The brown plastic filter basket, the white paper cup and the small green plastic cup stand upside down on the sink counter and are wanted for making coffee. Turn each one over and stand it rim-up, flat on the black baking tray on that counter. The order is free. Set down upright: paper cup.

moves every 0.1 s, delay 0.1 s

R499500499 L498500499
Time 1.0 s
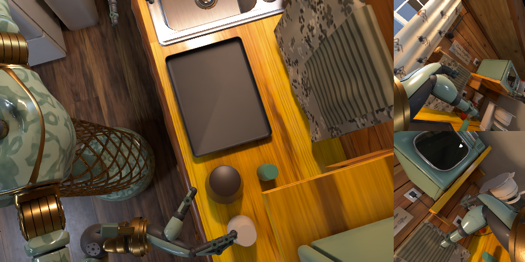C582 R507644235574496567567505426080t513490603i518589604m503590605e442668177 L463674343537494407417543464081t513510603i518411604m503411605e375683372

Rt500499500i500502500
Rt500493497i500508496m500505498
Rt500486492i500512493m500512493 L499499500
Rt499483489i500518488m500515491
Rt500485488i500516489m500514490
Ri500511490m500510492
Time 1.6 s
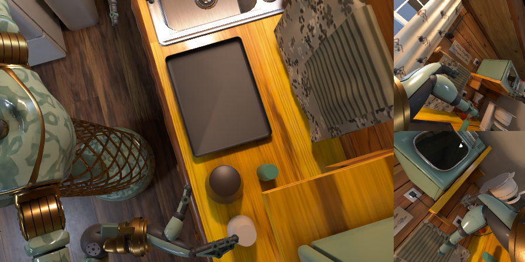C582 R507644235574496567567505426080t512478597i518599600m503599600e442668177 L463674343537494407417543464081t513510603i518411604m503411605e375683372

Rt500495495i500506494m500507494 L498500499
Rt501498498
hold
R500502500
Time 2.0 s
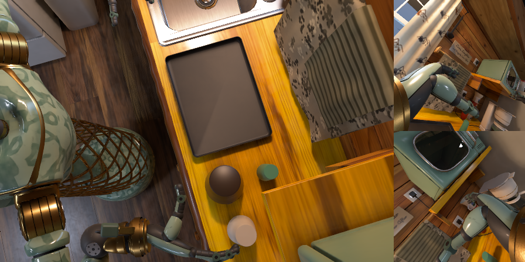C582 R507644235574496567567505426080t512469589i518610590m503610592e442668177 L463674343537494407417543464081t513510603i518411604m503411605e375683372

R504508503497500503500
R512519508492501508500
R519532512488502513500
R524546515484502517500
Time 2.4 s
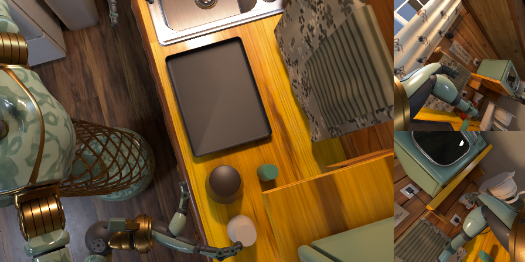C582 R510648237575504567566505425080t513469589i518610590m503611591e444666178 L463674343537494407417543464081t513510603i518411604m503411605e375683372

R525559517480502520500e526479521
R522569518477502521500e532482528
R516575517475501521500e535486534
R509576514474500520500e535492538
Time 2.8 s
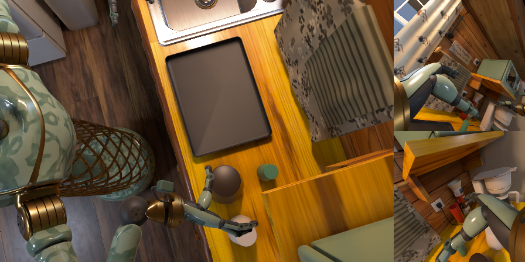C582 R521674244570543557563501422080t513469589i518610590m503611591e455657186 L464674343537494407417543464081t513510603i518411604m503411605e375683372

R502573511475499517500e533501540
R496566509478498514500
R493554507481497512500
R492540505486497509500
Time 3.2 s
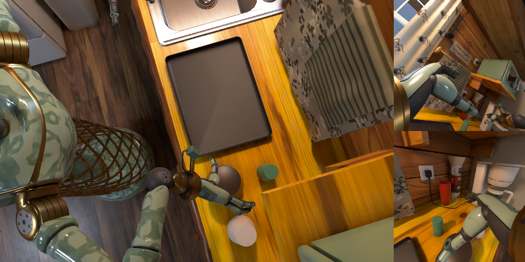C582 R522707249554577535565489425080t513469589i518610590m503611591e469656203 L464674344537494407417543464081t513510603i518411604m503411605e375683372

R493526502491498505500
R496512499496499502500
hold
hold
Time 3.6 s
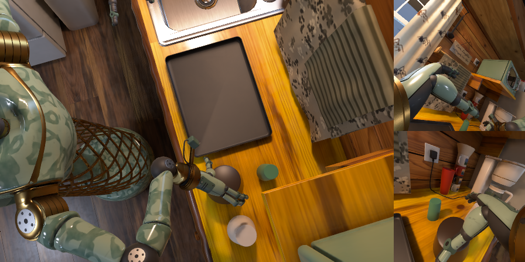C582 R520720251546585524568483429080t513469589i518610590m503611591e473659211 L463674344537494407417543464081t513510603i518411604m503411605e375683372

hold
hold
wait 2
R499500498
hold
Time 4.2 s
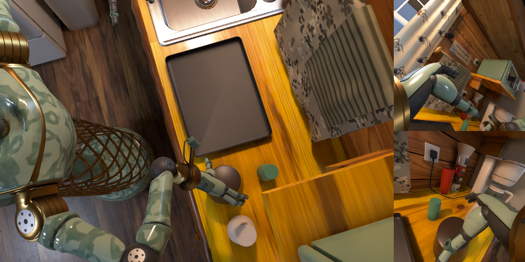C582 R520720251546586524568484429080t513469589i518610590m503611591e473659210 L463674344537494407417543464081t513510603i518411604m503411605e375683372

hold
R498501498i500499501m500499501 Lt500499500i500501500m500501500
R498506497t500504504i500494504m500495504 Lt500491501i500509501m500509500
R499512497 Lt500489501i500513501m500512500
R500520495501500500500i500495504m500495504 Lt500485501i500514501m500512500
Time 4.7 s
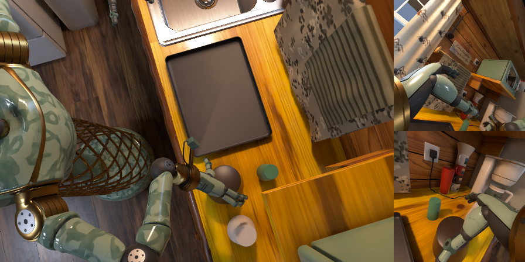C582 R520721250546586524568484429080t513469590i518609591m503609592e473660210 L463674344537494407417543464081t513508604i518414605m503412605e375683372

R499526494t500503502i500496503m500495503 Lt500488500i500512500m500512500
R499526494501500500500t500502502i500497503m500496503 Lt500488500i500511500m500512500
R499522495501500500500t500502502 Lt500488500i500510500m500512500
R499516496501500500500t500503502 Lt500493500
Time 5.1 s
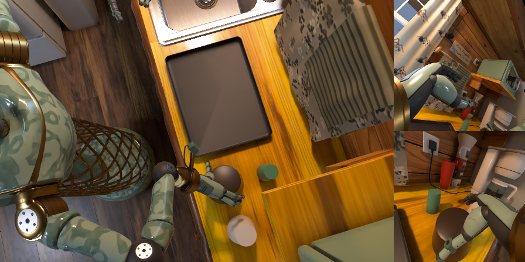C582 R520731249546585525568485429080t513474594i518603595m503603597e475665211 L464674344537494407417543464051t513493605i518430606m503428605e375683372

R499510497t500501500i500498501 Lt500492499i500504499m500502499
Rt500505502i500495502m500497501 Lt500499500i500504500m500503500
Rt499500500i500499500m500499500 Lt500497500i500503500m500504500
Rt500503502i500498501m500498500 Lt501492499i500507499m500504500
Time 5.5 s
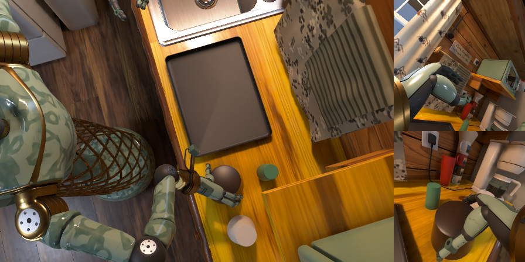C582 R520736248546585526568485429080t513476595i518600597m503602598e475668212 L463674344537494407417543464035t513484604i518437605m504435605e375683372

R499500498t500506503i500496502m500498501 Lt500498500i500501500
Rt500508504i500494503m500497501 Lt500493499i500505499m500503499
Rt500498499i500503499m500502500 Lt499502500i500498500m500501500
Rm500503499 L498499498i500498500
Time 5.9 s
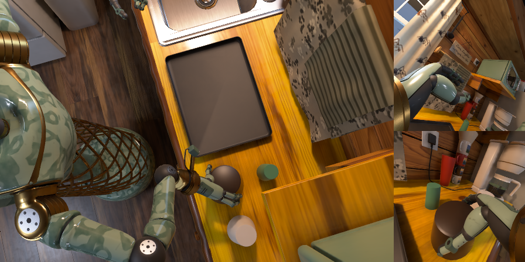C582 R520736248546585526568485429080t513482598i518596599m503599599e475668212 L463674344537494407417543464027t513480604i518441605m504439605e375683372

R499500498i500506497 L497499497
hold
hold
hold
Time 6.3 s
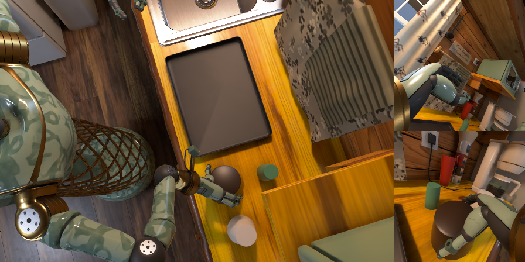C582 R520736247546585526568485429080t513477596i518601597m503602598e475668212 L463674343537494407417543464029t512481604i518440605m504440605e375683372

Rt500504502i500493504m500493504
Rt500512507i500488507m500488507
Ri500489507m500488507
Rt500509505i500490505m500489504
Rt500503501i500495503m500496502
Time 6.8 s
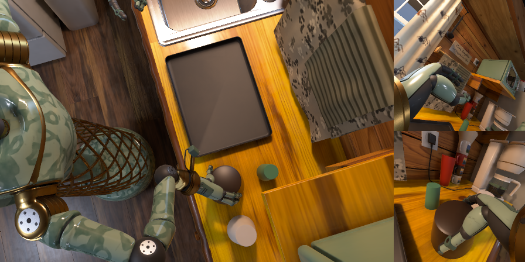C582 R520736247546585526568485429080t513484601i518593602m503593604e475668212 L463674343537494407417543464029t512481604i518440605m504440605e375683372

Rt500504500i500492503m500496501
Rt500509502i499491503m500495501
Rt500510502i499491503m500495501
Ri499492503m500495501
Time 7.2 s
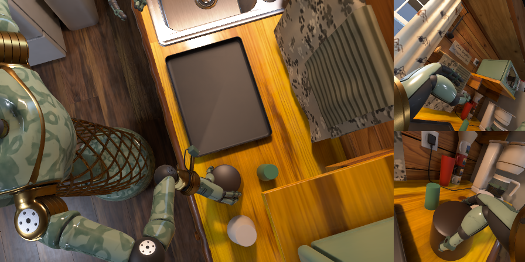C582 R520736247546585526568485429080t513488602i518590604m504590605e475668212 L463674343537494407417543464029t512481604i518440605m504440605e375683372

Rt500508502
R499499499502501501500i499491503
R499495500506503503500i499491503 L499499498
R499489502510505506500 L499499499499500501500
R498483504513506508500 L501498501497501504500
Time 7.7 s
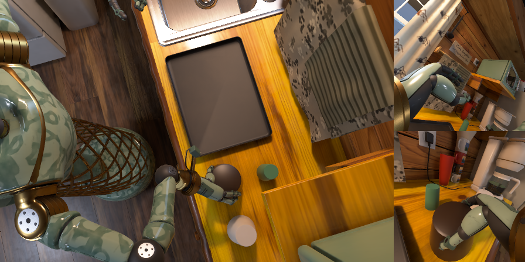C582 R520734248544585529567491426080t513488602i518591604m503589605e475667211 L463674343537494407417543464029t512481604i518440605m504440605e375683372

R496480506515507508500 L503498503495503506500
R495480509516508508500 L506499505493504508500
R495481512516508509500 L510501505491504510500
R495482515515508509500 L514505504491503511500
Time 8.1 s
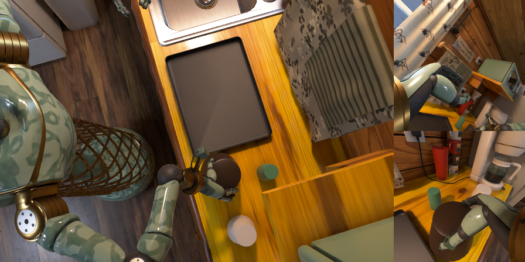C582 R518726252537582544557517420080t513488602i518591604m503589605e472662206 L466674345533489406411531465029t512481604i518440605m504440605e377681373

R494483517515508509500 L516508502491504511500
R493485519515508509500 L518511501491504511500
R492486521515508509500 L520514499491504511500
R491487522515508509500e503501506 L521516496492503510500
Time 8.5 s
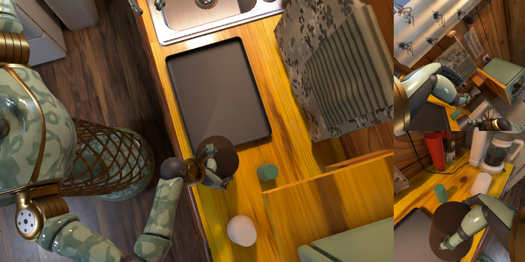C582 R516718261533575557543542420080t513488602i518591604m503589605e471659206 L474678347530481407406510468029t512482604i518439605m504440605e387673376

R490488523516508508500 L522518494492503510500
R490490524516508508500 L522519493491504511500
R490490525515508509500 L523520492491504511500
R489491526515508509500 L523521491491504511500
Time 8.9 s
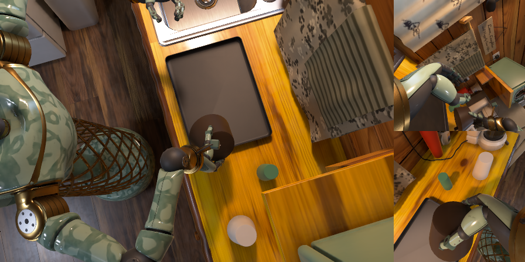C582 R512713273532564570527564428080t513488602i518591604m503589605e472659209 L484686345528473408404491474029t512482604i518439605m504440605e402667376

R489492526516507509500 L523522491491504511500
R489492526516507509500 L522522490492503510500
R489492526515508509500 L521521489492503510500
R489492526515508509500 L520521489491504511500
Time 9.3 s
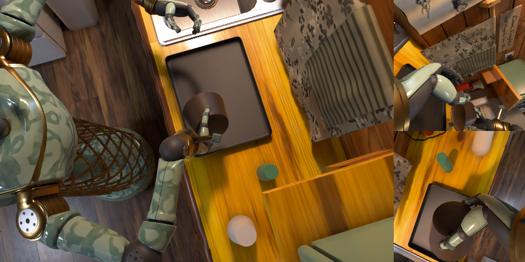C582 R508709285533551579509582443080t513488602i518591604m503589605e474659213 L495696342527465410405473482029t512482604i518439605m504440605e417671372

R489493526516508508500t499509502m500497500 L519520489491504511500
R489493525516508508500 L518519489492503511500
R489493524515507509500 L516517488492503511500
R490493523515507509500 L513514488491504511500
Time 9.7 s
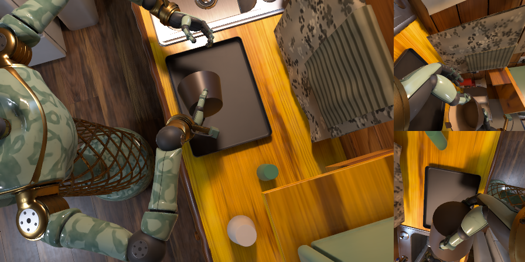C582 R504705298537537585491593464080t513488602i518591604m503589605e475660217 L504704338528457414411456493029t512482604i518439605m504440605e428677365

R491493522516508509500 L510512489491504511500
R491493520516508508500 L507509490492504511500
R491494517514507508500 L504506491492503510500
R493495512511506507500 L501503493494503508500
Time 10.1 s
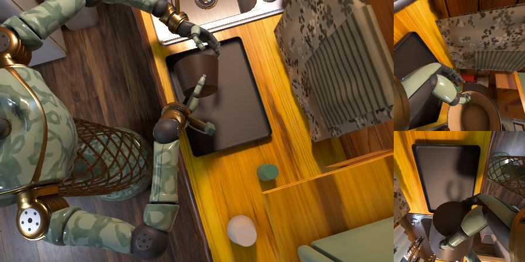C582 R501702308544522587475596488080t513488602i518591604m503589605e477662220 L509709334530451418419442505029t512482604i518439605m504440605e434682359

R495496507508504504500 L499501495496502505500
R496498503
R498499500501500500500 L498499498500500501500
hold
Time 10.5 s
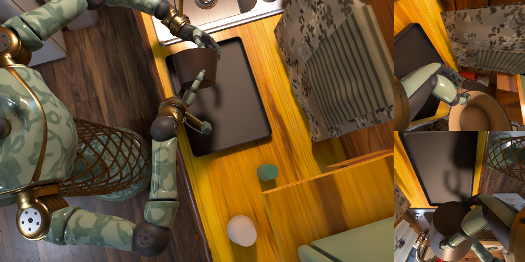C582 R500700311547516587470595498080t513488602i518591604m503589605e477664221 L510710333532448421423437510029t512482604i518439605m504440605e436683358

hold
L498497489t500496500i500504500m500504500
L498495480501500500500
R498500498 L498495476m500504500
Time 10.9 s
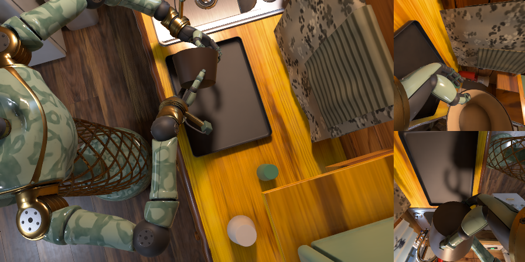C582 R500700311547516587470595498080t513488602i518591604m503589605e477664221 L510710330532449420423437510026t512480604i518441605m504441605e436682358

L497496475t500497500i500504500m500504500
L497497479t500497500i500504500m500504500
L498498486m500504500
L498499492t500497500i500504500m500505500
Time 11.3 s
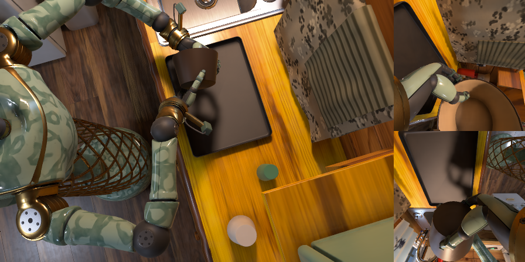C582 R500700311547516587470595498080t513488602i518591604m503589605e477664221 L509708321532449420423437510018t513476604i518446605m504446605e436679358

Lt500497500i500504500m500505500
Li500504500m500505500
Lt500497500i500504500m500505500
Lt500497500i500504500m500505500
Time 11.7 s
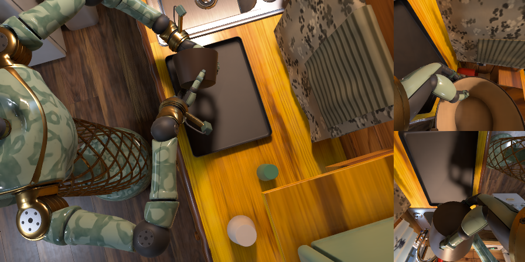C582 R500700311547516587470595498080t513488602i518591604m503589605e477664221 L509708320532449420423437510010t513474604i518450605m504452605e436679358

Lt500497500i500504500m500505500
Lt500497500i500505500m500503500
Lt500497500i500505500m500499499
Rt501510502i499493502m501497500 Lt500496500m500499499
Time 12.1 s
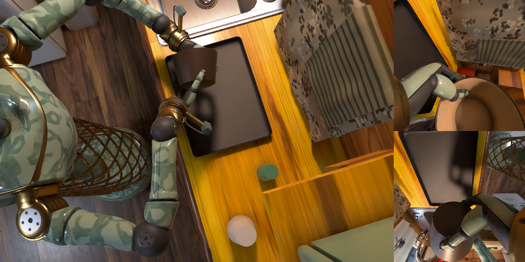C582 R500700311547516587470595498080t512488602i518591604m503589605e477664221 L509708320532449420423437510003t513470604i518455605m504455606e436679358

Li500503500
Li500503499m500502500
Lt501491496i499508496m500505498
Rt500507501i500494502m500498500 Lt502484493i499513494m500507497
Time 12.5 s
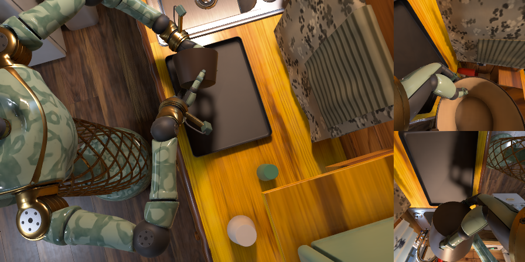C582 R500700311547516587470595498080t513488602i517592603m504589605e477664221 L509708320532449420423437510000t513469604i518457606m503454605e436679358

R498500497t500502501i500498501m500499500 Lt502482492i499513494m500507497
R499500495t500499500i500501500m500501500 L498499499
R499501491t500498499i500503499m500502500 L498499502
R500501486t499497498i500505497m500504499 L498499505501500500500m501506497
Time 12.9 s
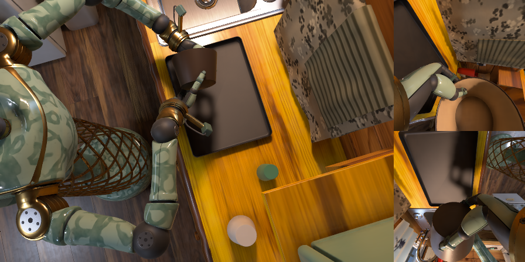C582 R500700310547516587470595498080t513486602i518591603m504590605e477664221 L509708320532449420423437510000t511468604i514458605m503456605e436679358

R502500478495500499500t500495497i500508495m500510495e498503488 L497499507505500501500
R504500471490500499500t499495498 L497499509510499502500
R506501465486499498500t500497498i500504497m500506496 L497499511514498503500
R509501460483499497500t500498499i500501499 L496499512516498503500
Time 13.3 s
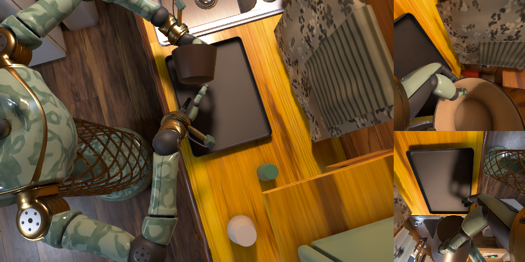C582 R502701299547524585471595489080t512482599i518599599m504598601e476664214 L509708324533458415425434503000t511468604i514458605m503456605e435676360

R511502456481499497500 L496500512518498504500
R513502454481499498500 L497500511518498504500
R515503452481499498500 L497501510518498504500
R516504450481500497500 L497502510518498503500
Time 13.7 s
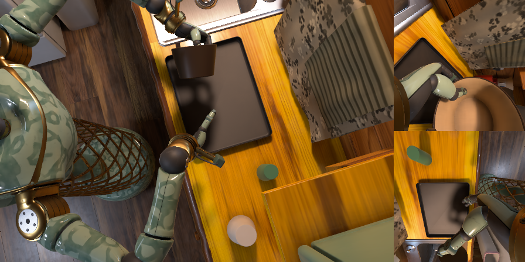C582 R507702280546545577475589463080t513481598i518599598m504599600e472660207 L508710330538484409429432483000t511468604i514458605m503456605e432667362

R516505449481500497500 L498503509518497503500
R517506449481499497500 L497504508518497504500
R518506450481499497500 L497506508517498504500
R518507450481500497500 L497506507517498504500
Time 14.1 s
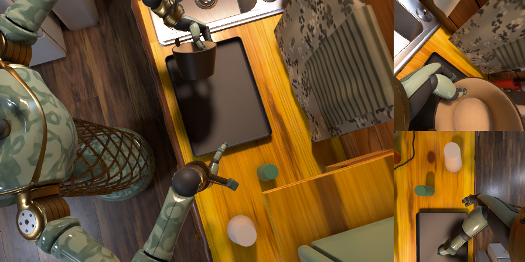C582 R515705258547562562479576439080t513481598i518599598m504599599e469659201 L508712334541511410433436462000t511468604i514458605m503456605e430660362

R517507452481500497500 L497507506518498504500
R517508453481499497500 L497508506518498504500
R516509456481499497500e502506500 L497509505518498504500
R515509458481500496500 L497510504518498503500
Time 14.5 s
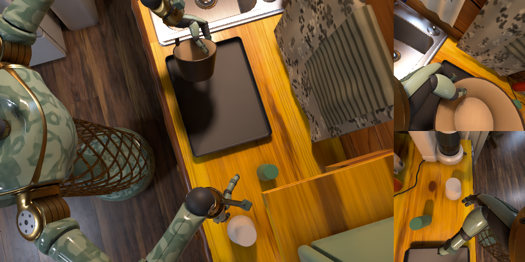C582 R523709237549575544483558420080t513481598i518599598m504599599e467659198 L508716338542537417438445444000t511468604i514458605m503456605e431654359

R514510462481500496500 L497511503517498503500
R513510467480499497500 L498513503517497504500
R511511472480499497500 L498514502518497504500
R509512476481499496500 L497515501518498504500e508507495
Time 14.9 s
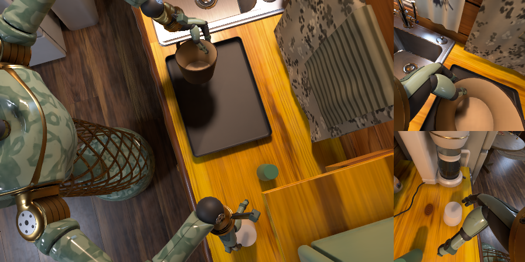C582 R529714220551583522486534407080t513481598i518599598m504599599e467661198 L508722340543560432443459428000t511468604i514458605m503456605e432653358

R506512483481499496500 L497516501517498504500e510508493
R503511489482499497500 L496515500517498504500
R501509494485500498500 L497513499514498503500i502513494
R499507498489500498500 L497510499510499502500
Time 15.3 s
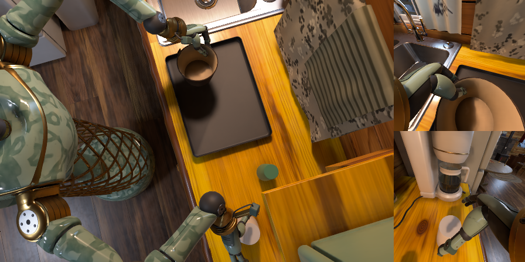C582 R533719213555584500489508401080t513481598i518599598m504599599e470663202 L508729340540578452447476418000t511468604i514458605m503456605e435655356

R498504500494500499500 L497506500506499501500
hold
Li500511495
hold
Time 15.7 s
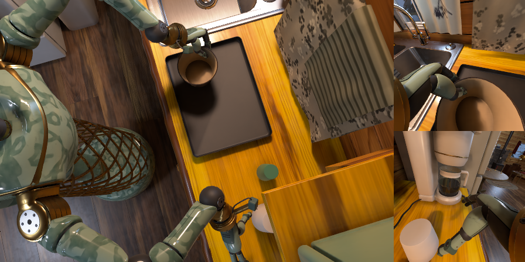C582 R533721212556583494489500401080t513481598i518599598m504599599e472664205 L508731340540582458449482416000t512468604i516458605m503456605e437656353

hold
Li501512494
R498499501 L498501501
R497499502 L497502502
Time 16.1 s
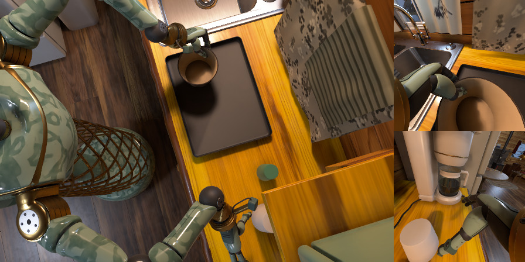C582 R533721212556583494489500401080t513481598i518599598m504599599e472664205 L508731340540582458449482416000t512468604i515458605m503456605e437656353

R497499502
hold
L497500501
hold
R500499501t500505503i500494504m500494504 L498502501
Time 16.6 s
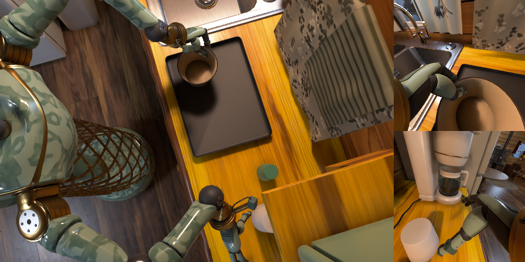C582 R533721212556583494489501401080t513481598i518599598m504599599e472664205 L507732341540582458449482416000t512468604i515458605m503456605e437656353

R506497505t500511506i500488507m500488506 L498507501499500500500
R515495509m500488505 L497513500497500500500
R525495513499499499500t500506503m500495503 L497518501496500501500
R530497516t500503501i500498501m500501500 L498520502496500501500
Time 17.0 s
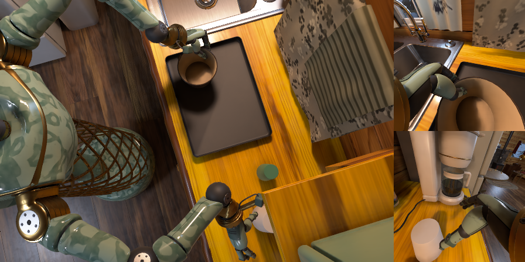C582 R538719215556583494489500401080t512489603i518589604m504589605e474664209 L507736341539581456449479417000t512468604i515458605m503456605e438659354

R529501515t500505502i500497501m500499501 L498515501497500500500
R523505512t500499500i500499500m500499500 L497508500498500500500
R512507507t500502500i500496501m500498500
R504511503t500499500i500501500m500498500
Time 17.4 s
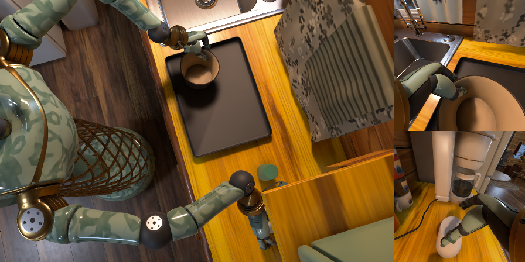C582 R551721221556583494489500401080t512492604i518585605m504588605e478670224 L508741342539579453449476418000t513467604i515458605m503457604e438664355

R500519500t500501500
R497524499
R496522499 L498503499t501483493i501513494
R496516499
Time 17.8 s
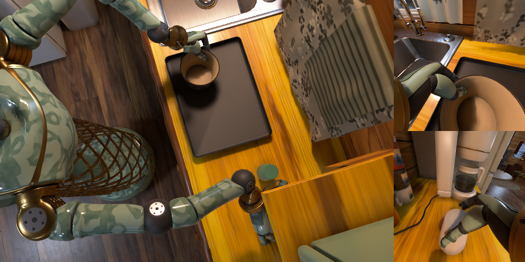C582 R552729221556582494489500401080t512492604i518587605m504587605e478677230 L507741341539579453449476418000t513467604i515458605m503457604e438664355

R496508499
R495501500
Lt500483493i500512495
hold
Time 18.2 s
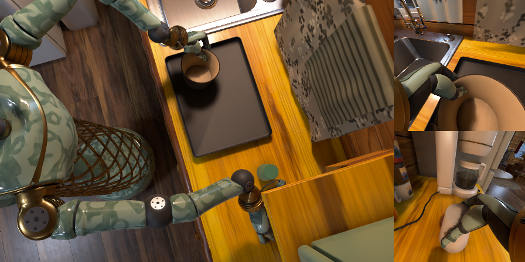C582 R552733221556582494489500401080t512492604i518587605m504587605e478681232 L508741341539579453449476418000t513467604i517458605m503457604e438664355

hold
Ri500499501m500499500 Lt500485494i497508496m500504498
Rt500504501i500496500m500495500 Lt500493498i498504499m500502499
Ri500496500 Lt500501500i499499500m500499500
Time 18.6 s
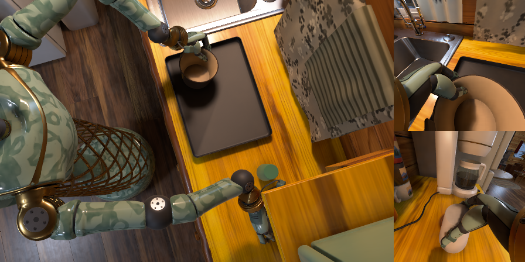C582 R552733221556582494489500401080t512492604i518586605m504586605e478681232 L507741341539579453449476418000t513467604i520458605m503457604e438664355

Ri500498500m500495500 Lt500502500i501499500m500498500
Rt500503500i500501499m500495500 Lt500503500i500497500m500497500
Rt500498500i500507498m500495500 Lt500503500i500497499m500496500
Rm500495500 Lt500509500i502486500m500489501
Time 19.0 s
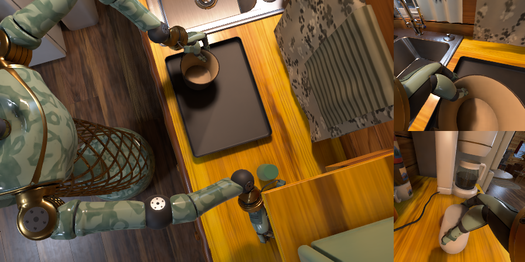C582 R552733221556582494489500401070t513497605i517580607m504580605e478681232 L507741341539579453449476418002t513471604i519457606m503454604e438664355

Rm500495500 Lt499513500i500483500m500487501
Rm500495500 Lt499510500i500485499
Rm500495500 Lt500504500i498493500
Rm500495500
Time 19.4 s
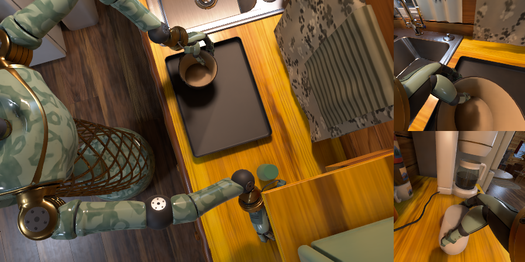C582 R552733221556582494489500401074t512493604i517586605m504574605e478681232 L508741341539579453449476418027t513482604i520441605m503442605e438664355

Rm500495500 Lt500499500i498500500
Rm500495500 Li499500500
Rt500504501i500499500m500500499
Rt500508502i500498501m500500499
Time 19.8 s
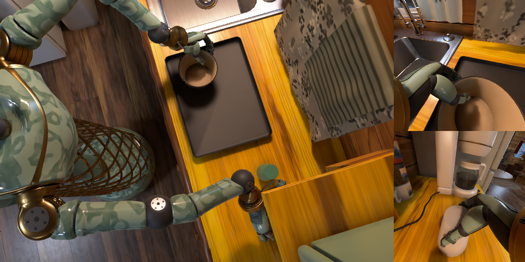C582 R552732221556582494489500401073t512493604i518586605m504570606e478681232 L507741341539579453449476418028t513481604i518441605m503441605e438664355

hold
Rt500505501m500498500
R495494499503500501500t500502500m500496500 L498494500
R495488499508499503500 L499486501
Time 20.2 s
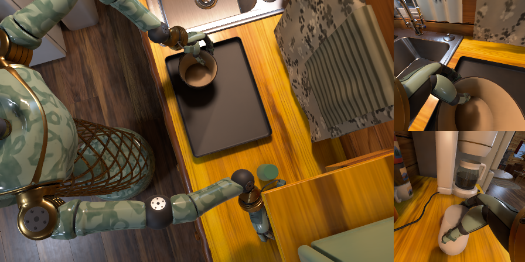C582 R552732221556583494489500401068t513498606i517584606m504573605e478681232 L507741341539579453449476418028t513481604i518441605m503441605e438664355

R493482500512499506500i500499500 L499480501496499499500
R491478501515499507500t499501500m500497500 L498475500492498497500
R489477505516499508500i500499500 L498474498487496495500
R486477510516499508500t500502500i500499500 L497475495484495495500
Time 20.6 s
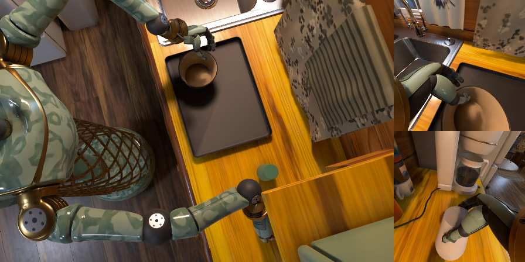C582 R551725222548587511490518402065t512498605i517582606m504569605e478674225 L508731342542574447450470419028t513481604i518441605m503441605e436658356

R484478515516499508500 L497477492483495495500
R483480517516499508500t500503500 L497480488483495494500
R482483518516499507500i500499500m500498500 L496483484482495494500
R480486520516499508500m500497500 L496486481482495494500
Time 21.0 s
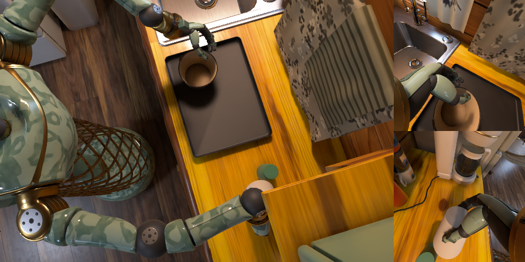C582 R545716230538587533487540409064t512499605i517582606m504569605e477667220 L508721337552554434453454425028t513481604i518441605m503441605e430656361

R478488522516499508500 L496488478483495494500
R477489524517499508500 L495490476483495494500
R477490525517499508500t500503500 L495492474482495494500
R477491526516499508500 L495493473482495495500
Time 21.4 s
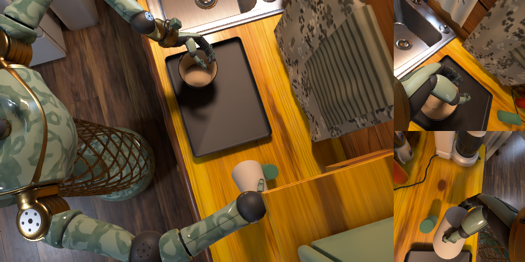C582 R537710241527579554483560422063t512499605i517581606m504569606e476664216 L508715327562531428454440435028t513481604i518441605m503441605e425664367

R477492526516499508500i500499500 L496495473483495495500
R477493526516499508500m500496499 L496496473483495494500
R477494526516499508500t499504500 L496498473482495494500
R477494526517499508500 L496499473482495494500
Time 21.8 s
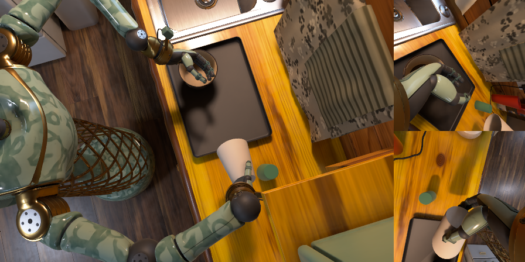C582 R528706253518567572476574437062t513499605i517580606m504569605e475664212 L507712315569506428453428449028t513481604i518441605m503441605e425676368

R478494524517499508500i500499500 L496500474483495494500
R479494523516499508500 L497500475483495494500
R481494522516499508500m500496500 L497501477482495494500
R483494520517499508500 L497502480482494494500
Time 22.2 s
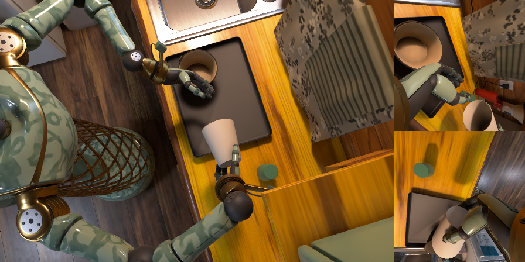C582 R519703264510548587467584457062t512499604i517579606m504568605e474666208 L506711304574482435450421465028t513481604i518441605m503441605e426690364

R486495515514499507500 L498502483483494494500
R489495511511499505500 L499502486483495494500
R492497507507499503500 L499502490485496495500
R495499503 L499501494488497496500
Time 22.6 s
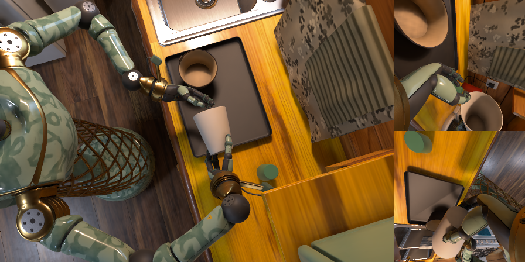C582 R514700270505531595459587473062t512499604i517579606m504569606e473669206 L506711297576460449445418482028t513481604i518441605m503441605e426704356

L499500497493498497500
hold
hold
hold
hold
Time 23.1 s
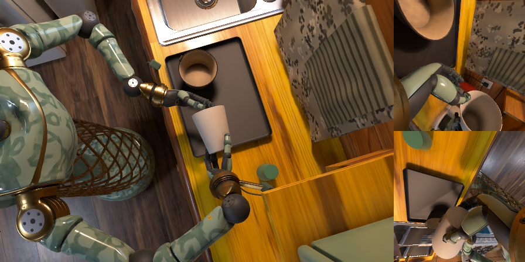C582 R514700271504530595459587474062t512499604i517579606m504569606e473670206 L507711296576453455443419488028t513481604i518441605m503441605e425710352

hold
L499499500
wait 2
R499501500499495500500 L499499501
R500503500498490499500
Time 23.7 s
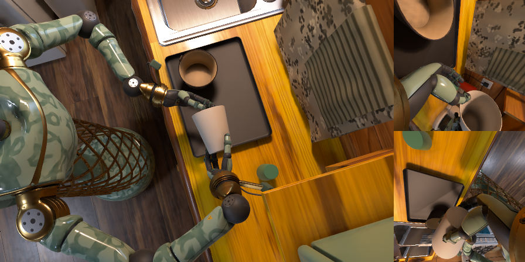C582 R514700270503530595459587473062t512499604i517579606m504569606e473670206 L507711296576454455443419488028t513481604i518441605m503441605e425709352

R500503501498488499500 L499500502
R500503501498489499500
R499501500498494499500
R497500500 L498499501
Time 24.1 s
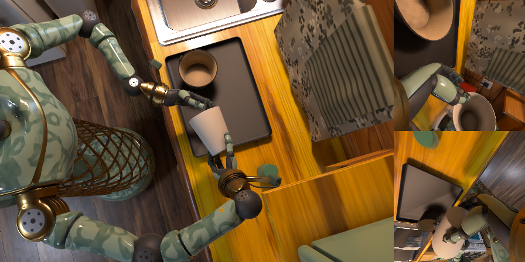C582 R515702270488533594465587465062t512499604i517579606m504569606e476670214 L507711296576454455443419488028t513481604i518441605m503441605e425709352

hold
hold
Rt500505501i500499500m500495499
hold
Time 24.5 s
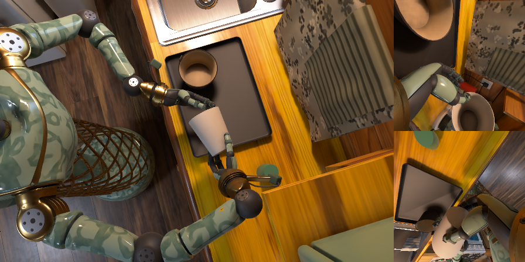C582 R515701270488534593465587464062t512499604i517579606m504569606e476669214 L507711296576454455443419488028t513481604i518441605m503441605e425709352

hold
R497501501
hold
hold
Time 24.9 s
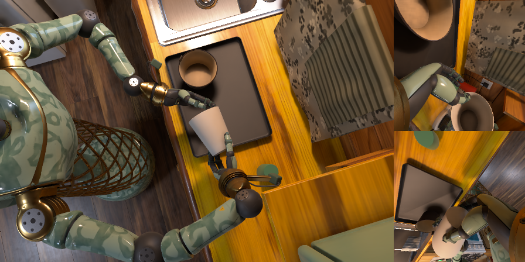C582 R515702270488534593465587464061t512499605i517578606m503568606e476669214 L507711296576454455443419488028t513481604i518441605m503441605e425709352

hold
L501497494502501501500t500496500i500505500m500505500
L505495487504502502500
L507495483504501502500t500496500i500506500m500505500
L507497481502501501500t500496500i500506500m500506500e514500484
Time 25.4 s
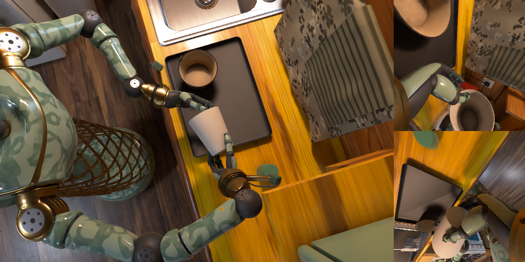C582 R515702270488534593465587464061t512499605i517578606m503568606e476670214 L508710293576456452444418486022t513479604i518444606m503444605e428708351

L505497485i500506500m500506500
L502498490t500497501i500506500m500506500
L500499496t500497501i500506500m500506500
Lt500496500i500506500m500506500
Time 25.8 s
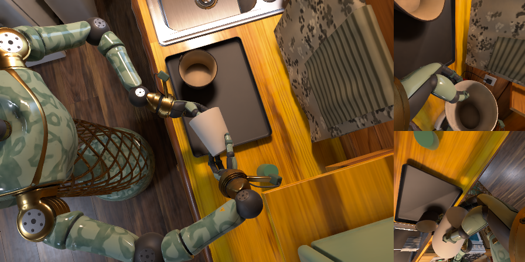C582 R515702270488534593465587464061t512499605i517578606m503568606e476670214 L511709287576458451445418485012t513475604i518450606m503451606e432708346

Lt500494500i500506500m500506500
Lt500493499i500505499
hold
Lt500497499i500503499m501502499
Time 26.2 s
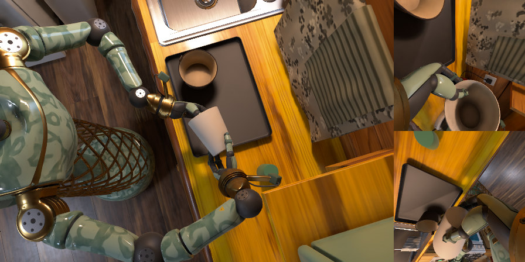C582 R515702270488534593465587464061t512499605i517578606m503568606e476669214 L511709286576458451445418485001t513470605i518457606m503456606e432708346

Lt500494498i499504499m501504498
hold
Li499505498
hold
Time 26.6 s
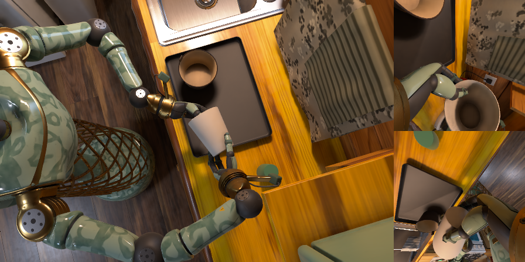C582 R515702270488534593465587464061t512499605i517578606m503568606e476670214 L512709286576458451445418485000t513469605i517458606m504457606e432708346

hold
R497500500t500502500m500498500
R498500498t500501500m500499500 L498500501
R500500494t500499500i500502500m500502500 L497500504
R503500490t500497500i500503500m500503499 L496500507501500500500t501493498i500503499
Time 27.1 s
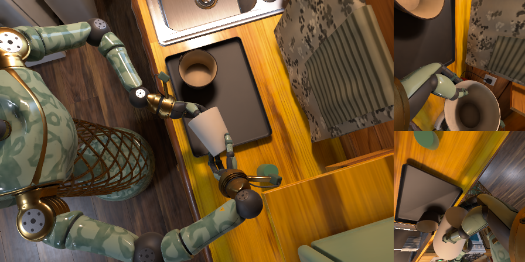C582 R515702270488534593465587464062t512499605i517578606m503569606e476670214 L511709286576458451445418485000t512470605i517458605m504457606e432708346

R505500488497499497500t500496500i500505500m500505500 L496499510505500502500
R508500487493499493500t500496500i500504500m500511500 L497498513509501503500
R511501486489499490500t500499500m500513500 L499498516513502504500
R512502487488498488500i500500499 L501498517516503506500
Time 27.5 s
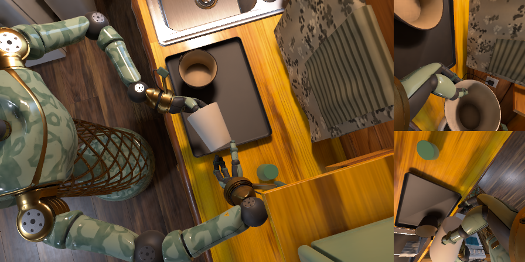C582 R519702264489539592470586460071t512495605i517583606m503574606e477668216 L511709290577463448447418480000t513470605i518458605m504457606e432704350

R512503488487498488500 L504498517517503506500
R513504489487499488500m500501500 L506499518517502506500
R514504491487499488500 L507500518517502506500
R514505493487498488500i500501500 L508500517517502506500
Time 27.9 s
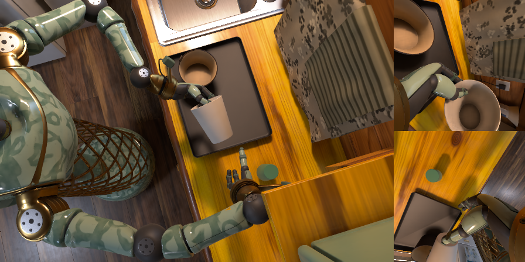C582 R526704258495557582486581443075t512495605i517582605m503584605e477665219 L513709297577485438453421461000t513469605i518458605m504457606e434692356

R514506495487498487500 L509500517517502506500
R514507496487499487500 L511501517517503506500
R514507497487499488500 L512502517517503506500
R513507498487498488500 L512503516517502506500
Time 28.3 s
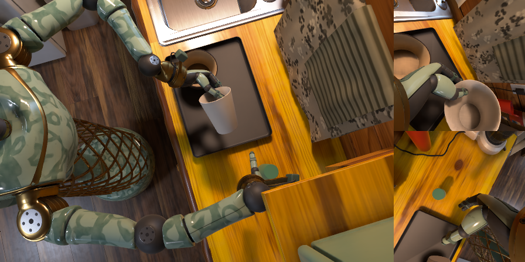C582 R535707255505572569501569428075t512495605i517584605m503583606e477664224 L518710305575508434458429443000t513470605i518458605m504457606e437680357

R512509499487498488500 L512504515517502506500
R511510499488499488500 L511504514517502506500e511487486
R510511500488499487500 L511505513518502506500e511490484
R509511501487499487500 L511507512518502506500e512492481
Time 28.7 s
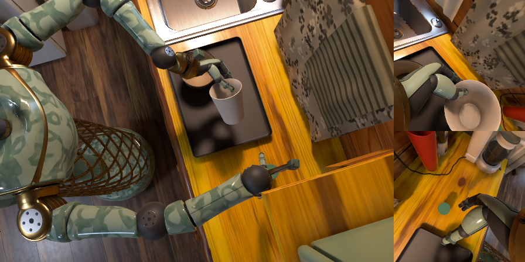C582 R543711254517582555514553416075t512495605i517583605m503583606e478665229 L524713311571532437461442428000t513470605i518458605m504457606e441672353

R507511501487499488500 L510508510517502506500e513496479
R506511501487498488500 L509510509517503506500
R505512501488498488500 L508511508517503506500
R503513501488499488500 L506512507517502506500
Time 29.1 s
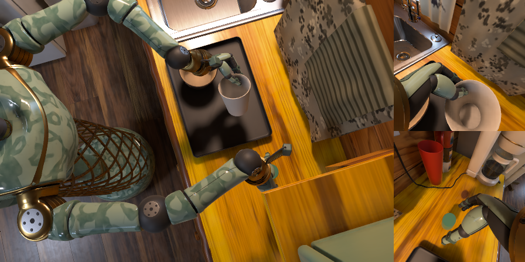C582 R549717254532587539525532408075t512495605i517583605m503583606e478667233 L530717316564554445463460416000t513470605i518458605m504457606e445669346

R501512502487498488500 L504513504517502506500
R499511502487498488500 L502513502517502506500
R497510501490499490500 L499512501514502505500
R496508500493499492500 L497510501510501503500
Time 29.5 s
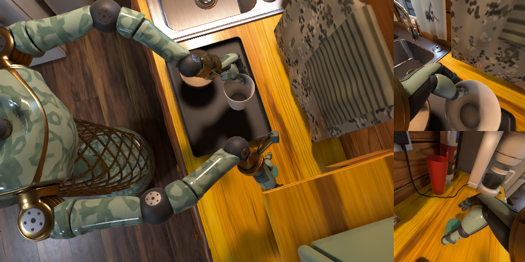C582 R552722255546586523531509405075t512495605i517583605m503583606e478670236 L533723319556572460463479410000t513470605i518458605m504457606e449671336

R495504500496499496500 L497505501506500502500
hold
L496500500
Lt502494498i500503499
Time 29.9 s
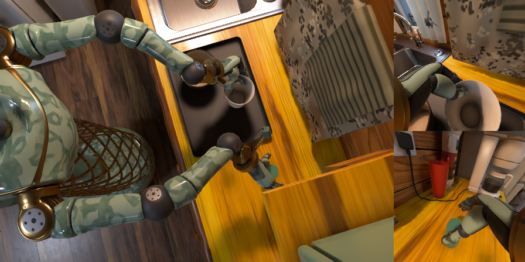C582 R552725255552584518532500405075t512495605i517583605m503583606e478671237 L533726319553578467462487408000t513470605i518458605m504457606e450672332

R496500499t500504500i500496500m500497500 L496500501
R496505499i500495500m500496500 L496503501
R496511499t500504500m500496500 L496507501500500501500
R495517499t500504500i500496500m500496500 L496510500500500502500
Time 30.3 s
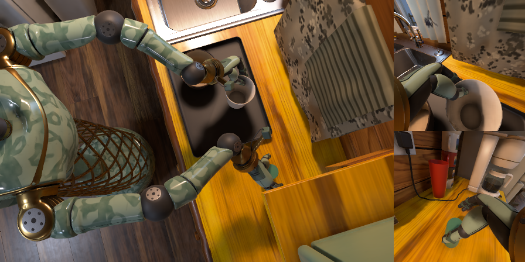C582 R552726255552584518532500405070t512498605i517580605m503581606e478672237 L533727319553578467462487408000t514469604i518457606m504458606e451673332

R495520499t500502500i500499500m500499500 L496511500500500502500
R495516499t500505500i500497500m500499499 L496509500500501502500
R495510499t500501500i500499500 L496506500
R495505499t500505500i500496500m500498500 L496502501500500501500
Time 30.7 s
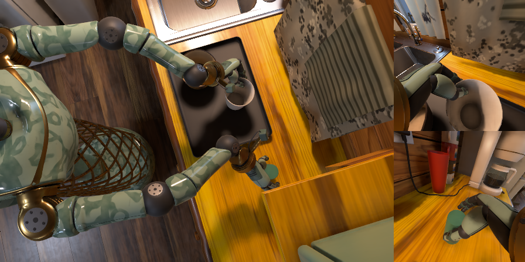C582 R552734255552584518532500405064t512502605i517577605m503579605e478677239 L533732319550580467462486408000t514469604i518457606m504458606e451676330

Rt500499500i501500500 L495500501
Ri500501500
hold
Ri500501500
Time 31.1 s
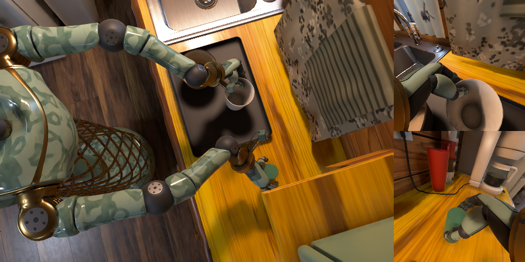C582 R552735254552584518532500405061t512503605i518576605m503577605e477678240 L533732319550580467463485408000t514469604i518457606m504458605e451677329

hold
R495498498
hold
hold
R496498499
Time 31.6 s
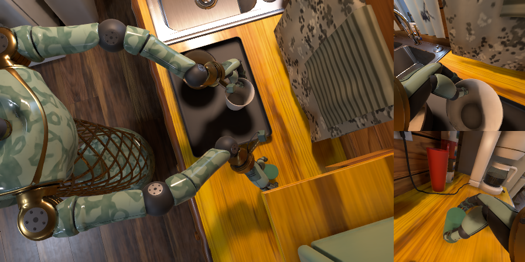C582 R551735254552584518532500405061t512502605i518576605m503577605e478678239 L533733319550580467463485408000t514469604i518457606m504458605e451677329

Lt499494499
hold
R496500500t500506500i500493500m500493500 Lt500497499i500502499m500501499
R496502501499500499500t500510500i500488500m500488500 Lt500500499i500501500m500501500
R496502501t500510500m500488500 Lt500501499i500499500m500499500
Rt500510500i500488500m500488500 Lt500503500i500497500m500497500
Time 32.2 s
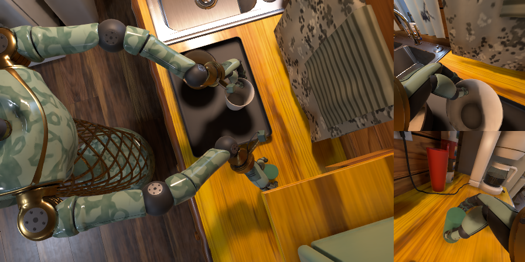C582 R551735254552583517532500405052t512506605i518571606m503571605e477679240 L533732319550580467463485408000t514470605i519457606m504458605e451677329

Rt500510500i500495500m500495500 L496496501t500504500i500495500m500495500
Rt500498500i500499500m500499500 L496489501t500507500i501487501m500489500
Rt500503499i500498499m500499499 L496483502499500499500t500514500i500480500m500482500
Rt500507499i500495499m500497499 L496478503496500498500t499521500i500477499m500481500
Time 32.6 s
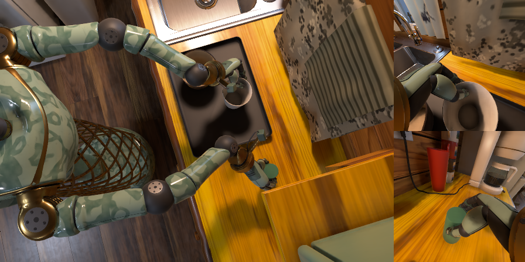C582 R552736255552583517532499405039t513512605i518564606m503564606e477679240 L533731319550580467462485408008t514474604i518454606m504453605e451676330

R496496499502501501500 L495476503492499496500t499526500i499477499m500474500
R496491499506502504500t501509499i500494499m500496499 L494476502490499495500t499518500i499479499
R495485499511502506500t501509499 L493477501489500495500t500509499m500486499
R494480500514503508500 L491478500488500495500
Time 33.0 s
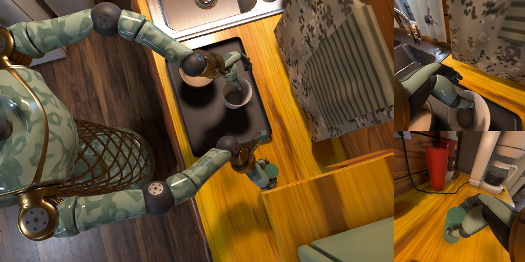C582 R552734255550584520530504405039t512512605i518563605m503563605e478678239 L533721320554574459463478410059t513499605i518428606m504426606e449669336

R493478501516503509500 L490480498488500495500
R491479502516503509500 L489483497488500495500t500501500m500499500
R489481504516503510500 L488486496488499495500
R488482506516503510500 L488488496488499495500
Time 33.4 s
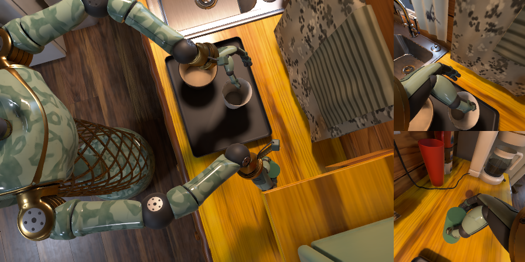C582 R550726256541583537524529408038t513512605i518563605m503563605e478671232 L530712319559561447460465415067t513500604i517421605m504421605e445664345

R486485508516503509500 L488490496488500495500
R485487509516503509500 L487492495488500495500
R484488510516503510500 L487494494488500495500
R483490510516503510500 L487495493488500495500
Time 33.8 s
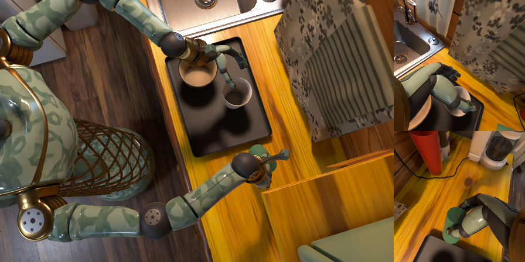C582 R546719260531577556514554417038t513512605i518563605m503563605e478668228 L526706316564546438458453422068t513501604i517420605m504420605e441664352

R482492511516503510500 L487496492489499495500
R482493512516503509500 L487497492489500495500
R482494512516504509500 L487499492488500495500
R481495513516504510500 L487499492488500495500
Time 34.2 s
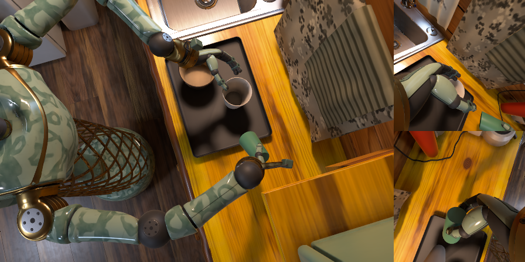C582 R540715266523565572501574433038t513512605i518563605m503563605e478668224 L522704313567530432454444431068t513501604i517420605m504420605e437667357

R481496513516503510500 L488500492488500495500
R481496513516503510500 L489501492488499495500
R482496513516503510500 L490501492488499495500
R482497512516503509500 L491502492489500495500
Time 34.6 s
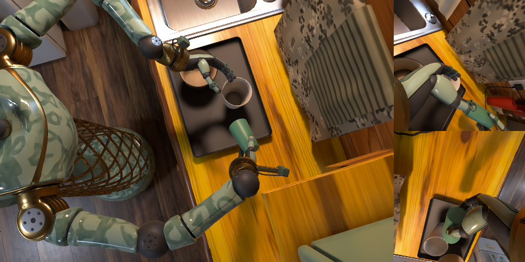C582 R533712272519549585485587453038t513512605i518563605m503563605e477670219 L517703309569511429450436442068t513501604i517420605m504420605e434674361

R483497512516503509500 L492503492489500495500
R483496512516503510500 L493502493488500495500
R484496511516503510500 L494502493488500495500
R486496510516503509500 L495503494488500495500
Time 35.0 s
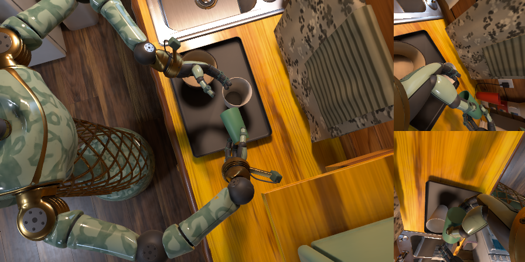C582 R526710278518530594470592476038t513512605i518563605m503563605e476674214 L515703306570494428446430453068t513501604i517420605m504420605e431683362

R488496508515503508500 L497503494489500495500
R490496506512502507500 L498502496491499496500
R493497504508501505500 L498501498494499497500
hold
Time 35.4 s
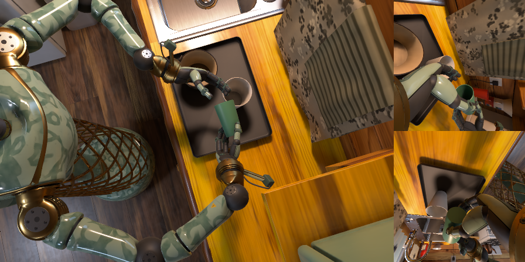C582 R522708282519511597458591498038t513512605i518563605m503563605e475678210 L514704304569478431441427464068t513501604i517420605m504420605e429692361

R497500501
hold
hold
hold
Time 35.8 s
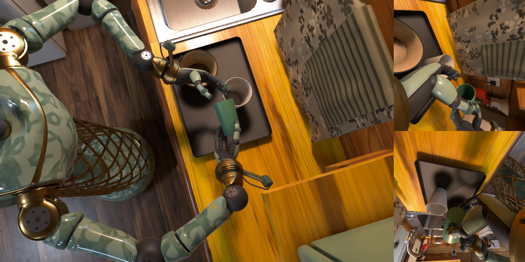C582 R522708282519509598456590501038t513512605i518563605m503563605e475679210 L514704303569475432440427466068t513501604i517420605m504420605e429694360

hold
R498500501
hold
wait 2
L501500497500502500500t500494500i500506500m500505500
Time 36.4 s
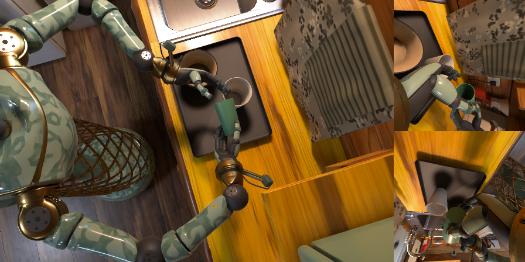C582 R522708282519509598456590501038t513512605i518563605m503563605e475679210 L514704303569475432440427466068t513501604i517420605m504420605e429694360

L504500494500503501500
L506501489t500494500i500506500m500505500
L506502485501501500500t500494500i500506500m500505500
L505503483501501500500t500495500i500506500m500505500
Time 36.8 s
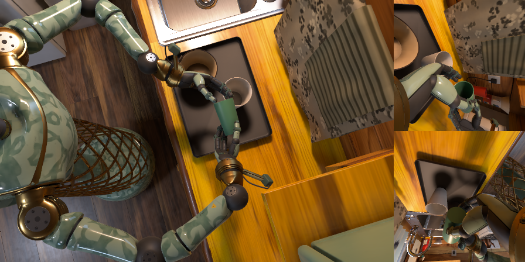C582 R522708282519509598456590501038t513512605i518563605m503563605e475679210 L516704300567476430440427467057t513496604i517426605m504425605e431693359

L503503484t500495500i500506500m500505500e509506486
Re501505506 L501502489t500495500i500505500m500505500e507506489
L500501494t500495500i500505500m500505500
L499500498t500495500i501500500m500505500
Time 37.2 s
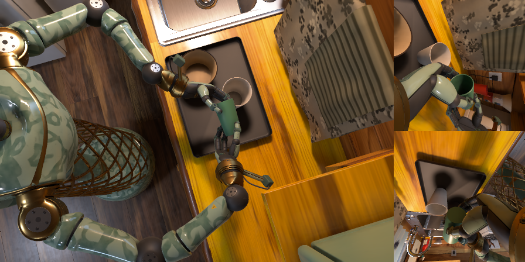C582 R522708282519509598456590501038t513512605i518563605m503563605e475680210 L518706294567477429440427467046t513490604i517433605m504431605e435695354

Lt500501500m500505500
Lt500498500i500502500m499500500
Lt500493500i500505500m500501500
Lt500490499i499506499
Lm500502499
Li500506499m500504499
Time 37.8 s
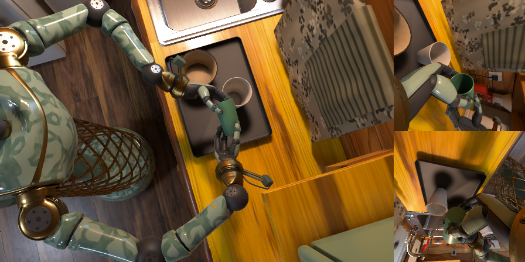C582 R522708282519509598456590501038t513512605i518563605m503563605e475680210 L518706293567477429440427467043t513489605i518434605m503433605e435695353

hold
Rt499509499 Li500506500
hold
Rt499507499i499496499m500497499
R498500500t500502500i500499500m500499500
R498500498t500499500i500501500m500501500
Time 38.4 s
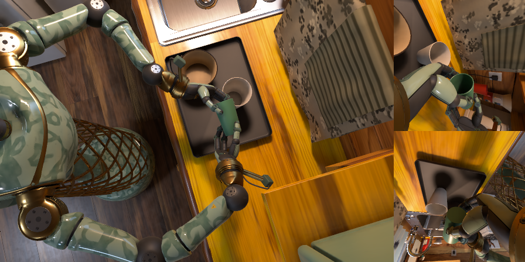C582 R522708282519509598456590501038t513512605i518563605m503563605e475680211 L518706293567477429440427467043t513489604i518434605m503433605e435695353

R499501494t501498500i500502500m500502500 L497499503
R500501489t501497500i500503500m500504500 L496499507
R501501484t500496500i500504500m500505500 L494498509505501501500
R501502482t500494500i500508500m500509500 L493498510510501502500
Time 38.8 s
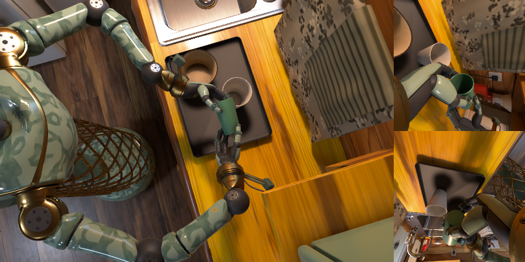C582 R522708279519509598456590501042t513510605i518565605m503565605e474680210 L518705295567477429440427467043t513489604i518434605m503433605e435695354

R499501482t500496500m500507500 L493499509514502503500
R498500482i500506500 L492499508516503503500
R497500482 L491500507517503503500
R496500483i500501500 L491502505517503503500
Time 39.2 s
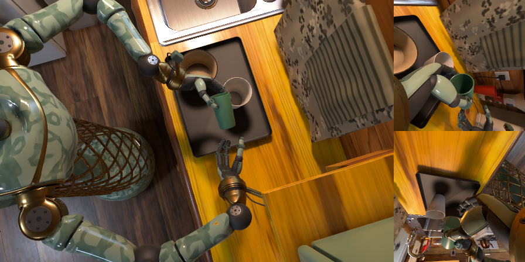C582 R523709271519509598456590501055t513505605i518572605m503573605e473680206 L516706298565494424441432455043t513489604i518434605m503433605e435686358

R496499486 L491503504518502503500
R496499488 L491504503518502503500
R496500490 L491506501517503503500
R497500493 L491507500517503504500
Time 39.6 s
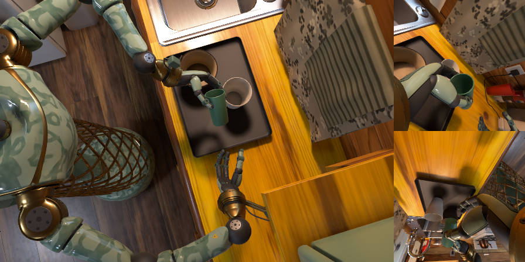C582 R523709264519509598456590501056t513505605i518573605m503573605e471680202 L512708300562517424442444441043t513489604i518434605m503433605e436676359

R498499496 L491508499518503504500
L491509498518503503500e508491490
L492511498517503503500
L492512497517502503500
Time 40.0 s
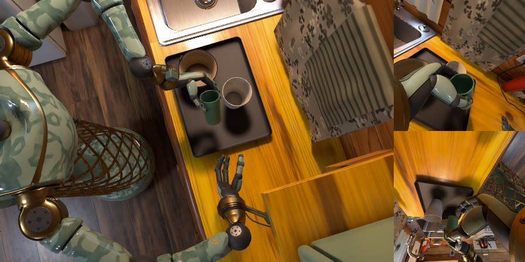C582 R523709262519509598456590501056t513505605i518573605m503573605e471680201 L509712299557540429442458430043t513489604i518434605m503433605e438670356

L493512497518502503500
R497500501 L493514496518503503500
L494515496517503503500
L495516497517503503500
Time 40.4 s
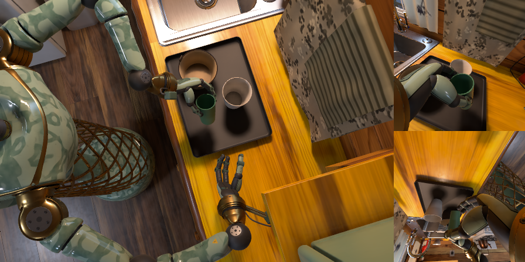C582 R523709262519509598456590501056t513505605i518573605m503573605e471680201 L506718298552561440441476423043t513489604i518434605m503433605e443667350

L495516497517502504500
L496516498517502503500
L497514498514502502500
L497512499510502502500
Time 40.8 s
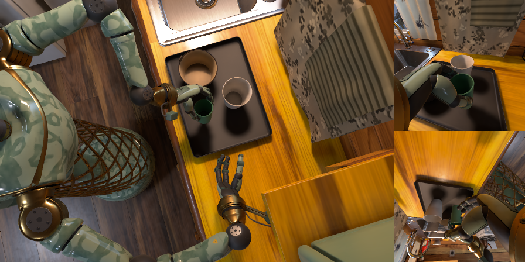C582 R523709262519509598456590501056t513505605i518573605m503573605e471680201 L505726297547577457439493421043t513489604i518434605m503433605e447666341

L498506500505501501500
hold
L498500501500500500500
hold
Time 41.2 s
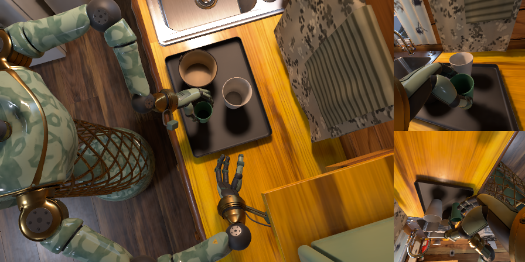C582 R523709262519509598456590501056t513505605i518573605m503573605e471680201 L505730297545581463437500422043t513489604i518434605m503433605e449667337

L498500501
L498503501501500501500
L498507500501500502500
L499510500501500503500
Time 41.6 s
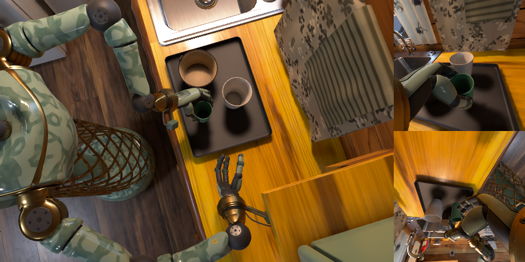C582 R523709262519509598456590501056t513505605i518573605m503573605e471680201 L505730297544582464437500422043t513489604i518434605m503433605e449667337

L499512501502500503500
L498510501502500502500
L498506501501500501500
hold
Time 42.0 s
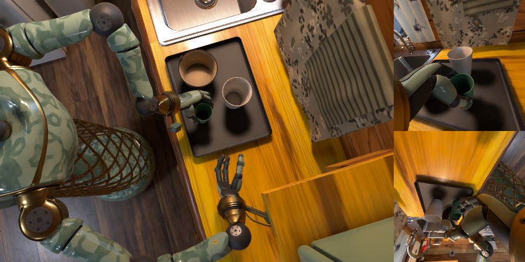C582 R523709262519509598456590501056t513505605i518573605m503573605e471680201 L505735297541585466437499422043t513489604i518434605m503433605e450669335

hold
hold
hold
Lt500496500i500503500m500501500
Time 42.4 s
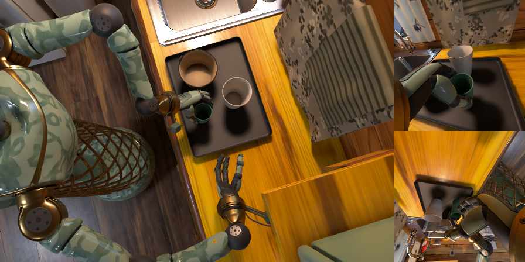C582 R523709262519509598456590501056t513505605i518573605m503573605e471680201 L505735297541585466437499422043t513489604i518434605m503433605e450670335

L499499500t499500500i500500501m500501500
L499498500t500502500i500498500m500498500
L498494500t500503500i500497500m500497500
L494476501t500504500i500496499m500496500e497488506
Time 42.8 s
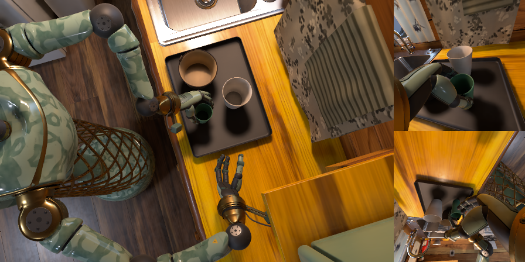C582 R523709262519509598456590501056t513505605i518573605m503573605e471680202 L505735297541585466437499422046t513491604i518433606m503432605e450669335

L488458503t500507500i500492500m500492500
L476454506t500510500i500489500m500490500
L467460509t500508500m500491500
L469469508
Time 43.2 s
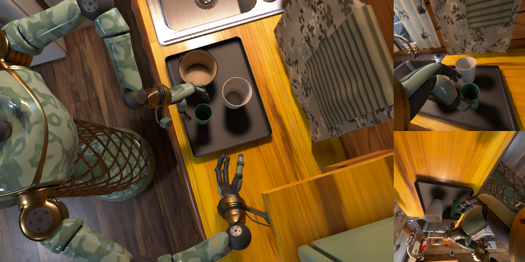C582 R523709262519509598456590501056t513505605i518573605m503573605e470680201 L498718298541585466437499422063t513499605i518423606m503423605e446659339

L476479506
L487490504
hold
L499500500
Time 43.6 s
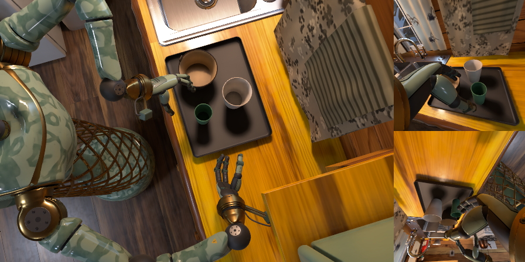C582 R523709262519509598456590501056t513505605i518573605m503573605e471680202 L490711300541585466437499422069t513502604i518420606m503420605e441651344

hold
hold
hold
hold
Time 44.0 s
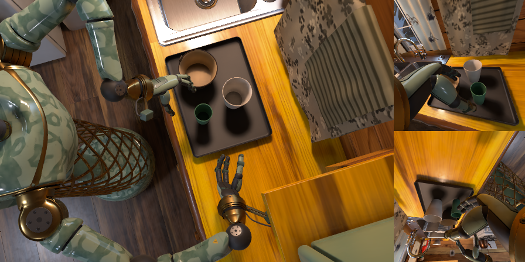C582 R523709262519509598456590501056t513505605i518573605m503573605e471680201 L491711300541585466437499422069t513502604i518420606m503420605e441651344

hold
hold
hold
hold
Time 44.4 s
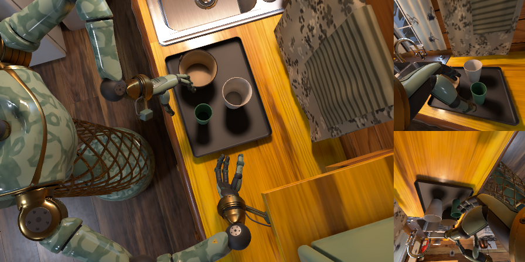C582 R523709262519509598456590501056t513505605i518573605m503573605e471680201 L490711300541585466437499422069t513502604i518420606m503420605e441651344

hold
hold
hold
hold
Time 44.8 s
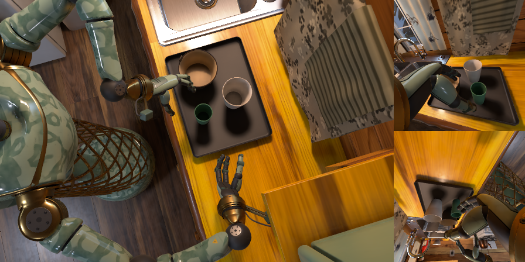C582 R523709262519509598456590501056t513505605i518573605m503573605e471680201 L490711300541585466437499422069t513502604i518420606m503420605e441651344

done
